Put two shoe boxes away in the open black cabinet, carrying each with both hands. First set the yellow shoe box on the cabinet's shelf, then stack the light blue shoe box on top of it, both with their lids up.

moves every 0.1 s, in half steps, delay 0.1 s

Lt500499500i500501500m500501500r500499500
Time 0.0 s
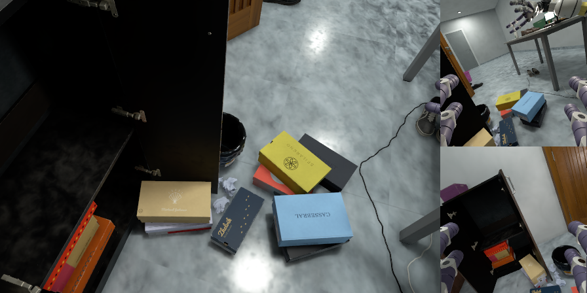C558 R630636357406508533533542585202t529383735i529616735m471616735r471384735e751679231 L499695242566507575569535436202t529617735i529383734m471383734r471617734e401588136

R494508501502502498500 L507500513498500500500t500488500i500512500m500512500r500488500
R484522500502504496500 L518500536496498500500t500488500i500512500m500512500r500488500
R474536499503508494500 L529500559494496501500t500490500i500511500m500511500r500489500
R468544500505510491500 L536498572492494501500t500494500i500511500m500511500r500489500
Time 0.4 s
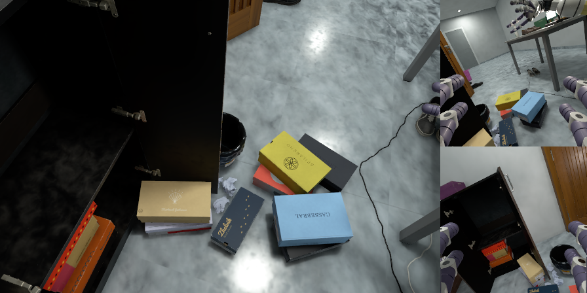C558 R627641358407511535537540584202t529383735i529616735m471616735r471384735e750680230 L502696249565508576569534436183t529604735i529396735m471396735r471604735e402593133

R464550502505512487500 L544498586490494501500t500495500i500511500m500511500r500489500
R465550508505512487500 L546498593488494501500t500494500i500511500m500511500r500489500
R465552512504510485500e479512496 L547498599488494501500t500493500i500511500m500511500r500489500
R468550516502510486500e474510501 L547498597486494502500t500492500i500511500m500511500r500489500
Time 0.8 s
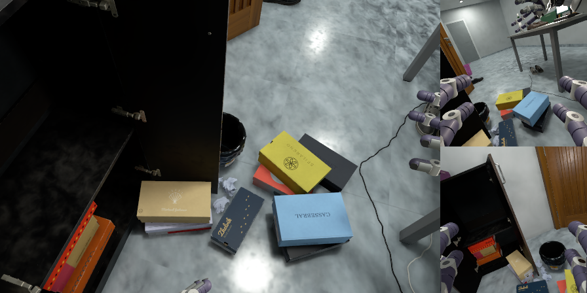C558 R620652360411517543546532582202t529383735i529616735m471616735r471384735e747682228 L512696269562513577572529437160t529596735i529410735m471410735r471590735e407609130

R472546519502510486500e476506505 L545500596486494502500t500492500i500511500m500511500r500489500
R474544521500510484500e477504509 L545500596488494501500t500492500i500511500m500511500r500489500
R477546525500510484500 L547502597488492501500t500491500i500512500m500512500r500488500
R479542528500508484500 L543500598488492501500t500491500i500512500m500512500r500488500
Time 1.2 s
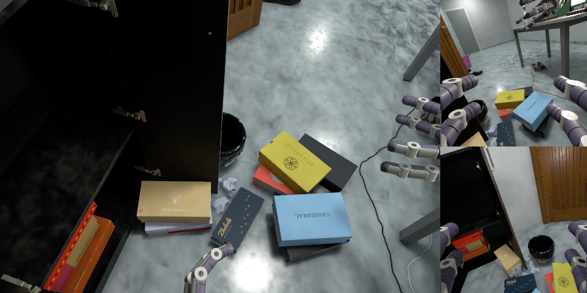C558 R614662365417526549555526579202t529383735i529616735m471616735r471384735e742684230 L522696290559519579575524438135t529585735i529424735m471424735r471576735e413629135

R483538532500508484500 L545500596488494501500t500491500i500512500m500512500r500488500
R484540536498508484500 L545500600488494501500t500490500i500512500m500512500r500488500
R486540536496508484500 L545500598488492501500t500490500i500512500m500512500r500488500
R488536536496508484500 L543500598488492501500t500490500i500512500m500512500r500488500
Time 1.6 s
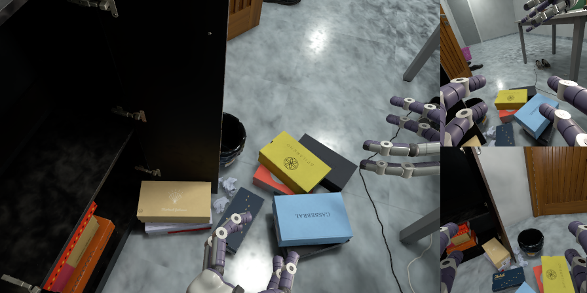C558 R611671372423535553562520576202t529383735i529616735m471616735r471384735e736683235 L531697311556525579577519440107t529572735i529439735m471439735r471561735e424649146

R488538540496506482500e467492530 L543502598488492499500t500489500i500512500m500512500r500488500
R491538543498506482500e465490532 L545502600490492499500t500489500i500512500m500512500r500488500
R495536545496506484500e470488536 L545502602490492501500t500488500i500512500m500512500r500488500
R497538545496506484500e472486537 L543502600490492501500t500488500i500512500m500512500r500488500
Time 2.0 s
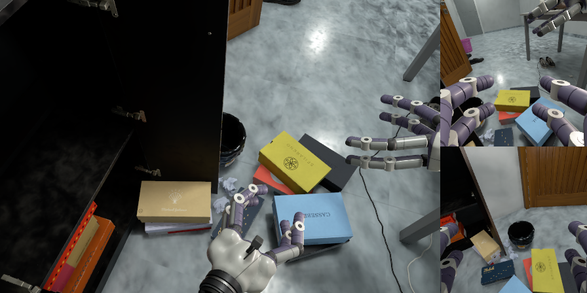C558 R609679380429544555566514574202t529383735i529616735m471616735r471384735e731681240 L540697330553530579580515441082t529560735i529452735m471452735r471548735e436663158

R497538545494506485500e472482537 L541500598490492499500t500488500i500513500m500513500r500487500
R499536546494506485500e472480539 L541500598490492499500t500487500i500506500m500506500r500494500
R501540548494504483500e472478541 L541502602490492499500t500487500i500506500m500506500r500494500
R503542550494504483500e470478541 L543504602490492501500t500487500
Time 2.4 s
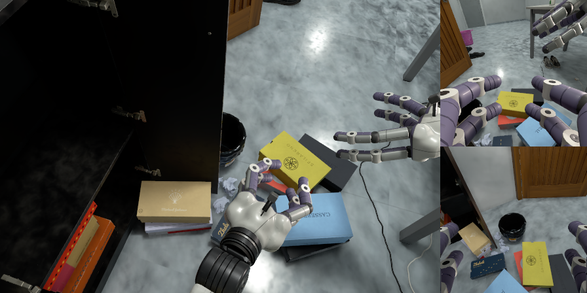C558 R609689391437555555570509571202t529383735i529616735m471616735r471384735e724676250 L549698354550535579582509444051t529541735i529465735m471465735r471535735e455676182

R503538550494504485500 L541502602490492501500t500496499i500509498m500509498r500491498e577518598
R507542547494504485500 L541500600490492501500t500490496i500518494m500518494r500481494
R507544549494504485500 L539500600490492499500t500498500i500499500m500499500r500501500
R509544549493504487500 L539502600490492499500
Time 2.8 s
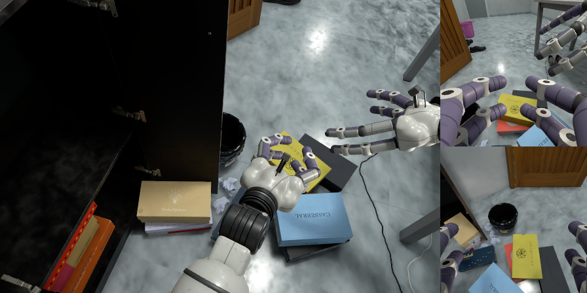C558 R610697400443562554572505570202t529383735i529616735m471616735r471384735e720672257 L557699373547540578584505447028t529531733i529478731m471478731r471522731e467677198

R509544545493504487500 L537502597490492501500
R511544543494504487500 L534502591492492501500
R510538535495504489500e471478525 L529500577492494501500e558480572
R509530529497502490500e474482519 L523502562494494501500e545478557
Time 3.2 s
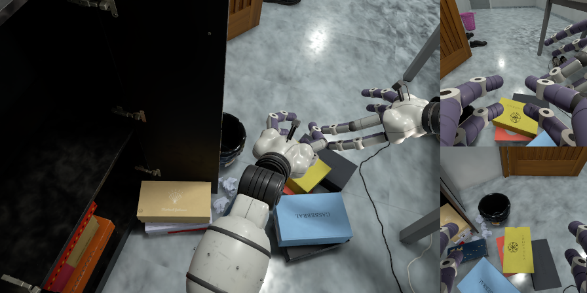C558 R612707410450570551573502568202t529383735i529616735m471616735r471384735e714665265 L565699393545545577586501450039t529533735i529468734m471468734r471532734e482675217

R506520517497502492500 L515500541e532486535
R503506508 L506500515498496502500
hold
hold
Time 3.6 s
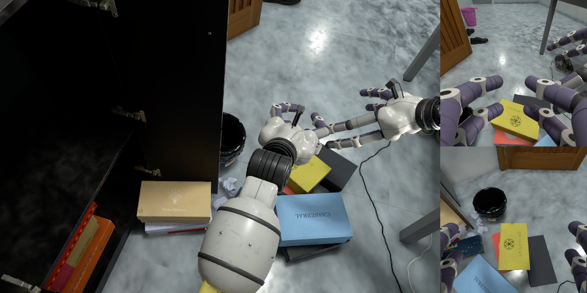C558 R613711413453573550574500568202t529383735i529616735m471616735r471384735e710662269 L567699400543547577587500451039t529533735i529468734m471468734r471532734e488671226

R500500500
hold
hold
Re481514488
Re460524480
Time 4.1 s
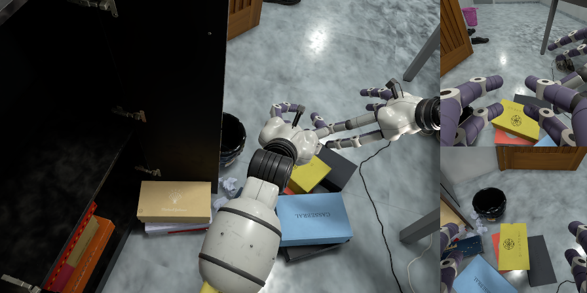C558 R613711413454573551574500567202t529383735i529616735m471616735r471384735e709663268 L567699400542547577588500452039t529533735i529468734m471468734r471532734e488672226

Re449526475
Re449522475
Re445520476
Re437520473
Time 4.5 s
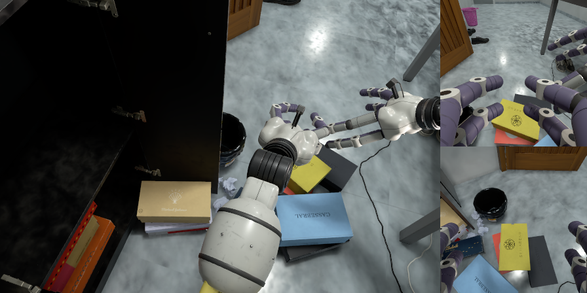C558 R613710413453573550573500568202t529383735i529616735m471616735r471384735e699667264 L567699400542547577588500452039t529533735i529468734m471468734r471532734e488672226

Re449514479
hold
hold
hold
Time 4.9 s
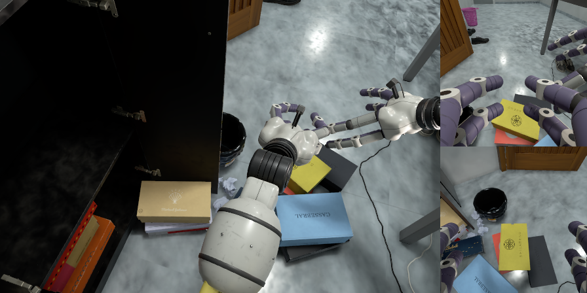C558 R613711413453573550573501568202t529383735i529616735m471617735r471384735e693669262 L567699400543547577588500452039t529533735i529468734m471468734r471532734e488672226

hold
hold
R500502500
R500506500e514502502 L498506500e506508497
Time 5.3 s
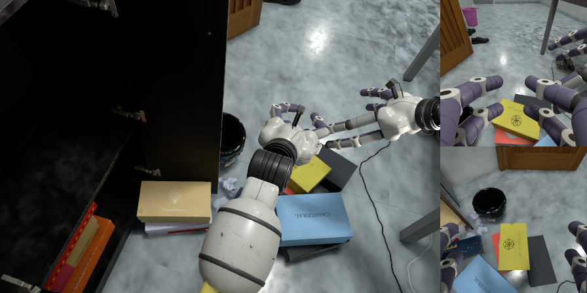C558 R613711413454573551574500567202t529383735i529616735m471617735r471384735e692669262 L567699400542547577588500452039t529533735i529468734m471468734r471532734e488672226

R500512500e533506510 L498514500e513520494
R502522500e544512513 L500522500e517532494
R502528500e544518515 L502528500e517540494
R500534500e542524514 L502534500e517546494
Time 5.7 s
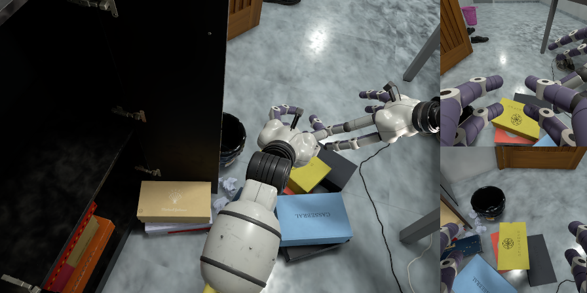C558 R613715413455573551574499567202t529383735i529616735m471617735r471384735e698670263 L567703400543548577587500452039t529533735i529468734m471468734r471532734e491675225

R502540502e540528514 L500542500e517552494
R502548500e538532514 L498548502e517556494
R502554500e536534512 L500554500e517556492
R500552500e529534511 L502554500e517556492
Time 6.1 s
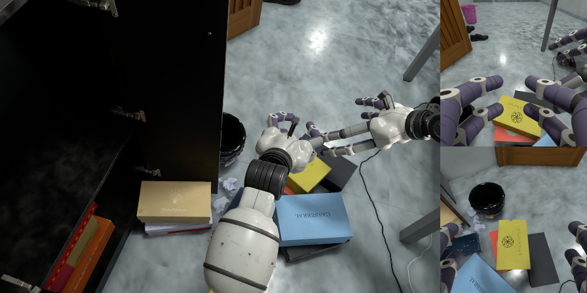C558 R613725413455573551574499567202t529383735i529616735m471617735r471384735e707678267 L567714400543548577587500451039t529533735i529468734m471468734r471532734e495689224

R500550500e525534509 L500550500e515554492
R500544500e521534510 L500546500e511552495
R502542500e519536508 L500542500e510550495
R500542500e517536508 L500542500e510550497
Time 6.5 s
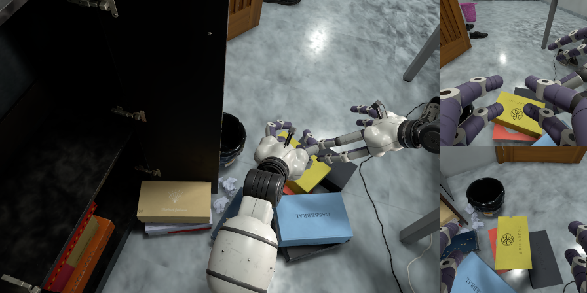C558 R613736413454573551574500567202t529383735i529616735m471617735r471384735e711686269 L567724400543547577587500452039t529533735i529468734m471468734r471532734e497700223

R500544500e517536508 L500544500e510550497
R502546500e517538508 L502548500e510552497
R500546500e517538508 L502546500e510552497
R500546500e515538508 L500544500e510550497
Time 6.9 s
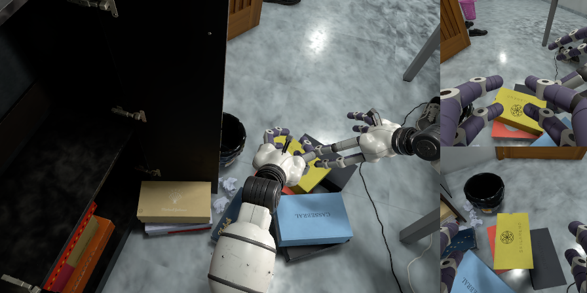C558 R613746413454573551574500567202t529383735i529616735m471617735r471384735e715694271 L567734400543548577587500452039t529533735i529468734m471468734r471532734e499711223

R500540500e515536506 L498540500e508548497
R502542500e515538506 L500542500e506548499
R500544500e513538507 L500544500e508548499
R500544498e513538509 L500544500e508550499
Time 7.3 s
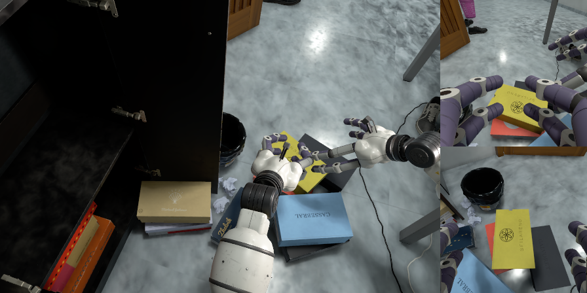C558 R613753413454573551574500567202t529383735i529616735m471617735r471384735e717700272 L567742400543547577588500452039t529533735i529468734m471468734r471532734e500718223

R500544498e513540507 L500544500e508550499
R500544500e513538509 L500542500e508550499
R500542500e513538509 L500542500e508550499
R500544500e513538509 L502544500e508550499
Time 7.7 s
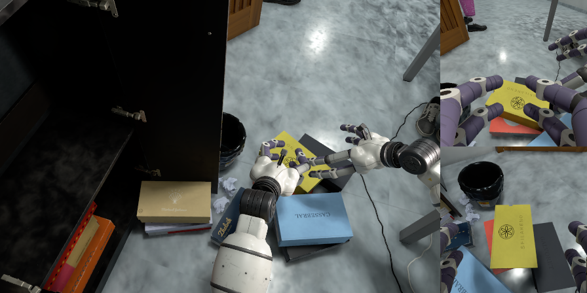C558 R613763413454573551574500567202t529383735i529616735m471616735r471384735e719708274 L567751400543548577588500452039t529533735i529468734m471468734r471532734e501729222

R500542500e513540509 L502542500e508550499
R500546500e511540509 L500544500e508552499
R500542500e513540509 L498544500e508552499
R502542500e513540509 L500544500e508552499
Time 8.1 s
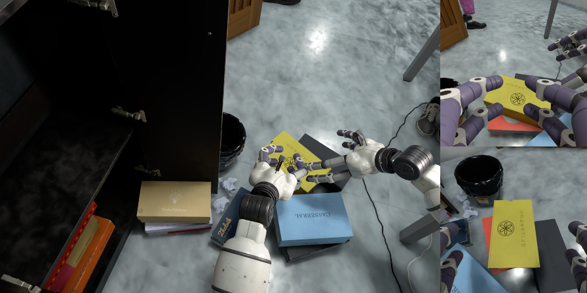C558 R613773413454573551574500567202t529383735i529616735m471617735r471384735e722719276 L567762400543548577588500452039t529533735i529468734m471468734r471532734e503742222

R500542500e513540509 L500544500e508550499
R498544498e513538509 L500544500e508550499
R500540500e513536511 L500540500e508550499
R502542502e513538511 L500542500e510552499
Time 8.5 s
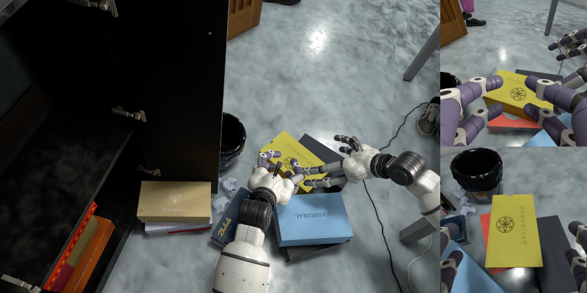C558 R613781413454573551574500567202t529383735i529616735m471616735r471384735e724725277 L567770400543548577588500452039t529533735i529468734m471468734r471532734e504750222

R500540500e513538511 L500538500e510550499
R498538500e513536513 L502540500e510550501
R500538502e515536512 L502540500e512550501
R500540502e516536514 L500538502e512552501
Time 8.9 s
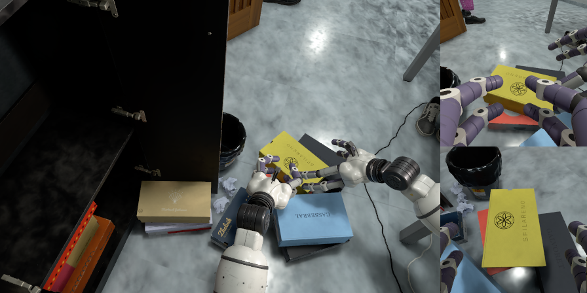C558 R613789413454573551574500567202t529383735i529616735m471617735r471384735e727733279 L567778400543548577587500452039t529533735i529468734m471468734r471532734e506761222

R500532500e518534514 L498530502e510550503
R500516502e518526514 L498520502e510544503
R500512502e513512513 L500512500e512530501
Re511500511 Le514516498
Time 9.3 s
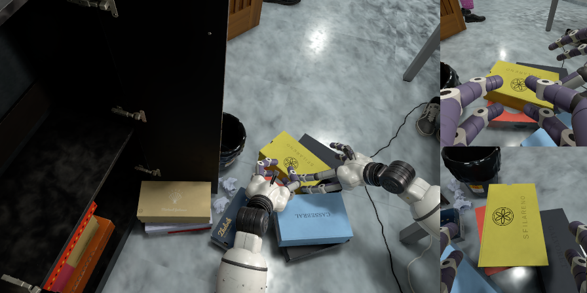C558 R613796413454573551574500567202t529383735i529616735m471617735r471384735e731740282 L567784400543547577588500452039t529533735i529468734m471468734r471532734e508771223

R500498502 L500498502
L500504500500500500500
R500506498
hold
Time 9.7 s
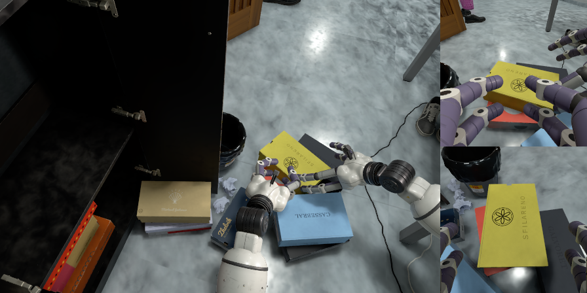C558 R613796413454573551574500567202t529383735i529616735m471617735r471384735e732740284 L567784400543547577588500452039t529533735i529468734m471468734r471532734e510773223

hold
R488514515 L503514508
R475528533 L504526514500498500500
R470546538498500498500 L504532516500496500500
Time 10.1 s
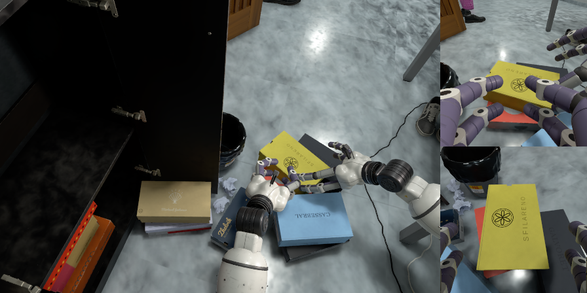C558 R611798417453573550574500568202t529383735i529616735m471617735r471384735e728739286 L567787402542547577588500452039t529533735i529468734m471468734r471532734e511773223

R474556535 L504526516
R483562526500500498500 L504528518500498500500
R492564515 L504528518500496500500
R496558504 L504528516
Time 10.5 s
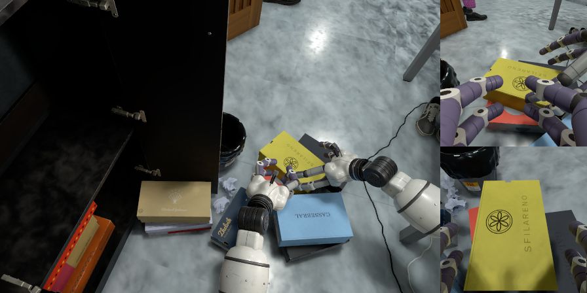C558 R607809422454574548573501568202t529383735i529616735m471617735r471384735e719738289 L568792405541547578588500453039t529533735i529468734m471468734r471532734e513773225

R502548496 L502528516
R514528482 L502528516500496500500
R527512471 L504528516
R534500464 L504530516500496500500
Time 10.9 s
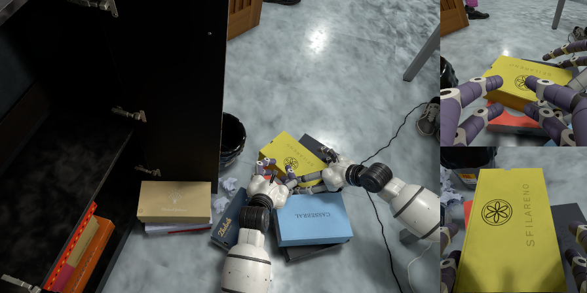C558 R608817420454574549573500568202t529383735i529616735m471617735r471384735e717741287 L569798409540547579589500455039t529533735i529468734m471468734r471532734e515772226

R534502462 L504530516
R534504462 L506530515
R531504468 L504528516500496502500
R513510487 L504526518
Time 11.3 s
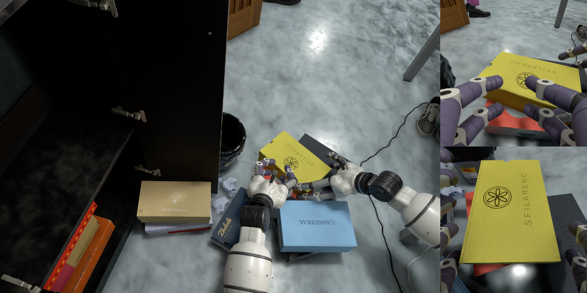C558 R616817412455574550574500567202t529383735i529616735m471617735r471384735e730745280 L569805413538547580590500457039t529533735i529468734m471468734r471532734e518770229

R493518507 L504528516500496500500
R482524518r500499500 L502530516500496500500
R482524520 L504530516500496500500
R486518516 L504528516
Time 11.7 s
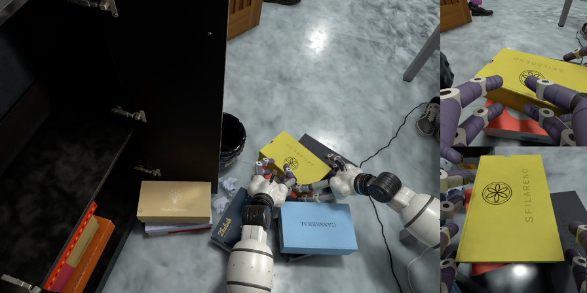C558 R613821414454574549573501568202t529383735i529616735m471617735r471383735e726744282 L570811416537547581591500459039t529533735i529468734m471468734r471532734e521769232

R489510513 L504524514500496500500
R495506507 L501516508
hold
hold
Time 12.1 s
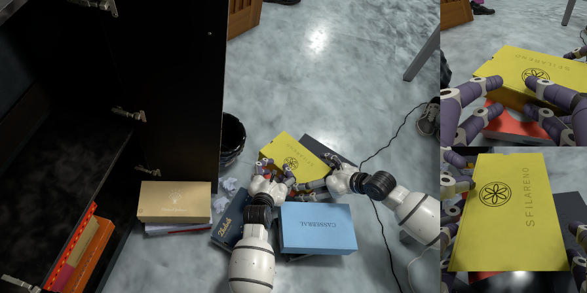C558 R612823416454574549573500568202t529384735i529616735m471617735r471383735e723744283 L570814419536546581592500460039t529533735i529468734m471468734r471532734e522768234

Rt500505500i500494500m500494500r500506500
Rt500511500i500488500m500488500r500512500 Lr500502501
Rt500511500i500489500m500489500r500511500
Rt500508499i500489499m500489499r500510499 Lr500501500
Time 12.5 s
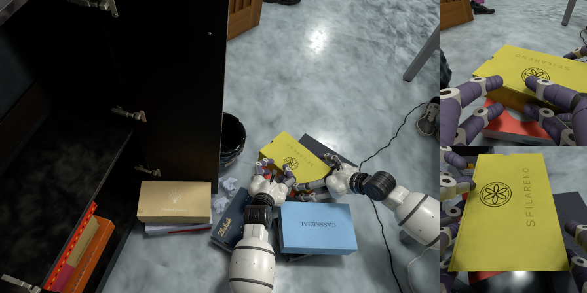C558 R612823416454574549573500568185t529395735i529605735m471605735r471394735e723744283 L570814418535547581592500460039t529533735i529468734m471468734r471533735e522768234

Rt500505500i500489500m500489500r500496500
Rt500493500i500489500m500489500r500494500
Ri500488500m500488500
R500500500i500489500m500489500
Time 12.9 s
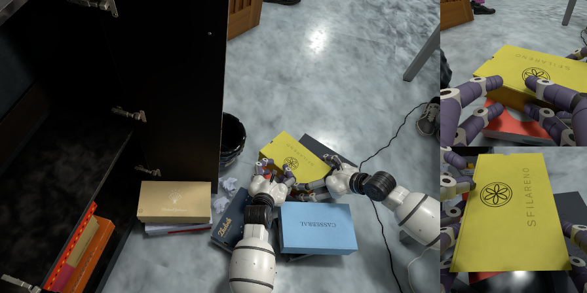C558 R612823416454574549573500568176t529391735i529592735m471591735r471390735e723744283 L570814418535546581592500460039t529533735i529468734m471468734r471533735e522768234

Ri500502500m500488500
Ri500504500m500488500
R498500500t500511501i500491501m500494501r500507502 L500500500
Rt500522503i500473501m500479501r500524506
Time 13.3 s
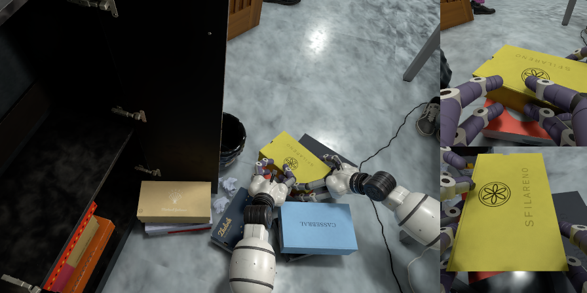C558 R612823416454574549573500568177t529390735i529593735m471584734r471389734e723744283 L570814418535547581592500460039t529533735i529468734m471468734r471533734e522768234

Rt500530503i500460499m500463499r500540506
R500500500500500500500t500530504i500456499m500456498r500542506
Rt500529503i500455498m500456497r500538505
hold
Ri500456498m500458497
hold
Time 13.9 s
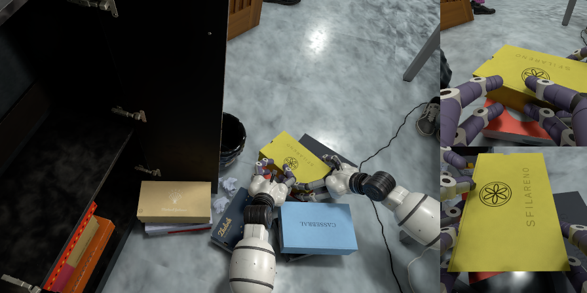C558 R612823416455574549573500568166t529397735i529589735m471584735r471397736e723744283 L570814418535546581592500460039t529533735i529468734m471468734r471533734e522768234

hold
L510508499512502497500
R500496500 L516512498523502491500
R498484500i500456499m500459498r500535505e502502498 L508502495527500489500r500501501
R496464498e506500499 L497476494525500489500r500504502
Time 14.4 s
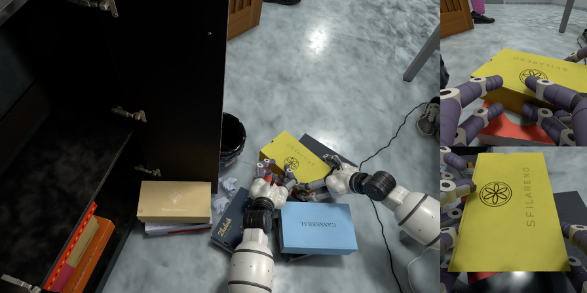C558 R613823416455574549574499568166t529398735i529590734m471584735r471398736e723744283 L572815418538535586592500460039t529533735i529468734m471468734r471529733e518769231

R491440495 L493450493527500489500r500505502e415494493
R489422493 L491432491527500487500r500506502e380476507
R487422489 L488434485525500487500r500507502e356454522
R484428486 L488438481523502489500e355440532
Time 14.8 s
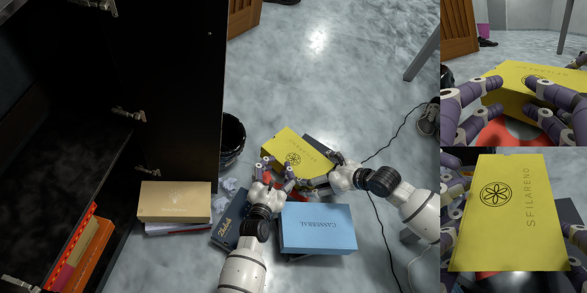C558 R612811415456575550574499567166t529398735i529590735m471584735r471398736e725743284 L570803417538518591592501461039t529533735i529468734m471468734r471530734e507769230

R482428482 L481436474523502489500r500507502e365438531
R477420476 L476426468525502487500e385448519
R477414474 L482430466523502489500
R475416473 L480452468
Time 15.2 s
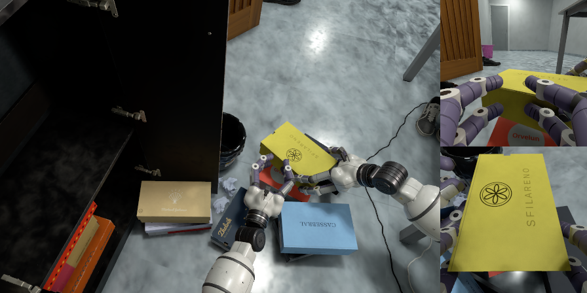C558 R609796411456575550574499567166t529398735i529590735m471584735r471398736e728740285 L566789412538500593593500462039t529533735i529468734m471468734r471534735e485762231

R473426471500494504500 L478482468506500499500
R471432471 L477504470
R471438475 L481524472504498498500r500502500
R471444477i500455499m500457498r500534505 L482536480508498497500
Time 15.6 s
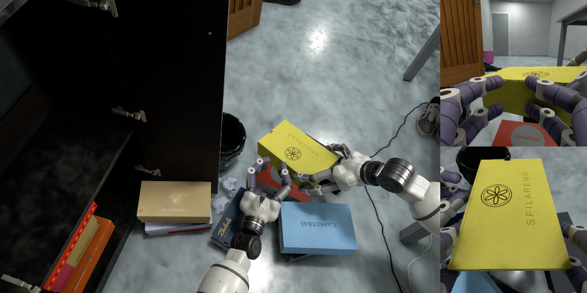C558 R604782405456575549574499568166t529398735i529590735m471584735r471398736e730737287 L561787405537498593593500463039t530532735i529468734m471468734r471534735e479763225

R476452479 L484540486512498497500r500502500
R476460483m500458498 L483544490512498497500r500502501
R479466488 L489546491508498497500r500498500
R483474492 L496544500506498497500
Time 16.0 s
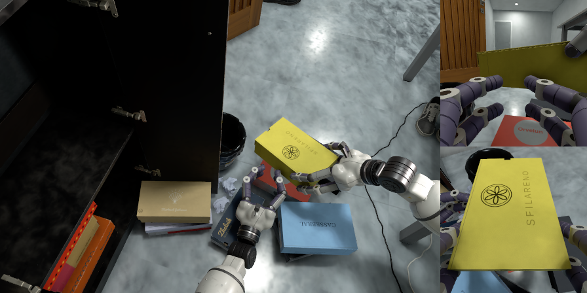C558 R600773401456575549574499568166t529398735i529590735m471584735r471398736e728734290 L557796402535489593594500465038t530531734i529468734m471468734r471535735e476760227

R487480493 L507532511
R491486495 L523512526500498502500t500503500
R498490500m500456497r500533505 L530486533498496502500t500501500
R500494500 L527468527
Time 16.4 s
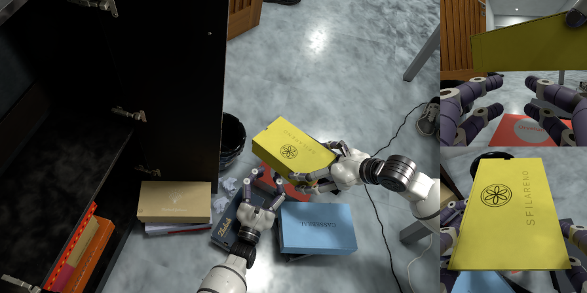C558 R598771400455575548573500568166t529398735i529590735m471584735r471398736e727734290 L560799405535486593594501465040t530533734i529468734m471468734r471534735e481760232

R498496500 L516470516496496500500
Rm500459498 L507482505t500499500
R498502496
L502494502
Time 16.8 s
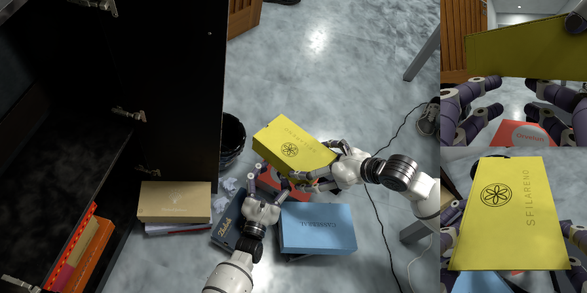C558 R598770401454574549574501568166t529398735i529590735m471584735r471398736e728734290 L562796408533488594594500467041t530533734i529466735m471468734r471534735e485761232

hold
R491494491 L498486496502500502500
R478478478500494498500e490500501 L488472479502496502500i500503500e483512470
R462462462502492500500 L476456462502492500500
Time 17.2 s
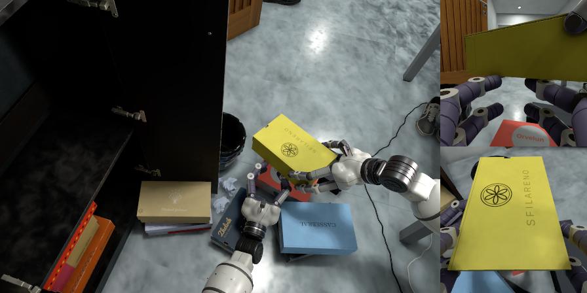C558 R597769400454574549574501568166t529398735i529590735m471584735r471398736e728734290 L562794407532488594595500468041t529532734i529465735m471468734r471534735e484762231

R448450447 L470446447502490500500
R443448440t500528504m500457498 L463444438502488500500i500503499
R438444432500500498500 L460442430504486500500
R436446427502502500500 L460442428504486500500e526548390
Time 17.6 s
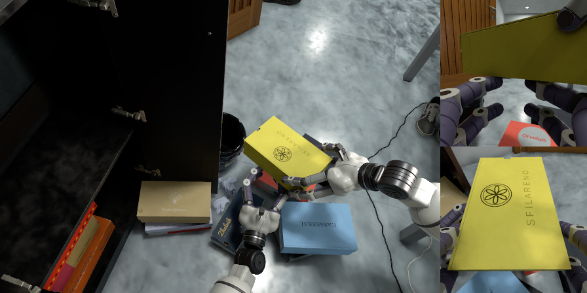C558 R586758389452573549572501570166t529398735i529590735m471584735r471397736e724734291 L554784396525489596597500475039t529532734i529468735m471468734r471534735e482770213

R435450425502504500500 L460444426504484500500e535544394
R435452425 L460448428506484499500i500501500e539536401
R433454425500504498500 L462452428506484499500e532526410
R431452425502504500500 L460450428506482497500t500501500e506512425
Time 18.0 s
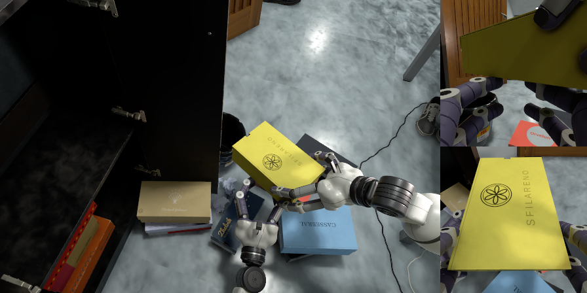C558 R571746371453572551574501567166t529398735i529590735m471584735r471397736e712734293 L544772378514488598599501486039t529532734i529468734m471468734r471534735e493782184

R429452425502504500500 L458448428504482500500i500501500
R430458427502504500500e428496504 L458452428504482500500
R426456428502502502500m500458498r500532505 L454452427504482500500
R422460430504500502500e442466520 L450456431506482501500i500500501
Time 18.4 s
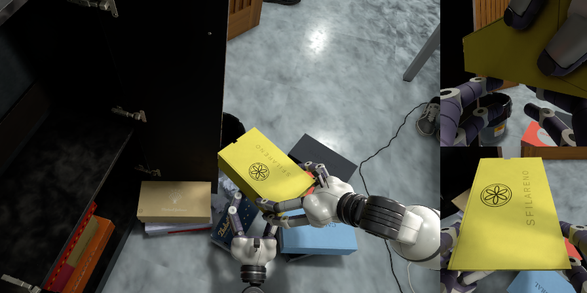C558 R557737356455572553577501564166t529398735i529590735m471584735r471397736e697733294 L534762362502488599600500498039t529533734i529468734m471468734r471534735e487781170

R416462435504496504500e449456528 L444458434506480503500
R413466441507494505500e459446531 L439462438509480505500
R408474448509490507500e458458521 L431468443511476505500i500500499
R405476460511484509500 L427470456513476507500i500501499
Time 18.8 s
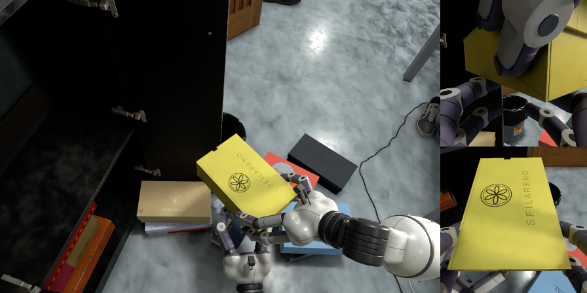C558 R538730343451568555575499566166t529398735i529590735m471584735r471397736e686723299 L520754349488484598599503512040t529533734i529467735m471468734r471534735e488781157

R401486475509480513500 L420480469513474509500
R396490489512476515500 L412484484513472511500
R398496507514474517500 L411490500513472513500
R398502521512472519500e483510490 L409494514513472513500t500500501e502504534
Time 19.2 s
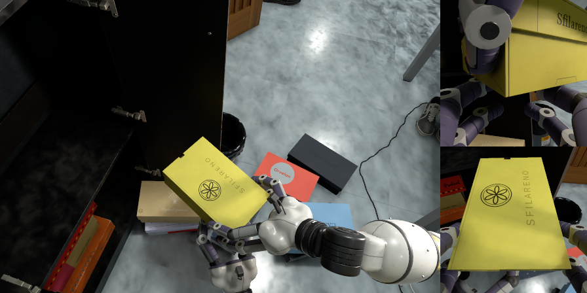C558 R516727340439560552564499577166t529398735i529590735m471584735r471397736e677720299 L501750344472475593595509530041t529533734i529467735m471468734r471534735e490782153

R401506535512472519500t500529504i500454499m500457498r500531505e483510492 L413500528511472513500e498504551
R406508542510472517500e481500496 L416502537507474511500i500502499e503504560
R407508548510474517500 L414504544505474511500
R411508550508478517500 L416504545505474510500
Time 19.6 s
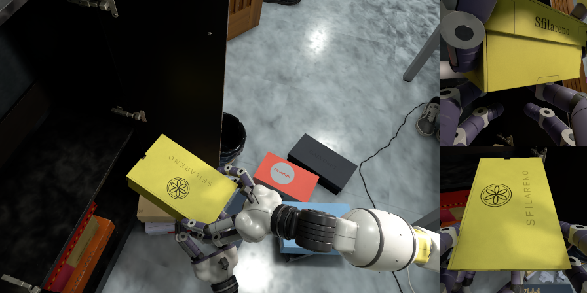C558 R494728348424551541548500588166t529398735i529590735m471584735r471397736e670718299 L481751350459466585586515548040t529532735i529467735m471468734r471534735e489782164

R413510552506480515500 L419506549505476506500
R419508551505484511500 L427506546502476504500
R428504544505490508500 L438504541502478500500
R437504535503494506500 L450504536502478498500t501501499
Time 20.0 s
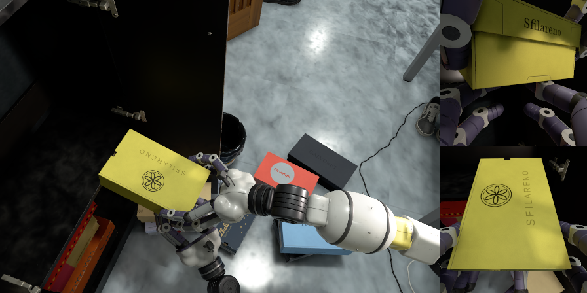C558 R475730358417546531536500593166t529398735i529590735m471584735r471397736e657708299 L463752359446461575576515563039t529532735i529467734m471468734r471534735e492782180

R447506528503496506500 L459506531502480496500e529498561
R456510523 L467510526502480496500
R469512515 L476510519502482496500
R483510508502502504500 L487508511502488498500
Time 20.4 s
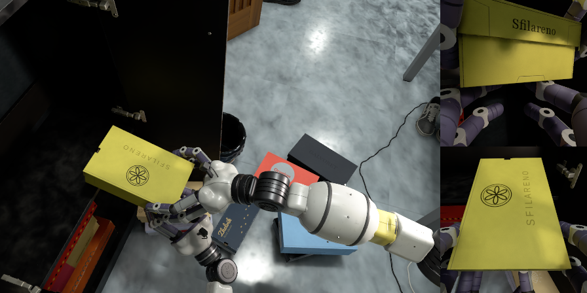C558 R466731362416546529533500594166t529398735i529590735m471584735r471397736e648703297 L455754364437461567568513572039t530532734i529468734m471468734r471534735e496782189

R492506505 L497504506502494498500t500502501
R498500502
hold
Li500500501
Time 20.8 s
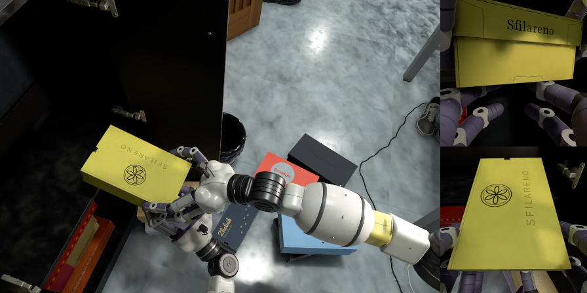C558 R465733363416545530533500594166t529398735i529590735m471584735r471397736e645703296 L454755365434460563565512575039t530533734i529468734m471468734r471534735e499782194

R500504500i501454499r501530505 L502504500
R500514500 L502512500i500499500
R498522500 L502520500i500499500
R498526500 L500524500
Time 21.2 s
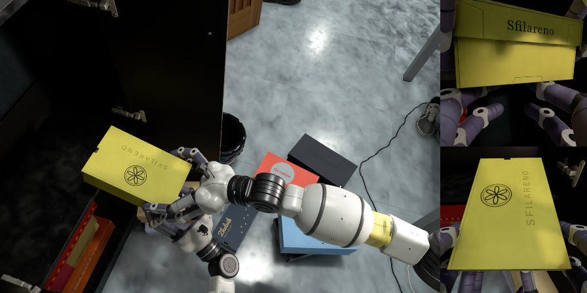C558 R465735363416545530534500594166t529398735i529590735m471584735r471397736e645703295 L454757364433461564565512575039t530533735i529468735m471468734r471534735e500782194

R500520500i501454499m501456498r501530505 L500518500i500499500
R500516502 L502514502t500500501i500499500
R500512502t500516503i500474501m500476500r500516503 L502510502
R498506500t500502500i500498500m500498500r500502500
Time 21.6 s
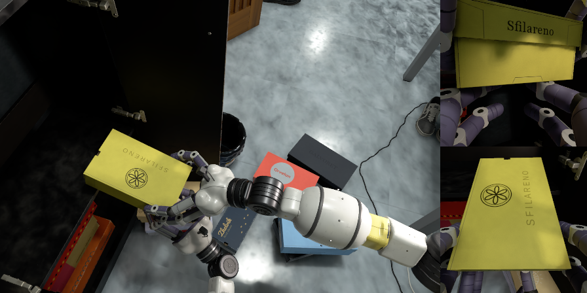C558 R465739363416545530533500594167t529397735i529590735m471584735r471397736e645706294 L454762365434461563565512575040t529533735i529467735m471468734r471534735e500781195

Rt500498500i500502500m500502500r500498500 Li500499500
Rt500497500i500504500m500504500r500497501 Lt500500499
Rt500493500i500513500m500513500r500491501
Rt500483499i500526500m500530500r500489500
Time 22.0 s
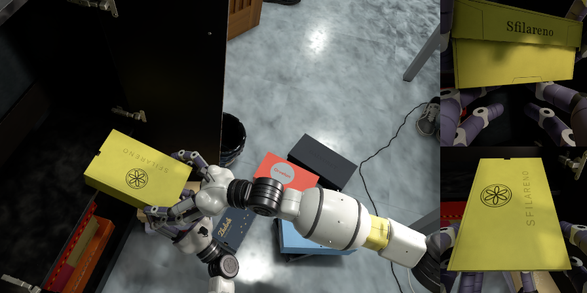C558 R465739363415544530534500594174t529393734i529594735m471588735r471392736e645706294 L454762365433461564565512575040t529533735i529467734m471468734r471534735e500781194

Rt500489500i500522500m500525500r500490499 Lt501500500
Ri500510499m500515499r500494498
Rt500503501m500503500r500499499
Ri500499500r500502500
R512494497500500498500r500503500 L500494500500500498500
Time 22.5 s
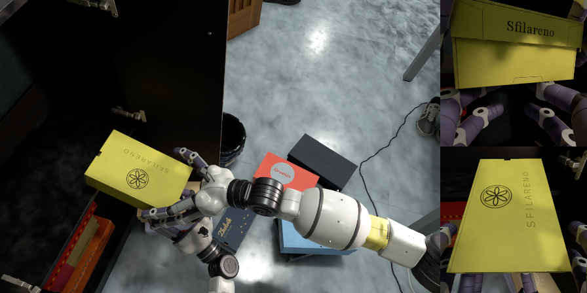C558 R464739363415544530534500594202t529382734i529616734m471617734r471381734e645706294 L454762365434461564565512575040t530533735i529467734m471468734r471534735e500782194

R535480488498500496500t500501500 L504486498497500494500
R554464482497500492500 L508474497497500490500
R562454477494498487500 L510466495496500486500
R560450477492498483500 L511460495496500484500
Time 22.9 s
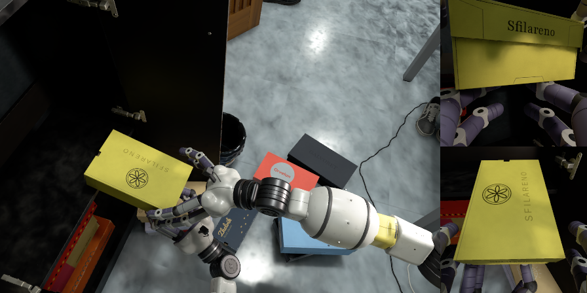C558 R473734360417547531535500594202t529383734i529617734m471617735r471384734e655705299 L455759364432465565566510575040t530533735i529467734m471468734r471534735e504783192

R558444480492498481500 L513458494494500483500i500500501e544508493
R552444482492498479500 L514456496494498481500e548506499
R543446485491496477500 L512458497494498481500t499500500e553506504
R535450486492496479500 L510460497496500482500e549504509
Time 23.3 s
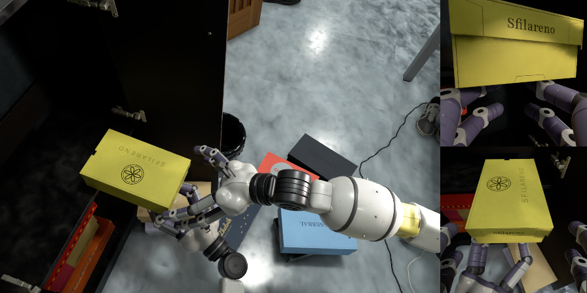C558 R484725357423557529535500594202t529383734i529617734m471617735r471384734e661698304 L457752363428477566567506574040t530533735i529467735m471468734r471534735e511784191

R525458489492498483500 L506468497496500486500e541502510
R517468494494500485500 L506474497497500490500i500500499
R510478497495500489500 L504482498497498494500
R506482495 L498488502500498496500
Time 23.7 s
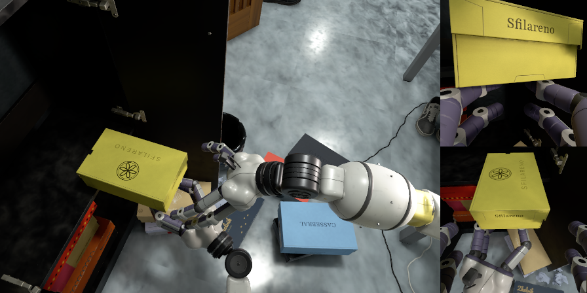C558 R490717354430567525534500594202t529383734i529617734m471617735r471384734e661687307 L459746363426488567567501574040t529533735i529467735m471468734r471534735e521785192

R504486496 L487492506
R501484494502498502500 L473496509
R501482494503500506500e510510501 L461500512
R503480494503500508500 L457500515
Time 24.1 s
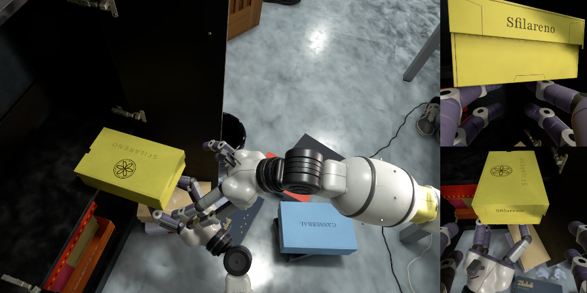C558 R491713353431568525533500594202t529383734i529617734m471617735r471384734e661685308 L455744364425489566566499575040t529533735i529468734m471468734r471534735e520784195

R503476490503500508500 L454498517
R505474491503500508500 L450498518i500500501
R503472490503500508500 L446498518
R503474490501498508500 L446500518
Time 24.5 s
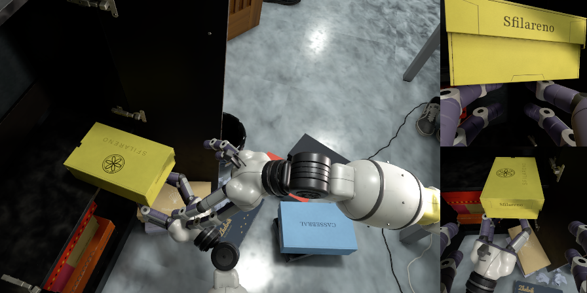C558 R492708351428564526534500594202t529383734i529617734m471617735r471384734e664687308 L446744367425489566566499575040t529533735i529468734m471468734r471534735e516783198

R503474490501498508500 L450498518
R503476492503500508500 L451500515i500499500
R503478492503500508500 L453500515
R503482492503500506500 L461498514
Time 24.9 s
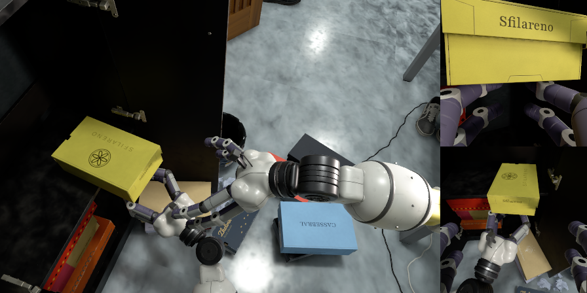C558 R492703349424560527534500594202t529383734i529617734m471617735r471384734e667688309 L435744371425489566566499575040t529533735i529468735m471468734r471534735e509781202

R503484494501498506500 L467498512t501500500
R499488494500498504500 L477498507
hold
hold
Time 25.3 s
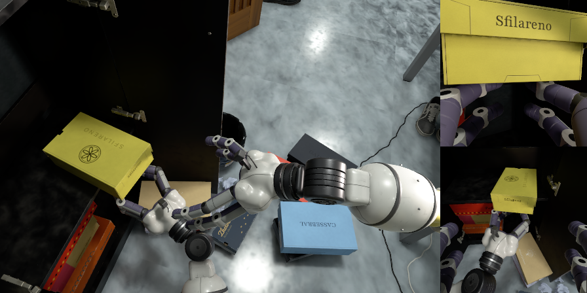C558 R493699348422556528533500594202t529383734i529617734m471617735r471384734e669688310 L427744374426489566566500575040t530533735i529467735m471468734r471534735e505780204

hold
hold
R504496500 L500508500e492500497
R508492499 L502516500
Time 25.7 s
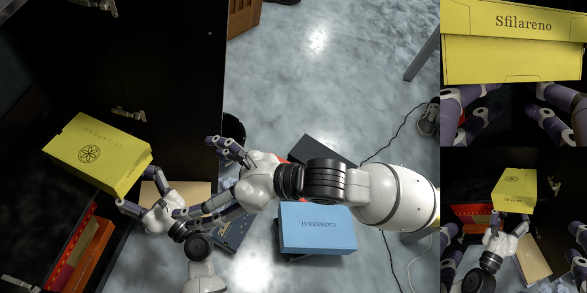C558 R492699348422556527533500594202t529383734i529617734m471617735r471384734e669688310 L428744374426489566566500575040t530533735i529467735m471468734r471534735e505780204

R510488499 L506522499t500499500i500500499
R512484497 L515520494
R515478494 L538514484
R519474494 L561510471t500506500i500494500m500494500r500505499
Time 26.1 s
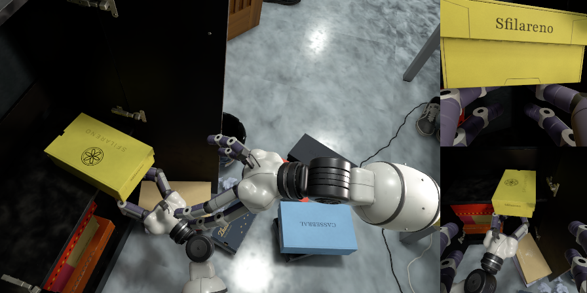C558 R495696347422556528533500594202t529383734i529617734m471617735r471384734e672687310 L430748373426489566566500575039t530532735i529467734m471468734r471534735e507781201

R525470493 L581506465498496496500t500518500i500482500m500482500r500517499
R529464491 L592504462495494492500t500529500i500472501m500471500r500528500
R531458491 L593490464491488489500i500477500
R531460491 L575480468486482483500r500514500e602494529
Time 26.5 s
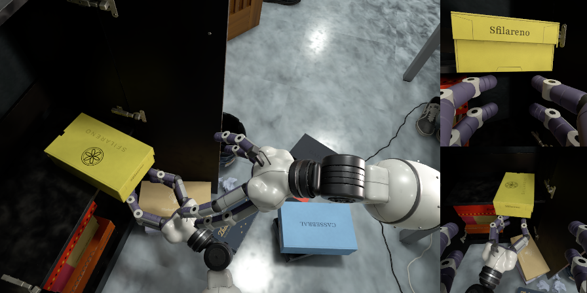C558 R500690346422556528534500594202t529383734i529617734m471617735r471384734e675685312 L445750366425492566566500575074t530551735i529451734m471451735r471549734e517783197

R527466493 L550470482484478480500i500495500e595482556
R523470493 L531468493485478477500
R518478496 L514470498485478477500
R515480494 L508472501487480477500
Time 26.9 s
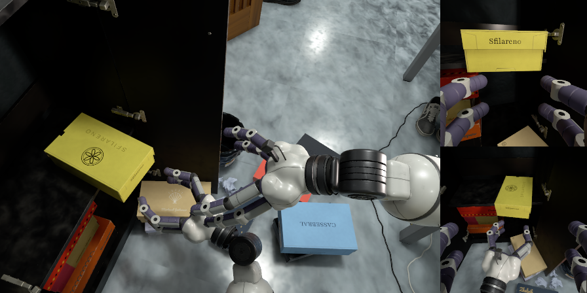C558 R506683344422556528534500594202t529383734i529617734m471617735r471384734e680682313 L456745361417509556556500583099t530562735i529437735m471438734r471563734e535781205

R513480494e506498501 L500472504488480479500e527462584
R514482496 L496472504490482479500e499462583
R514486498 L490474505490482479500e495462579
R514484496 L489476507492486481500e490462574
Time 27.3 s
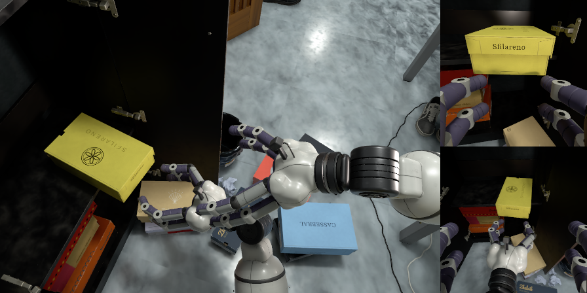C558 R509678343422556528533500594202t529383734i529617734m471617735r471384734e682680314 L456740361413528541543500590099t530562735i529437735m471438734r471563734e542772225

R513482494 L487478509492486483500e475464569
R513482494 L481482510492488485500e479464563
R512484497 L471484513495492489500e485468550
R510484499 L461490514497496492500
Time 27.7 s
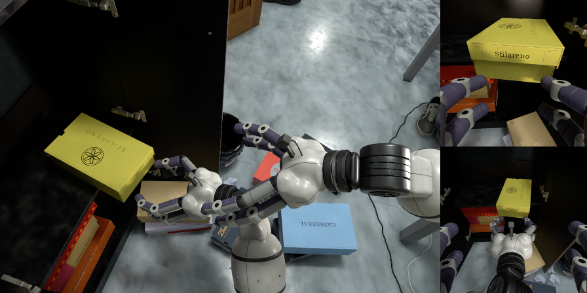C558 R512675342422556528533500594202t529383734i529617734m471617735r471384734e684679314 L453736362414539532535501594099t530562735i529437735m471438734r471563734e538766236

R506490497 L454496517500498496500
L450500520
L446498520
L444500522
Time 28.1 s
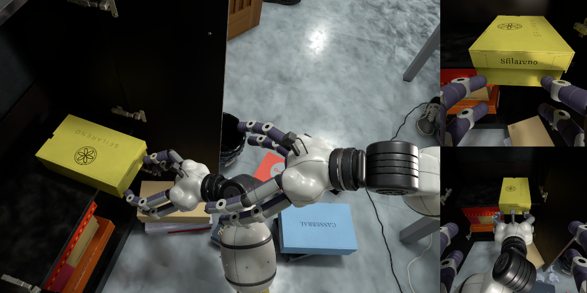C558 R514673342422556527533500594202t529383734i529617734m471617735r471384734e685678315 L443735366414542529533501595100t530563735i529437735m471438734r471563734e533761243

L440500523
L444500522e459490515
L448500520t500501500e465492512
L452498517e485490514
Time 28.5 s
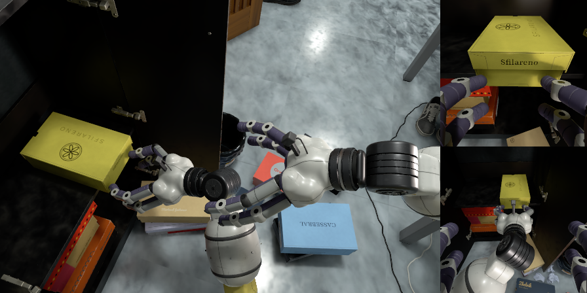C558 R514673342422556528533500594202t529383734i529617734m471617735r471384734e685678315 L431735371414542529532501595100t530563735i529437735m471438734r471563734e525758247

L460498517e495490513
L469500513e491492507
L475500511
L479500508t499500500
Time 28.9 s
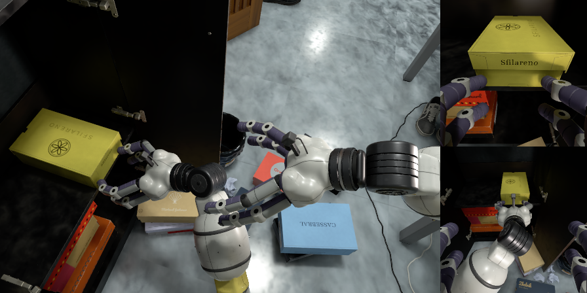C558 R513673342422556527533500594202t529383734i529617734m471617735r471384734e685678315 L423735374414543529532501595100t530563735i529437735m471438734r471563734e524756250

L489500505
hold
hold
Lt501500500
hold
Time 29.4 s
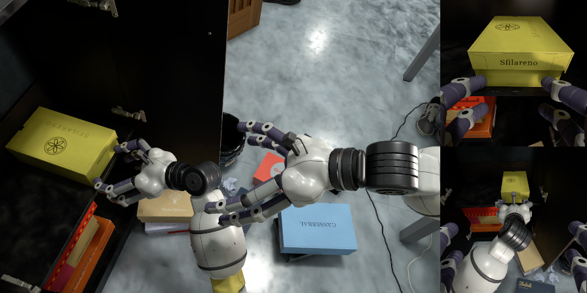C558 R513673342422556527533500594202t529383734i529617734m471617735r471384734e685678315 L420735375414542530533500594100t529563734i529437735m471438734r471563734e522755250

Re483530494
Re466558486
R498504500e457572479
Re455570475
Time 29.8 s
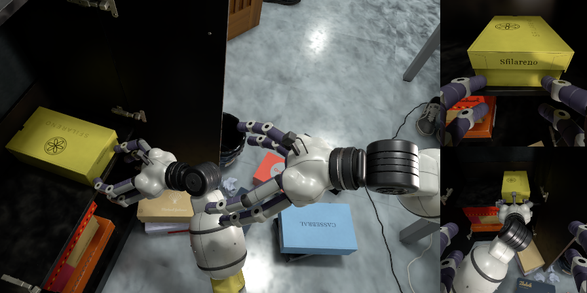C558 R514673342422556527533500595202t529383734i529617734m471617735r471384734e679688312 L420735375414542530533501594100t530563735i529437735m471438734r471563734e522756250

Re453566473
Re448564469
Re446562466
Re446558464
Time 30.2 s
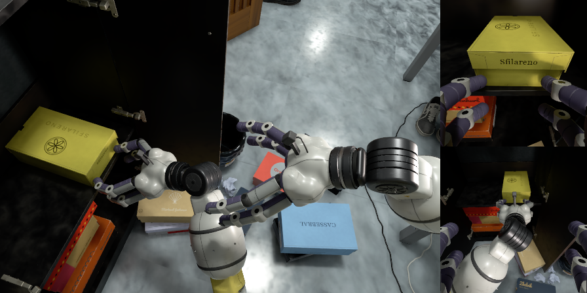C558 R513673342422556526532501595202t529383734i529617734m471617735r471384734e672698308 L420735375414542530533501594100t530563735i529437735m471438734r471563734e522755250

Re441554460
Re441552458
Re439546454
Re436544453
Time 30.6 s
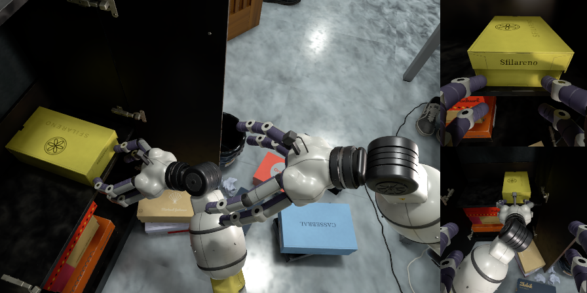C558 R514673342421556526532501595202t529383734i529617734m471617735r471384734e657711297 L420735375414542530533500594100t530563735i529437735m471438734r471563734e522755250

Re438538452
Re454526463
hold
hold
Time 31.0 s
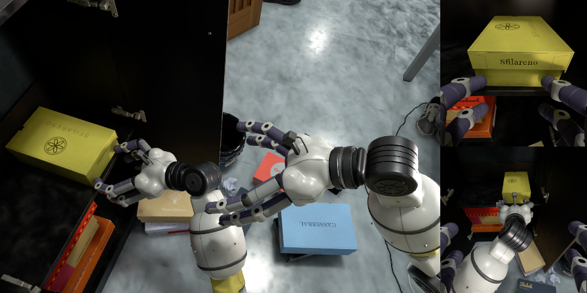C558 R513673342421556527532501595202t529383734i529617734m471617735r471384734e648717290 L420735375414542530533500594100t530563734i529437735m471438734r471563734e522755250

R500502500
hold
hold
L519496494
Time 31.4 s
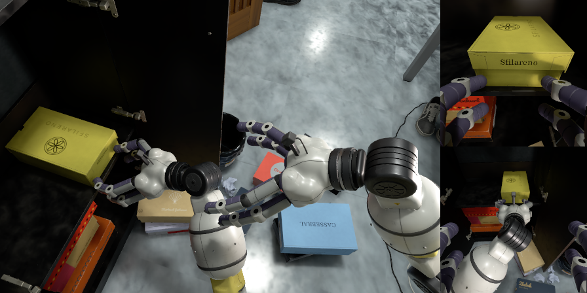C558 R513673342422556527533500594202t529383734i529617734m471617735r471384734e648717290 L420735375414542530533500594100t530563734i529437735m471438734r471563734e522755250

R502500500 L541492485
R508502501e513500507 L562494479500502500500
R522506500e528502513 L570506476500504500500t500494500i500506500m500506500r500494500
R554516500500496498500e548518513 L576538478500510502500t500488500i500512500m500512500r500488500
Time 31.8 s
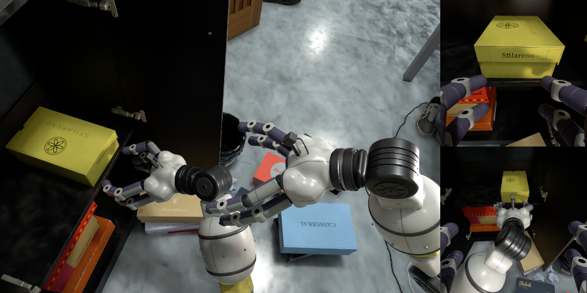C558 R515673342422556528534500594202t529383734i529617734m471617735r471384734e649717291 L430734372415542531535500594100t530563735i529437735m471438734r471563734e527757248

R585526501498494498500e561534509 L576566480502516504500t500488500i500512500m500512500r500488500
R599536505498492498500e571544504 L578580479503520506500t500488500i500512500m500512500r500488500
R597544505498492496500e570544500 L582574475501520506500t500488500i500512500m500512500r500488500
R593548506497492494500e568540497 L587566472500522504500t500488500i500512500m500512500r500488500
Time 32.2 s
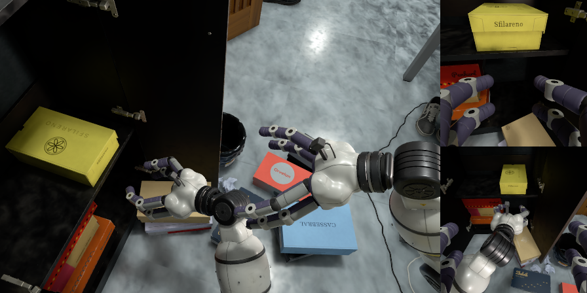C558 R534680342422557525530499595202t529383734i529617734m471617735r471384734e665726292 L449749367419539544548500588066t530545735i529454735m471454735r471546735e536771228

R589554506495492494500e568540495 L589564472502522504500t500488500i500513500m500512500r500488500
R583560505495492494500e565540491 L589560470502522504500t500497499i500504499m500503499r500496499
R579564507495494494500e565540487 L591554470500522502500t500490497i500515496m500515496r500485496
R577566508497494494500e565538483 L595546467500522502500t500497499i500504499m500504499r500496499
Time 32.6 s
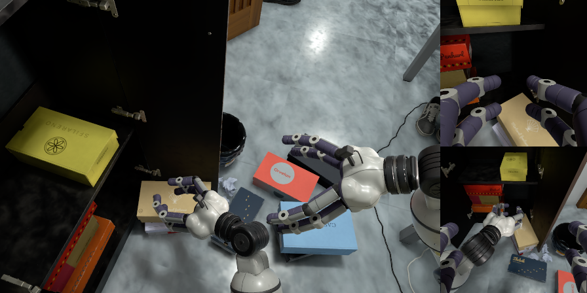C558 R552692343422559520525500597202t529383734i529616734m471617735r471383734e680736290 L468761361427537558562500579043t530534733i529466733m471466733r471534733e541780206

R576570510497494494500e564538481 L597544467502522502500t500489497i500515496m500515496r500485496
R571574508497494492500e562536479 L597540465502522500500t500502502i500497502m500496502r500503502
R569578508497494492500e560534477 L599536465500522500500t500497500i500506499m500506499r500494499
R565576509497494494500e560532475 L597530465500522502500t500505502i500493503m500493503r500507503
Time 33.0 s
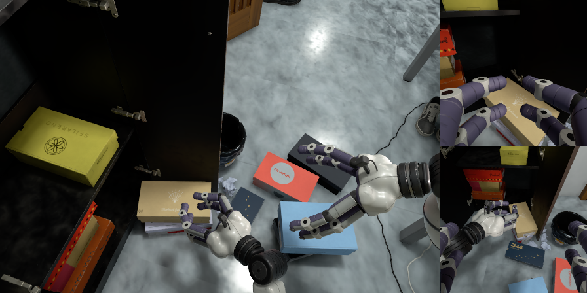C558 R566706344423562517522500598202t529383734i529616734m471617735r471383734e691743286 L487768355436535568573500569031t530529733i529473733m471472732r471528732e544784191

R564580511497494494500e557532474 L599530463502522502500t500503501
R559580510497494494500e555530472 L599528463502520500500
R557580510497496494500e553526470 L599524463500520500500
R557580510499496492500e551524470 L601520463500522500500
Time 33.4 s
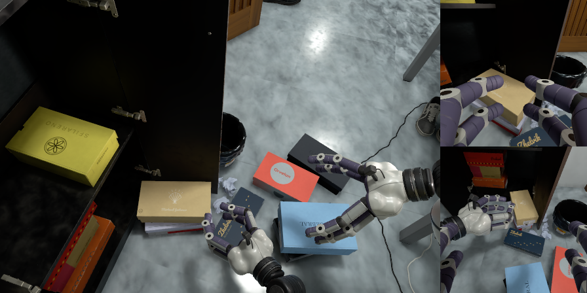C558 R580723346424564513517500599202t529383734i529616734m471617735r471383734e704751279 L508774348446534577582500557038t530532734i529468735m471468734r471532734e546786174

R557582510499496492500e549522470 L601520463502522500500i500499500
R555582510497496492500e549522470 L601518463502522500500
R555582510497496494500e547520471 L601518463502522500500
R553580508499496494500e545518471 L601518463500522500500
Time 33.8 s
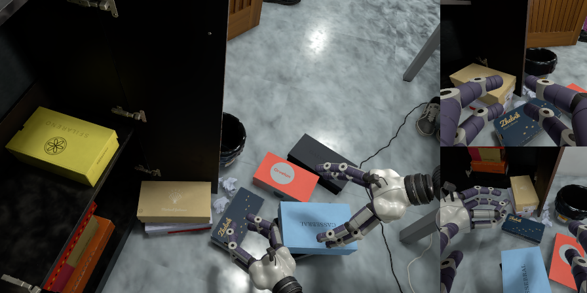C558 R593743348427568509513501599202t529383734i529616734m471617735r471383734e717757270 L533778339460533586591500542039t530532734i529467735m471468734r471532734e546785156

R553580508499496494500e545514471 L601516463500522500500
R553578508499496492500e541512471 L603514463502522500500
R557580510499496492500e541510473 L603516463502524500500
R555578508499496492500e539510474 L603518463502524500500
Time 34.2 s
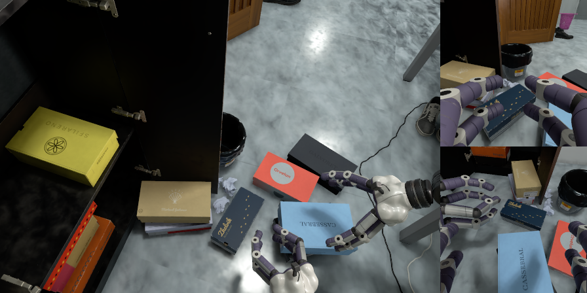C558 R603758350429570507510500599202t529383734i529616734m471617735r471383734e724760265 L552781332472532590595500530039t530532734i529467735m471468734r471532734e546784148

R557578508499498492500e540508476 L601518463502522500500
R555574508499498492500e538506476 L599518463500522500500
R557574508499496492500e538504478 L599518463500522498500
R555566506501496494500e534502480 L593518466502522498500
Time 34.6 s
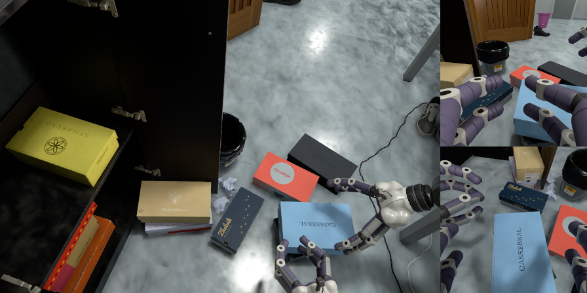C558 R617776351433574504506500600202t529383734i529616734m471617735r471384734e735762259 L577785323487532594599500513039t530532734i529467735m471468734r471532734e544783137

R555560506501498492500e532500482 L587518468502522500500
R545548505499498494500e525500487 L570516476500518500500
R537536504499498494500e519498492 L554514480500514498500
R520522502 L531510491500510498500
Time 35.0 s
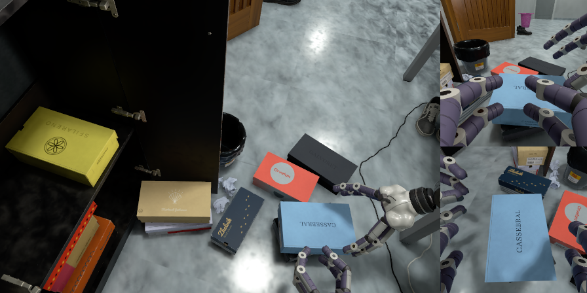C558 R627787352435576502504500600202t529383734i529616734m471617735r471384734e740762256 L593788317498531595600500502039t530532734i529467735m471468734r471532734e542782134

L510504497
hold
hold
R507526505 L509524513500502500500
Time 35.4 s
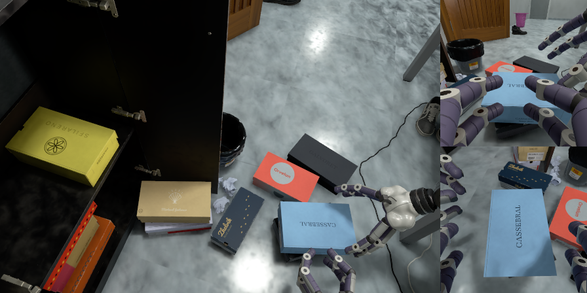C558 R628788352436577502504500600202t529383734i529616734m471617735r471383734e741762255 L595788317501531595600500499039t530532734i529467735m471468734r471532734e541782134

R515554512 L521550526500504500500
R520580514e500512480 L528572535498506500500
R516584514500500502500e495516476 L528576537498508500500
R511586511e495516476 L524574534
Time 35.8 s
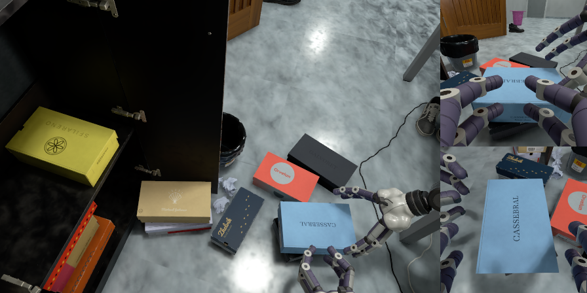C558 R631800355436577502503501600202t529383734i529616734m471617735r471383734e741763254 L599799323503531595600500497039t530532734i529467735m471468734r471532734e541783138

R509582507e496516478 L521568528498506500500
R504568502e496514480 L517552522
R502554500e496510482 L508540515
R500542500e496508486 L505528510
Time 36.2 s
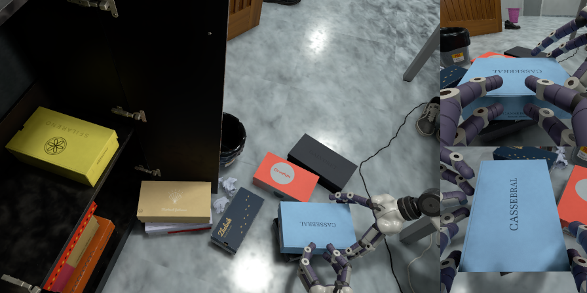C558 R632817356435576501503501600202t529383734i529616734m471617734r471383734e739766250 L603813328506532595600500494039t530532734i529467735m471468734r471532734e544784144

R500536500e495506489 L503522508
R500524500 L502514504
Rm500499500 L502502502500502500500
hold
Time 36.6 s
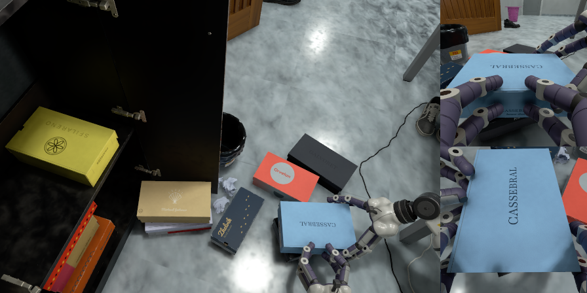C558 R632822356435576502503500600202t529383734i529616734m471617734r471383734e738766249 L604816329506532595600500493039t530532734i529467735m471468734r471532734e544784145

Rt500506500i500494500m500498500r500501500 L500500500
Rt500512500i500488500m500499500
Rt500511500i500488500
Rt500509500i500489500m500501500
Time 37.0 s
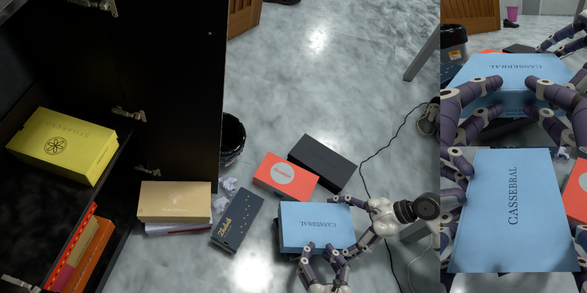C558 R632822356436577502504500600188t529393735i529607735m471616734r471384734e738766249 L604816329507532595600500493039t530532734i529467735m471468734r471532734e543784146

Rt500499502i500494502m500492503r500508503
Rt500509504i500478505m500475507r500525507
Rt500521505i500463506m500460508r500539508
Rt500526505i500457505m500461507r500542508
Rm500466507r500538508
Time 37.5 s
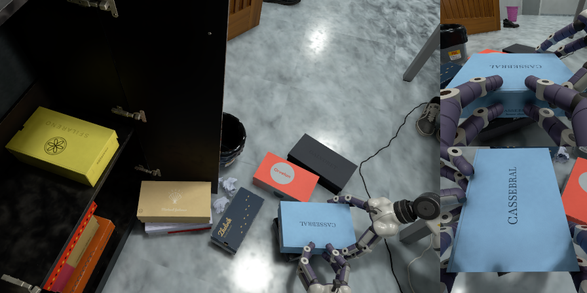C558 R632822356436577502504500600184t530394736i529604735m471607737r471390736e738766249 L604816329507532595600500493039t530532734i529467735m471468734r471532734e543784146

Rt500526504m500469506r500536507
hold
Rt499525504
hold
Ri500456504 L500500502
L501500508500502500500
R500498500502500500500 L500498514
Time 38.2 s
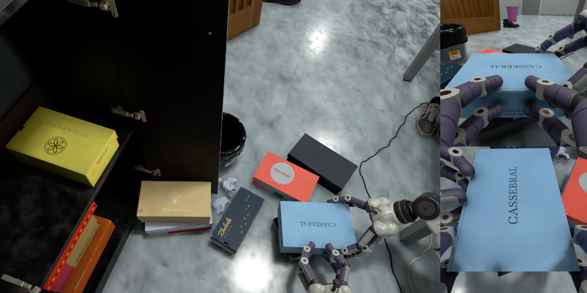C558 R632822356436576502504500600184t530394736i529604735m471605736r471393736e738766249 L604816330507532594600500493039t530532734i529467735m471468734r471532734e543785146

R500486498t499525504i500457505r500534507 L499486510508502497500
R497470494 L500470502518502498500m500499501
R495450494 L498454496526502497500
R493438495i500455505e506490515 L495442494528502497500m500498501
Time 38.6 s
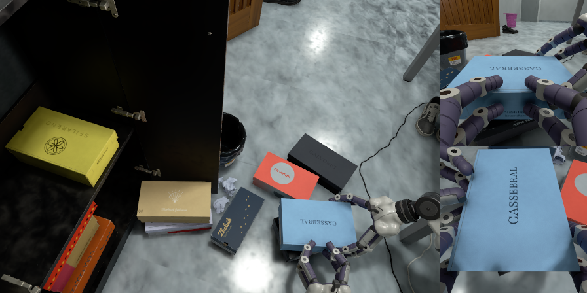C558 R632818357436577504506500600184t530395736i529604735m471606736r471394736e739766249 L604812330508525596600500492039t530533734i529467735m471468734r471532734e544784145

R489430495e502490518 L493436493528502497500e523490467
R485428494e498488520 L489434493528500499500m500498501e483500488
R483430494e496486523 L485436494528498499500
R481434494e496488523 L483440494526496499500
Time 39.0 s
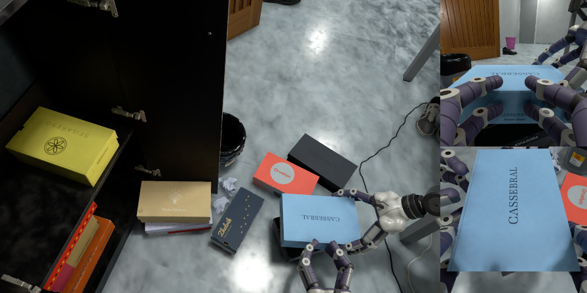C558 R630802356436577505506499600184t530395736i529604735m471606736r471394736e740764252 L601796328508505600600500492039t530532734i529467735m471467734r471532734e544783138

R479442492e494490523 L481462496518498498500m500498501
R479444492e492492521 L480486498510498499500
R479450494498496504500 L480512500
R479454492498496504500 L482530502504496500500
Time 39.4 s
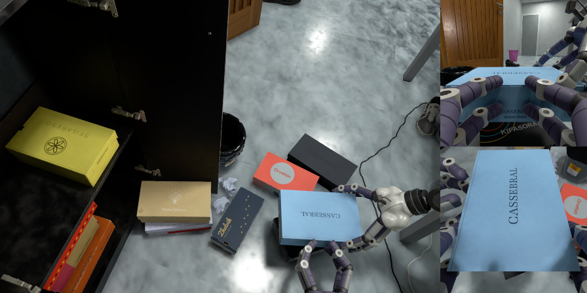C558 R626791355437577505506499600184t530395736i529604735m471606736r471394736e739763255 L598792327506497600600500494039t530532734i529467735m471467735r471532734e536785140

R483460492 L484544504508496501500
R485462494 L487546506512496501500r500502501
R489466493 L487548507514496500500
R491468495 L491548507514496500500m500501500
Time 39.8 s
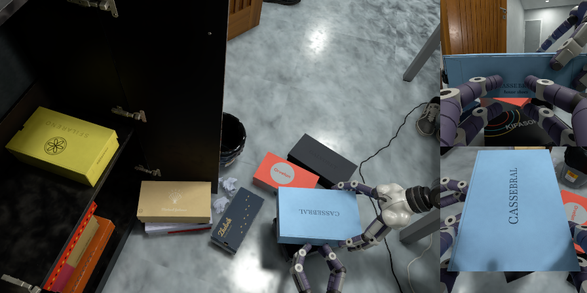C558 R623784354437578505506498600184t529395736i529605735m471606736r471394736e738761258 L594800327503491600600500497038t530531734i529467735m471466735r471533734e526786147

R495476494e492498505 L495546511510494501500
R498482496 L498542518t499502501
R498486496 L502520532500494500500
R500490500 L501496546
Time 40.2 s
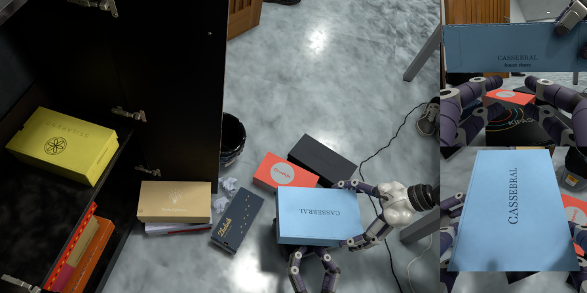C558 R622779353437577504505499600184t529395736i529604735m471606736r471394736e737760260 L593809329501484599600500499040t529533734i529467735m471467735r471533735e521787158

R500492502498500504500 L503474542496494500500
L501464530
R502494500 L504474514
R502496500i500453505r500533507
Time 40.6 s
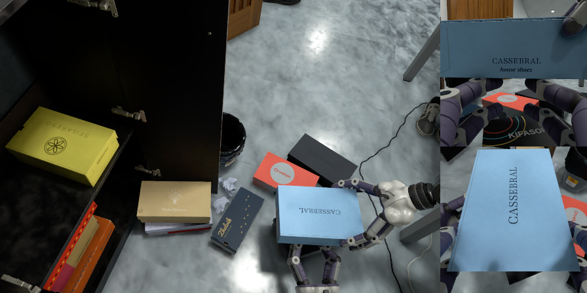C558 R621778353436577503505500600184t530395736i529604735m471606736r471394736e737760261 L593804337497484599600500503040t529533735i529468734m471467735r471533735e528787162

L500496500t501500500
hold
Ri500455505
Re521486508 L500498500
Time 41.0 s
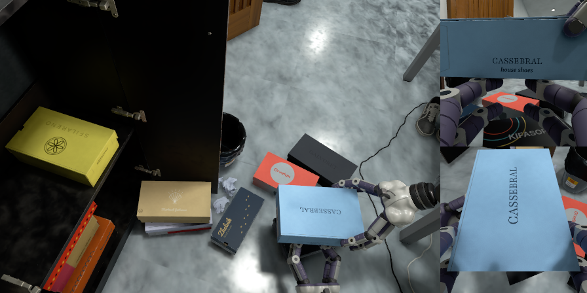C558 R622777353435576503505500600184t530395736i529604735m471606736r471394736e737760260 L593803337497485599600500503040t530533735i529468734m471467735r471533735e528787162

Re544470517
Ri500453505e555462520
Re555460520
Re553458520
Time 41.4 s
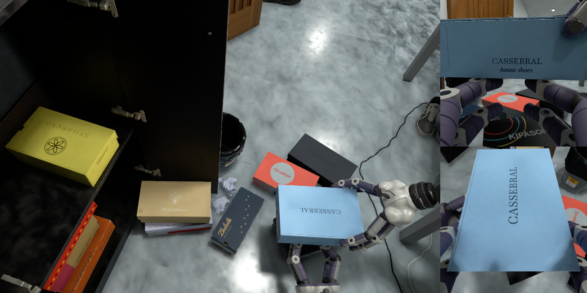C558 R621777353436576503505500600184t530395736i529604735m471606736r471394736e744755263 L593803337497485599600500503040t530533735i529467734m471467735r471533735e528787162

Re548458519
Re548456519
Ri501454505m501470507e544454519
Re543452521
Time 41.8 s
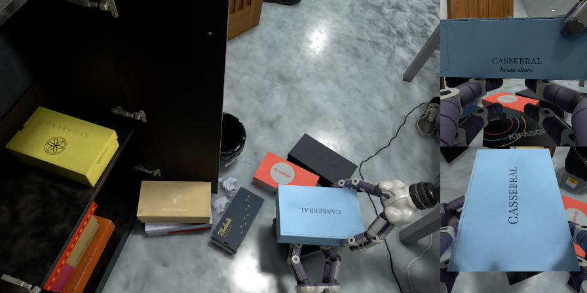C558 R621777353436576503505500600184t530395736i529604735m471606736r471394736e754746268 L593803337497485599600500503040t530533735i529467734m471467735r471533735e528787162

Re540452520
Re536450520 Li500499500
Re534450520
Re532450521
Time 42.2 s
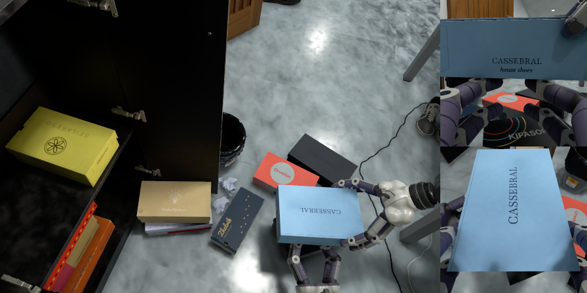C558 R621777353435576503505500600184t530395736i529604735m471606736r471394736e762736273 L593803337497485599600500503040t530533735i529467734m471467735r471533735e528787162

Re528450521
Re526448519
Ri501453505r501532507e522448520
Re522450520 Li500500501
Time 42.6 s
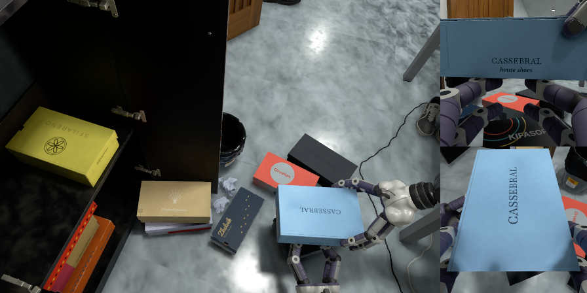C558 R621777353435576503505500600184t530395736i529604735m471606736r471393736e769723278 L593803337497485599600500503040t530533734i529467734m471467735r471533735e528787162

Re518450520
Re516450518
Re514448519
Re512450519
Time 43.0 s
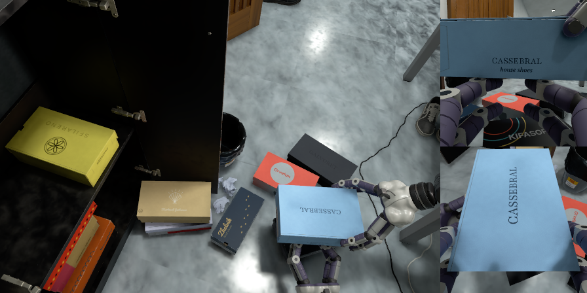C558 R621777353435576503505500600184t530395736i529604735m471606736r471393736e772712282 L593803337497485599600500503040t530533734i529467735m471467735r471533735e528787162

Re510450519
Re508450519 Lt500501500
Re506450519 Li500500499
R500500500e504452518
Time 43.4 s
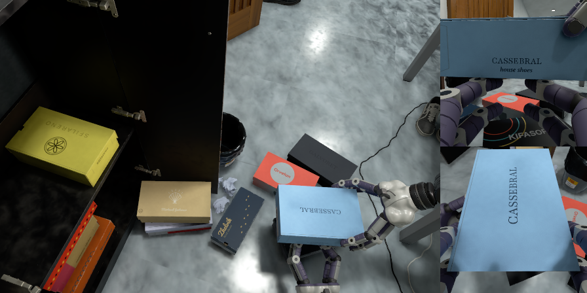C558 R621777353435576503505500600184t530395736i529604735m471606736r471393736e774704285 L593803337497485599600500503040t529533734i529467735m471467735r471533735e528787162

R496494500e500454518 L498492500500498500500
R484476502e492464519 L486474504500496500500
R468456500e482474522 L472456505500496500500
R449438496502502500500e473474527 L456436505500494500500t500501501i500501500e499498474
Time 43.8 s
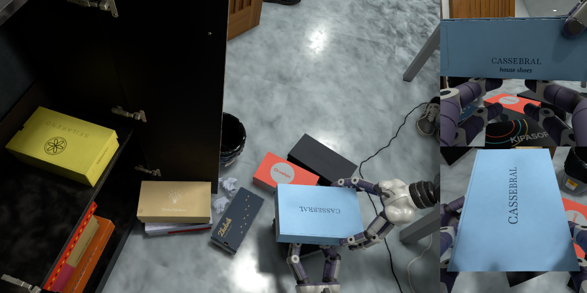C558 R618773353435576503505500600184t530395736i529604735m471606736r471393736e773695289 L590798338495485599600500505040t529533734i529467734m471467735r471533735e529787160

R439428491502506500500 L448428504500492500500e504498467
R430424484502508500500 L440422501500490500500e510496465
R425420478502510500500t500524504i500458504m500463507r500538507 L437422497500490500500e514496462
R502496500502500500500 L512510503502502500500e498500514
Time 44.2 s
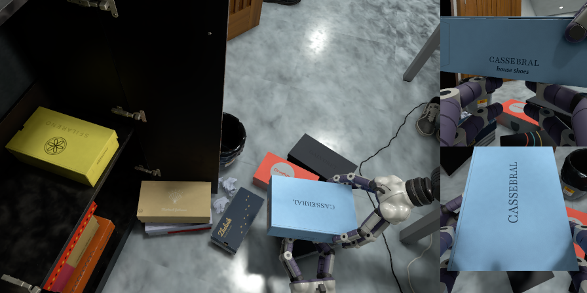C558 R611765352435576504509502600184t530394736i529604735m471604737r471394736e770691293 L580787337491487599600501509041t528534735i529467734m471467735r471533735e530787153

Lt502499500
R503500512 L526536501
R500496504504500498500
R498492500 L500506500
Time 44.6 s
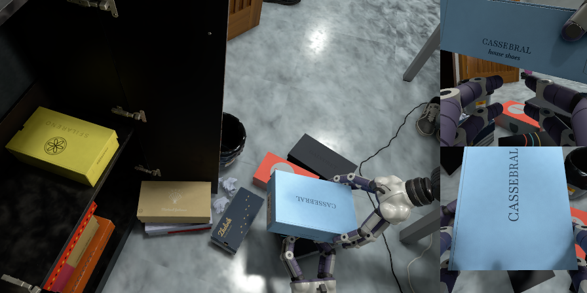C558 R612767352436577504509502600184t530394736i529604735m471604737r471394736e770691293 L583789338493485599600501508040t530533735i529468734m471467735r471533735e529787155

R498494500500500502500 L502504500
Re501518494 Lt499500499
R496492500e499528492
R500498500e501528490
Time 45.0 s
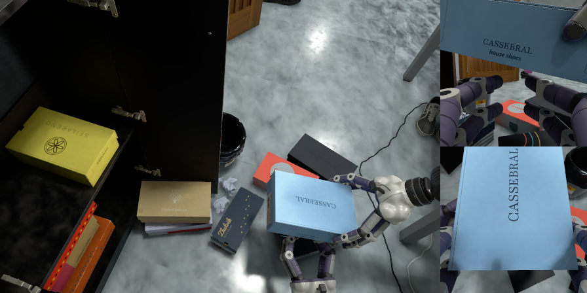C558 R612766352436577504509502600184t530394736i529604735m471604737r471394736e769694292 L583790338492486599600500508039t529533734i529468734m471467735r471533735e530787155

R500498500500500502500e502496500
L500498500
hold
R498496500 L500500500
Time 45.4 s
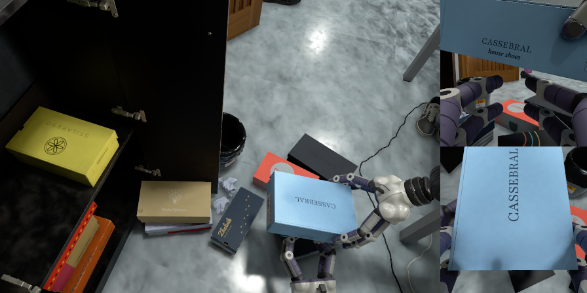C558 R612766352437577504509503600184t530394736i529604735m471604737r471394736e769693293 L584790338493486599600500507040t529533734i529468734m471467735r471533735e529787155

L502500500
R500498500
hold
hold
R493506489502500502500 L494500503499500512500
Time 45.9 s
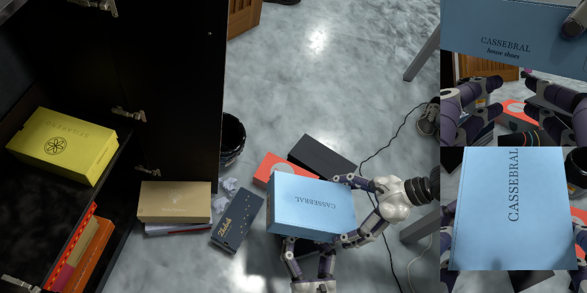C558 R612766352437577504509502600184t530394736i529604735m471604737r471394736e769693293 L584790338493486599600500507040t529533734i529468734m471467735r471533735e530787155

R485516475506502501500 L489500505498502522500
R480524468506502503500 L485504508499502524500r500499500
R483522470506502503500 L485508508500502520500
R483520472506500503500 L485514510504500514500
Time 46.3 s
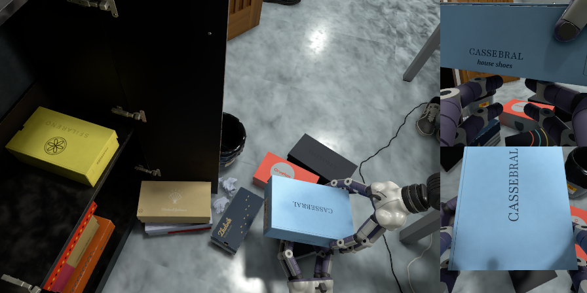C558 R609770347437577507510499599184t530394736i529604735m471604737r471394736e769695292 L582791339496486599599515506040t529533734i529468734m471467735r471533735e527787155

R485518473506500501500 L485516508505502506500
R490514479504500502500 L489514505
R493510487 L492510505502500500500
R495504492 Li500499500
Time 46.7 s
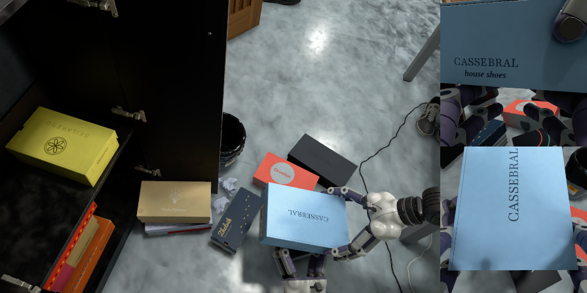C558 R606774342437577511511495599184t530394736i529604735m471604737r471394736e768698291 L579794341497483599598519506040t529533734i529468734m471467735r471532735e522787159

L498502500500500500500
Lt501500501
L500500500
Rt500522505i500462505m500469506r500533507
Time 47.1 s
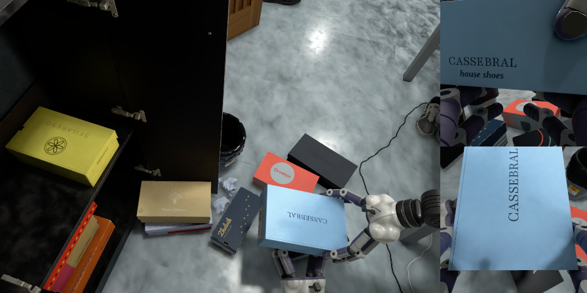C558 R605775342437577510511495599184t530394736i529604735m471604737r471394736e768698291 L579795341497483599598519506040t529533735i529467734m471467735r471532735e521787159

Rt500515504i500472505m500480505r500523506 L500496500
Rt500510503i500478504m500486504r500516504 L502496500
Rt500508502i500483503m500491503r500512503 L502498500500500498500
R500500500500500504500t500506502i500486503m500494503r500509503 L504502500499500494500i500501500
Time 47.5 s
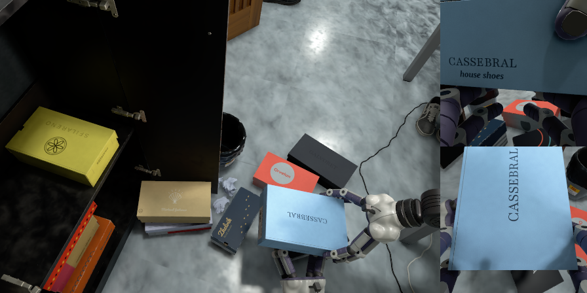C558 R605774342437577510510495599186t530393736i529605735m471605737r471393737e768698291 L579794341497483599598519506040t530533735i529467734m471467735r471532735e522787158

R500500500501500506500t500505502i500489503m500496502r500507503 L508506499499500490500t500500499
R502500500501500508500t500504502i500490502m500496502r500505502 L512510499498500486500
R500498500501500508500t500504501i500492501m499496501r500505501 L514512500498500484500
R500500500501500508500t500503501i500493501m499497501r499504501 L514512498498500484500
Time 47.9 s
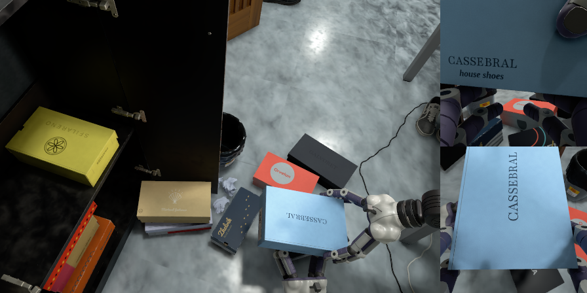C558 R606774342435575510510495599187t530392736i529605735m471607737r471392737e770699290 L580796341496484599599512506039t529532734i529468734m471467735r471532735e523787159

Rr499503501 L514510498498500486500
R500502500503500506500i499494502m499498501 L512508499499500488500
Ri499495502m499499501 L508504499499500492500t500501501
Rt500502500 L506502499500500496500i500499500
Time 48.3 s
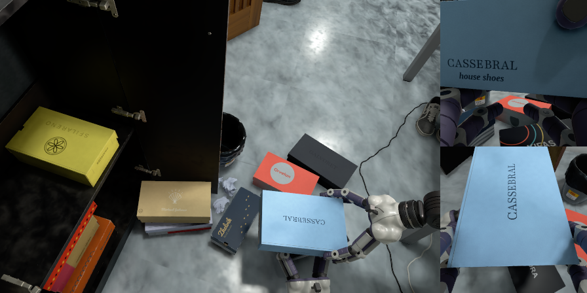C558 R605774342432573511510495599187t530392736i529605735m471607737r471391736e771700289 L583798341494486599600502506039t529532734i529468734m471467735r471532735e526787160

Rr499503501 L502500500500500498500
Rm499496501
R500500500500500502500t500502501i499495501 Lt500502501
hold
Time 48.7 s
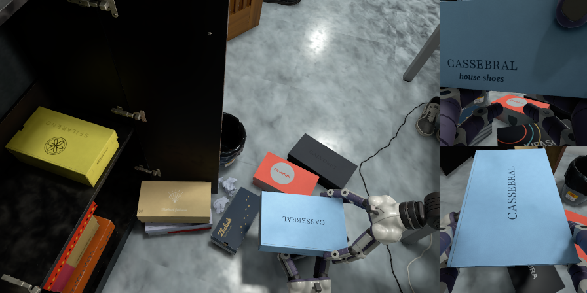C558 R605774342432572511510495599187t530392735i529605736m471608737r471391736e771700288 L583799340494486599600500506039t529532735i529467734m471467735r471532735e526787160

Ri499496501m499498501
R496500500500502500500t500505501i499492501m499494501r499506502 L498496500
R480494500500504500500t500514503i499479503m499481504r499520505 L484492504500498500500t501501500
R460488502500508500500t500524504i499463504m499465506r499536506e468496522 L469488507502496500500
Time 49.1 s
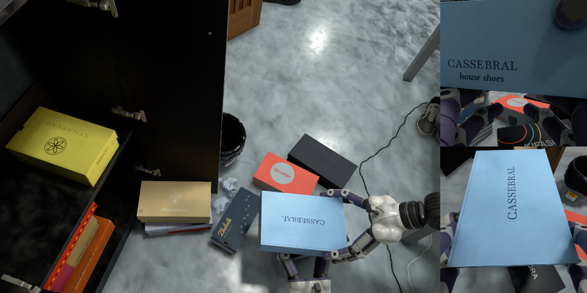C558 R604774342432572511512495599185t530393736i529604735m471606737r471392737e771701289 L582799341493486599600500507040t529533735i529467734m471467735r471532735e526787160

R438482501500512500500t500526505i499460505m499464506r499539507e451500532 L451482509502494498500
R421476497500516500500i499460505 L435476509502492498500i500501501e481500496
R409472492500518500500i499459504m499464506r499536506 L426472506502490500500
R398466489502518500500 L420464503504488502500
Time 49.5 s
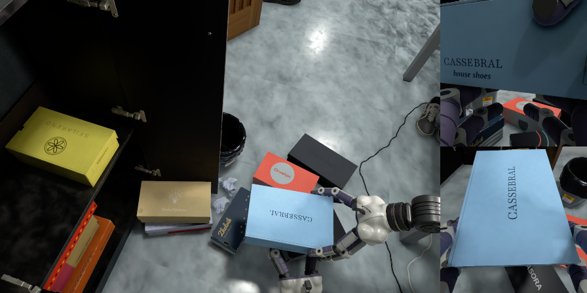C558 R592770342433573517521496598184t530394736i529604735m471605737r471395737e763701294 L571795342489485598599499511040t530533735i529466735m471467735r471532735e524787159

R396462485502516500500 L419460499502486500500t500501500
R400458485500514500500 L421456497502486500500i500501499
R402452487500512502500 L423448494502486502500i500502499
R406448488502512502500 L425444494502486502500e506498481
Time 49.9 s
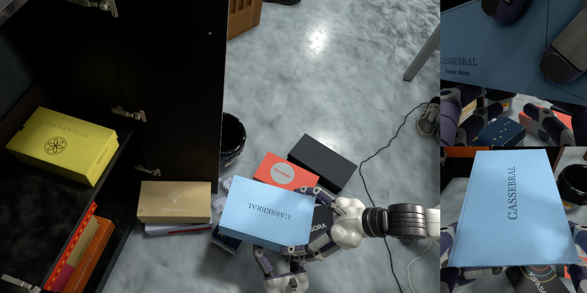C558 R568760339437573524533497594184t530394736i529604735m471604737r471395737e738704303 L552785342480484597598499521041t529533735i529466735m471467735r471532735e522787153

R406444490502510504500 L425440496502484504500i500502499e510498485
R407442494502508504500 L423438498503482506500e513500493
R411440498505506508500 L424434500505482508500i500502499e512500499
R411440500507506511500 L422432503507482509500i500502499
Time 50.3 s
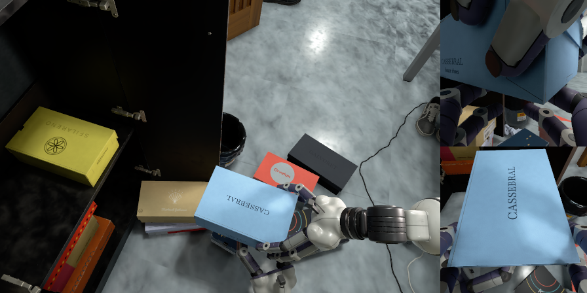C558 R551749338437572528539498592184t530394736i529604735m471604737r471395737e723703308 L537774341471483594595502530041t529533735i529467735m471467735r471532735e523787150

R414442505507504513500 L420432509507482511500
R415444509508502515500 L417434513507482513500
R419446515508500517500 L420436519508482515500
R420448519510500517500 L418438521508482515500
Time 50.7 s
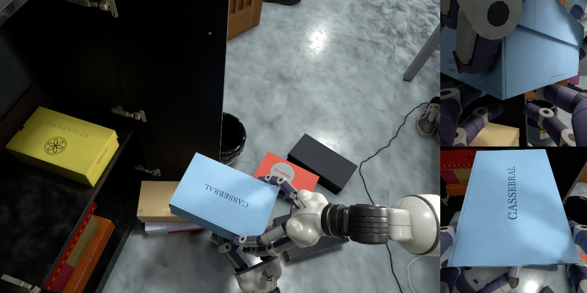C558 R530735340431565533541498591184t530394736i529604735m471604737r471395737e704701310 L517759344461475589590508542040t529533735i529467734m471467735r471532735e523787154

R418454523510500517500 L416444525508482515500e475502549
R418456527510500517500 L417446529510482515500
R417460531510498519500 L415450533508482515500
R413462534510498519500 L413452536507482513500
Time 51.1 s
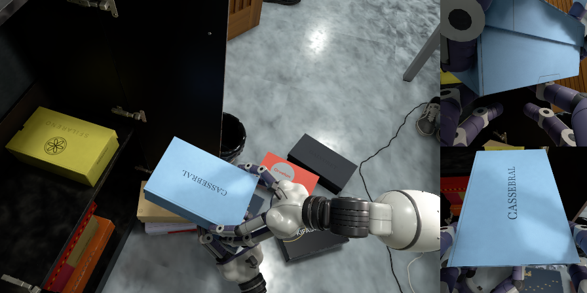C558 R512725346424555534540498592184t530394736i529604735m471604737r471395737e691701310 L498747349453465581583514554040t529533735i529467734m471467735r471532735e517787165

R413470536510498517500 L411458536507484511500
R412472540510498515500 L410464538507484511500
R410478540507498513500 L410468538505482510500
R412480540507500511500 L414474538503482506500i500502500e479492565
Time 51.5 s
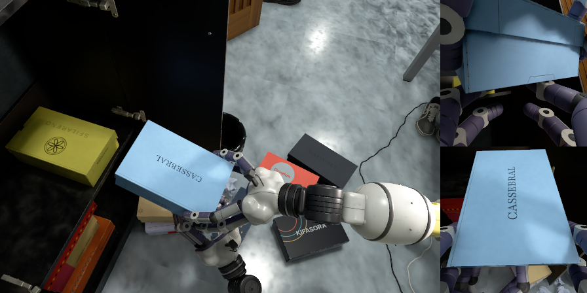C558 R492718353418547533537499593184t530394736i529604735m471604737r471395737e676698309 L478739357447457573575517564040t529533735i529467734m471467735r471532735e511786179

R418486537507502509500 L421480535502484502500t501500500e485490562
R421492535 L427486534502484500500
R431496530504502504500 L439492529502486498500
R439502527 L446500524502486496500t500499500
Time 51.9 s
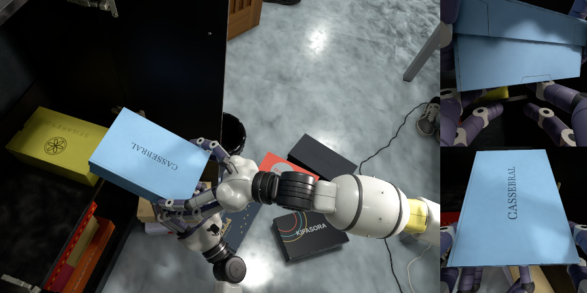C558 R478715360417544533536499593184t530394736i529604735m471604737r471395737e664694306 L463736363440455566568515572040t530533735i529468735m471467735r471532735e508784188

R452512521 L460508518502486496500
R462516516 L468512516502486496500
R479512510 L483506510500490498500i500501499
L496500504t499500500
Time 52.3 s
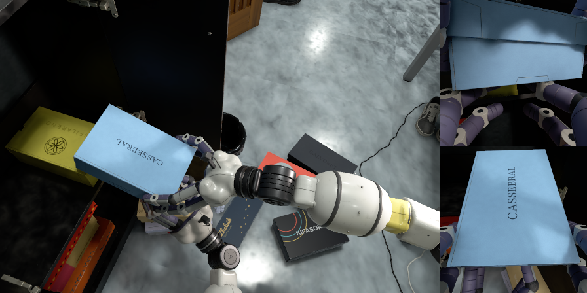C558 R468717363416544533536498593184t530394736i529604735m471604737r471395737e651691302 L454739366433455559561512578038t530532735i529468735m471467735r471532735e509782199

hold
hold
R490506503 L494502501i500499500
R482510502 L486506500
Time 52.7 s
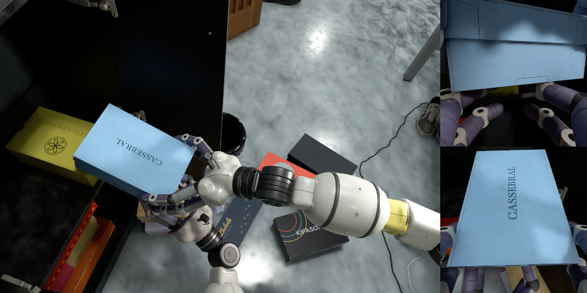C558 R467717363416544533536499593184t530394736i529604735m471604737r471395737e650691302 L453739367433456559561512578038t529532735i529469734m471467735r471532735e510782199

R480516500 L484512498
R486520502 L490516497
R492520503 L496516498t501501500
R496518504504502500500t500519503i500469504m500473505r500526505 L500514500
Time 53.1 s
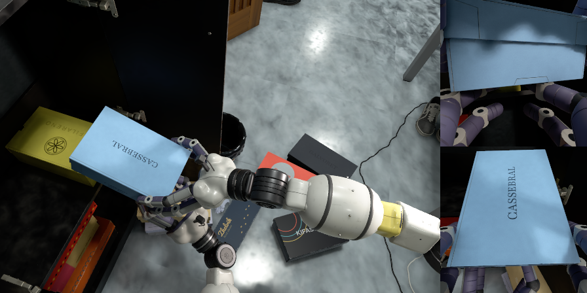C558 R464720363416544533536499593184t530394736i529604735m471604737r471395737e647692300 L450742366433456559561512578039t529532735i529468734m471467735r471532735e508782199

R498512504t500506501i500490502m500491502r500509502
Rt500499500i500501500m500501500r500499500 Li500499501
Rt500497501i500503501m500503501r500498501
Rt500496501i500505501m500503501r500497501
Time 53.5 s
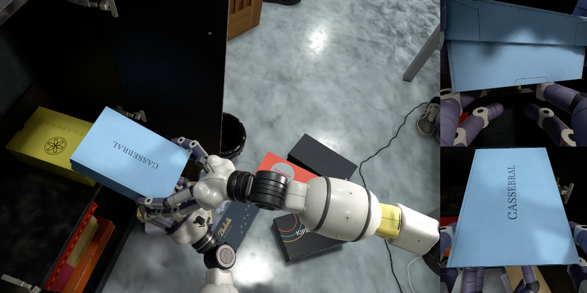C558 R464722363416543533536498593188t531392735i529606735m471607737r471392736e647693300 L450743366433455559561512578040t530533735i529467735m471467735r471532735e507782198

Rt499492500i500511500m500505500r500495500
Rt499493499i500509499m500506498r500494499
Rt499494498i500505499m500506497r500494498 Lt499500500
R504498498t499499499m500505497r500497498
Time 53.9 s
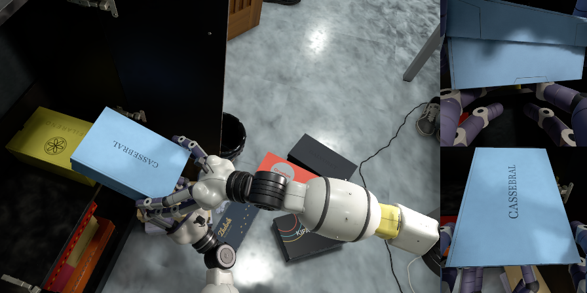C558 R464722364417543534537497593202t530382735i529617735m471615735r471384736e647693300 L450743366433455559561512578040t530533735i529467735m471467735r471532735e508782199

R523484491500500496500t500501500m500502499r500499499 L504492500500500496500
R546468483497500490500 L508482497497500490500
R562448479494500487500t500501500 L513468494494500485500t501499500
R564442475492500481500m500499500 L517462494492498479500i500500499e572506500
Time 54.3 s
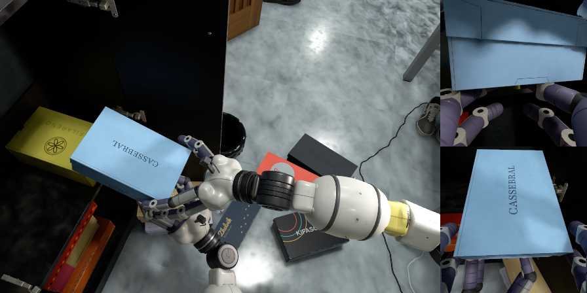C558 R473716360419548535538496593202t530383735i529617735m471618734r471383735e655690304 L452740366430461560562510578040t529533734i529467735m471467735r471532735e514783198

R560436477489498477500 L519458494491498475500e591504508
R554432478489498475500 L519452494491500475500e606496516
R546434483489498475500 L517450492493500475500e609490524
R537438486489498475500 L515450492493498475500e592484530
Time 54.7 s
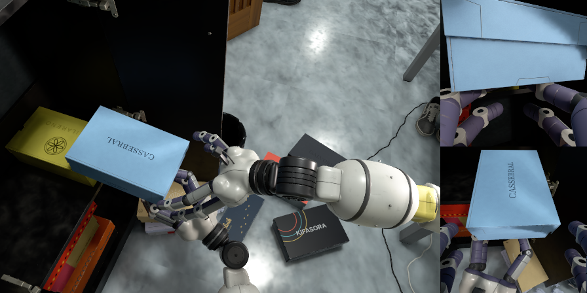C558 R484705356427560532537496593202t529383734i529617735m471616734r471383735e659679308 L455732365425477562563505577039t530532734i529467734m471467735r471532735e529783199

R527450489491498477500 L512458497494498479500i500499501e550486531
R519458490494500481500 L508462499496498484500t500501500e509490527
R511472495494500487500 L506476499497500488500e498494520
R508480497495500490500 L502484500497500492500e504496516
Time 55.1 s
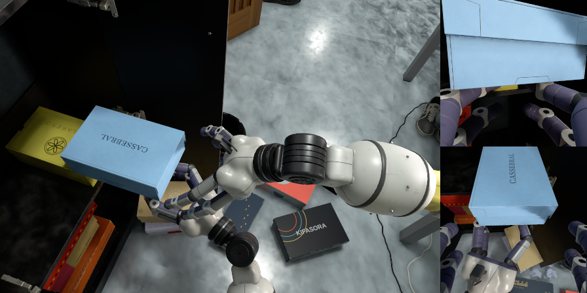C558 R490695354436572528536496593202t529383734i529617735m471617734r471383735e656663309 L457724364423492563563499578040t530532734i529467735m471467735r471532735e541780206

R506482495498500496500 L490490503e500496514
R505482493502500502500 L477492507e488496515
R505482493502500504500 L465498512500500500500e477496515
R507480489503500506500 L457500515i500501500e472496517
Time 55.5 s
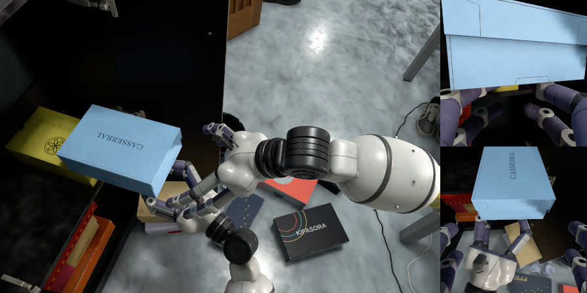C558 R491692353436572528536496593202t529383734i529617735m471617734r471383735e656661309 L454723365422494563563499578040t530533734i529467735m471467735r471532735e540780208

R507474487503500508500 L451498515e468496520
R511474489503500508500 L450500518e466496520
R511474489503498508500 L446500518e462494520
R509470487503498508500 L448498518e462494520
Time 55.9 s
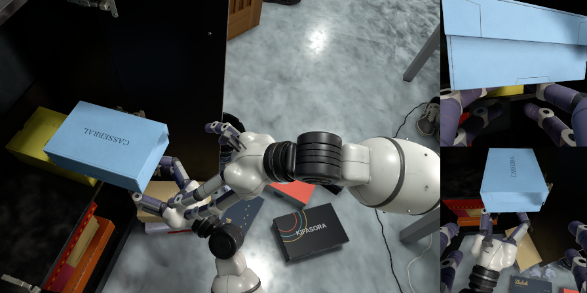C558 R493686350432567530537495593202t529383734i529617735m471617734r471383735e662662311 L442723369422493563563499578040t530533734i529468735m471467735r471532735e532778213

R509472487503500508500 L446498518e462492520
R508474485501500506500 L448502518e462492518
R509474487501498506500 L452498517
R509476489503498506500 L455498515i500499500
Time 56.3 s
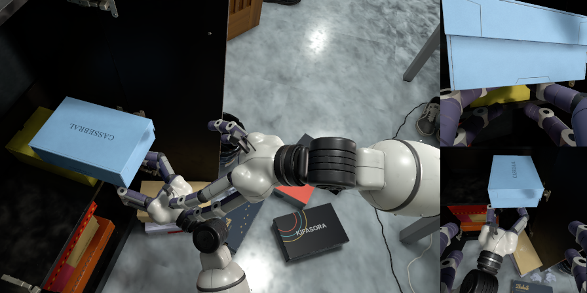C558 R494679347429563531537496593202t529383734i529617735m471617734r471383735e667661312 L431723373422493562563499578040t530533734i529468735m471467735r471532735e524777217

R507484493503500506500 L465500512
R503486492 L473500507t500500501
R502492496500498502500 L485500506
hold
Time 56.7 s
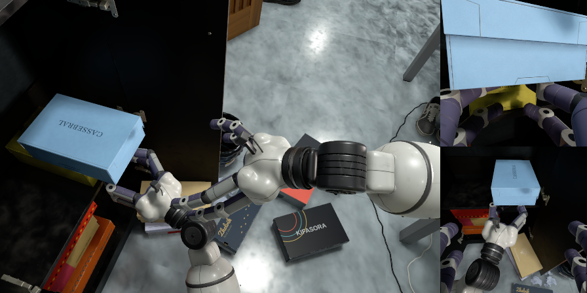C558 R495676346427561532537495593202t529383734i529617735m471617734r471383735e669662313 L425723375422493563563499578040t530533735i529467735m471467735r471532735e520776219

L500498500
hold
R500498500 Lt500500499
L500500500
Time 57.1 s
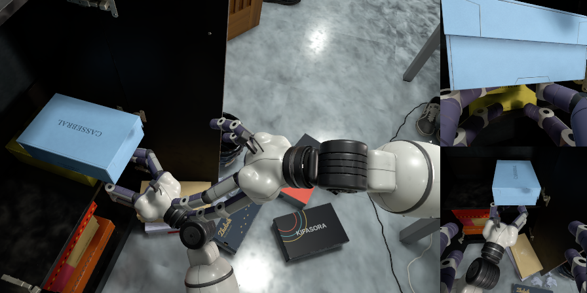C558 R495676346427560531536496593202t529383734i529617735m471617734r471383735e669662313 L425723375423494563563499578040t529533735i529467735m471467735r471532735e520776219

L500502500
R506496497 L500508500
R510494497 L502516500
R514490498 L506520499
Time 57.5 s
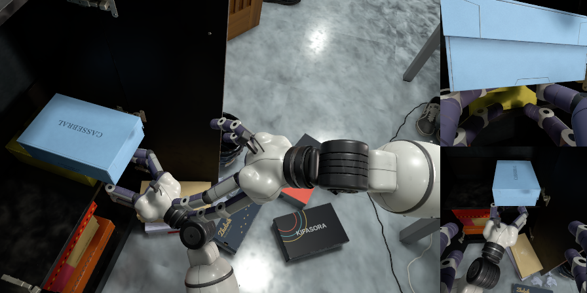C558 R496676345427560532536495593202t529383734i529617735m471617734r471383735e669662313 L424724375422494563563499578040t529533734i529467735m471467735r471532735e520776219

R518488498 L516520496
R526482495 L535514490
R531478493 L557510486500498498500t500506500i500494500m500494499r500506500
R541472491 L580506481498496496500t500518500i500483500m500482499r500518500
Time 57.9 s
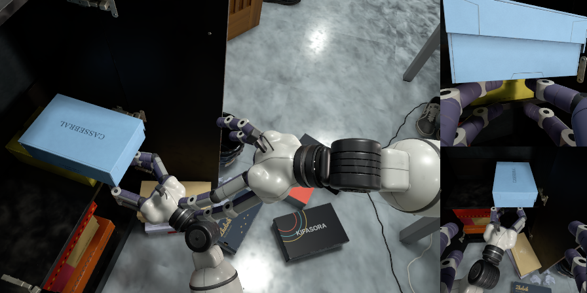C558 R502672344427560532537495593202t529383734i529617735m471617734r471383735e675660314 L432728373423494563563498578043t529534734i529466735m471466735r471533735e525778215

R549466491 L590500478495494494500t500528500i500472500m500472500r500529500
R555460488 L592492478493490489500t500522500i500477500m500477500r500524500
R555460490 L581480483488484485500e574478536
R549464493 L557470490486480481500e541468560
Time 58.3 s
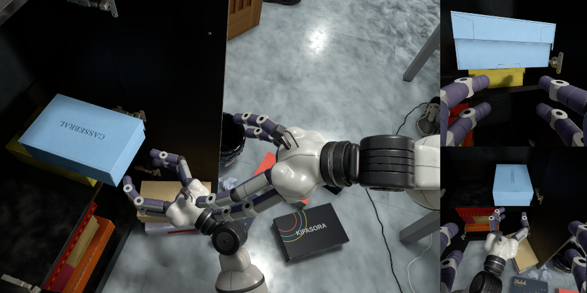C558 R513664342427560532537495593202t529383734i529617735m471617734r471383735e684657316 L450727369419503558558499581097t529562735i529439735m471439735r471561735e541776216

R540472494498500498500 L532468497485480477500e514460577
R532478495 L514466502485480475500e499456587
R527478493 L504466504485482477500e489452588
R526482495 L497470506487484477500e485452582
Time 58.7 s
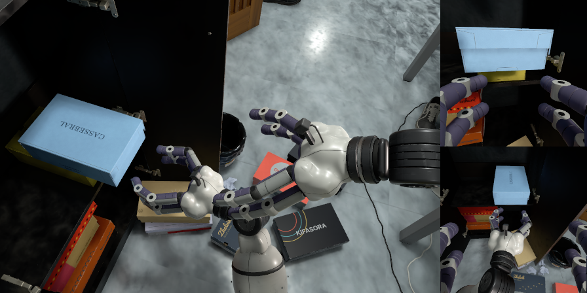C558 R520659341427560532537495593202t529383734i529617735m471617734r471383735e689655316 L454722368414519547548499588099t529562735i529438735m471438734r471563735e542770227

R526482495 L493470507490484479500e491448581
R524484495 L489472507490486479500e486448574
R524484495 L487476507492488481500e473450567
R526480495 L479476508494488485500e474452559
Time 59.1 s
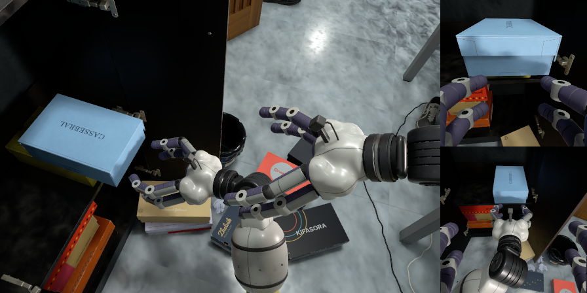C558 R526655340427560532537495593202t529383734i529617735m471617734r471383735e695653317 L452716368413536535537499593099t529562735i529438735m471438734r471563735e537758246

R528482497 L473484511494490487500e488456552
R520488496 L465488512497494490500e486468538
R510492497 L459494513
R502498500 L453500515
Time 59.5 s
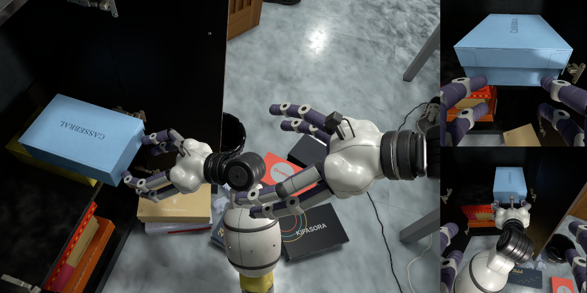C558 R530652339427560532537496593202t529383734i529617735m471617734r471383735e698652317 L445714371414542529532500595099t529562735i529438735m471438734r471563735e533751255

L448500518500502500500
L445500516
L443498516i500499500
L445500516t500501500
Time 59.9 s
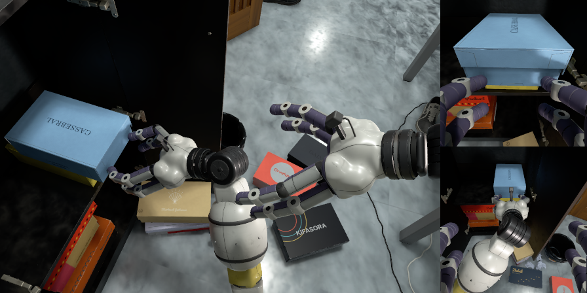C558 R530652339427561532537496593202t529383734i529617735m471617734r471383735e698652317 L434714374414543529532500595099t529562735i529438735m471438734r471563735e527748258

R500500500 L453500515
L459500513
L467500510e474496503
L475500507
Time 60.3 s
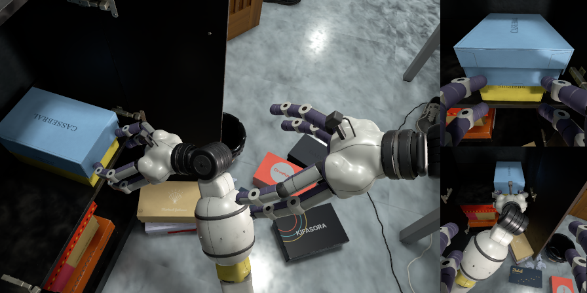C558 R530652339427561532537496593202t529383734i529617735m471617734r471383735e698652317 L425714377414543529532500595100t529563734i529437735m471438734r471563735e522746260

L479500506
hold
hold
hold
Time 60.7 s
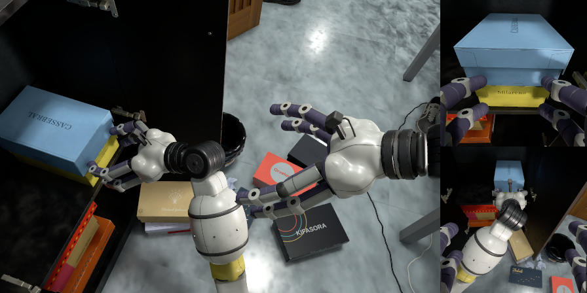C558 R530652339427561532537496593202t529383734i529617735m471617734r471383735e698652317 L422714378414543530533500594100t529563734i529437735m471438734r471563735e520746260

hold
L514500496
L529498491
L554498482
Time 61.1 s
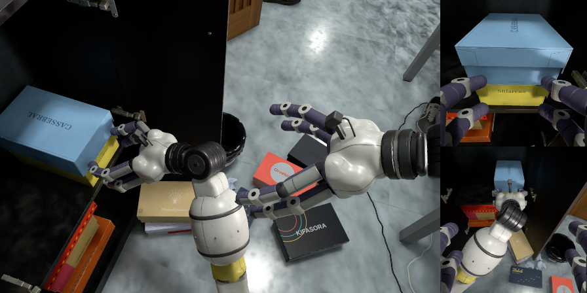C558 R530652339427561532537496593202t529383734i529617735m471617734r471383735e698652317 L424714377415543530533499594101t529563734i529437735m471438734r471563735e521746260

L572498474
L585498469e546520481
L593496466e550520480
L591498468e552514482
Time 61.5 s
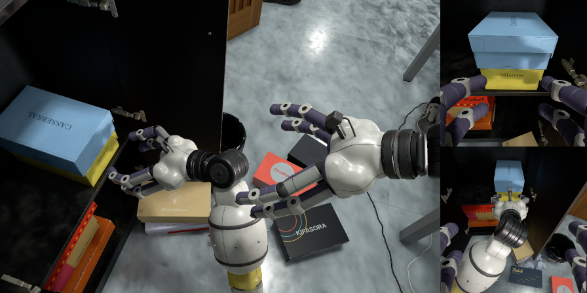C558 R530652339427561532537496593202t529383734i529617735m471617734r471383735e698652317 L442713371415542532534499594101t529563734i529437735m471438734r471563735e532752254

L582498473e549508485
L562498477e537504490
L544500483
L523502493
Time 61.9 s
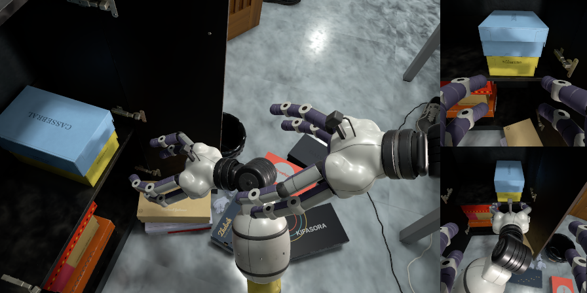C558 R530652339427561532537496593202t529383734i529617735m471617734r471383735e698652317 L456713366415542531534499594101t529563734i529437735m471438734r471563735e540754251

hold
hold
hold
L500500498
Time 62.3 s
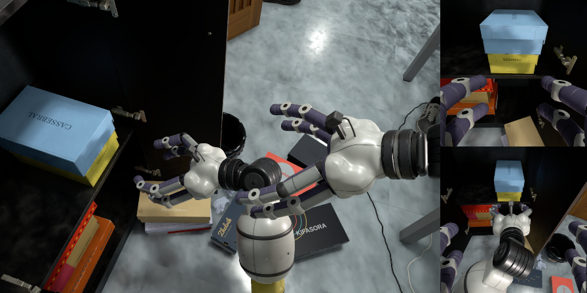C558 R530652339427561532537496593202t529383734i529617735m471617734r471383735e698652317 L457713366415542530533500594101t529563734i529437735m471438734r471563735e541754251

hold
hold
L500500500
hold
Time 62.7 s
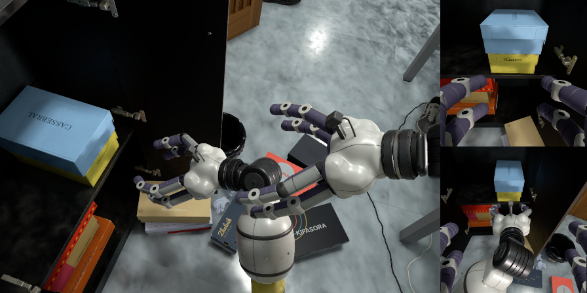C558 R530652339427561532537496593202t529383734i529617735m471617734r471383735e698652317 L457713365415542530533500594101t529563734i529437735m471438734r471563735e541754251

hold
hold
hold
hold
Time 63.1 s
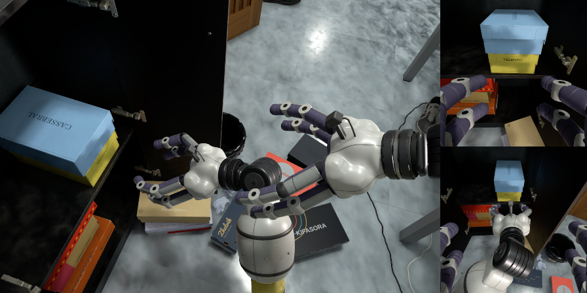C558 R530652339427561532537496593202t529383734i529617735m471617734r471383735e698652317 L457713365415542530533500594101t529563734i529437735m471438734r471563735e541754251

hold
hold
hold
hold
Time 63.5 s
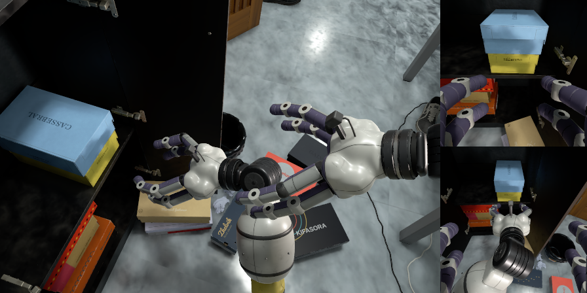C558 R530652339427561532537496593202t529383734i529617735m471617734r471383735e698652317 L457713365415542530533500594101t529563734i529437735m471438734r471563735e541754251

done
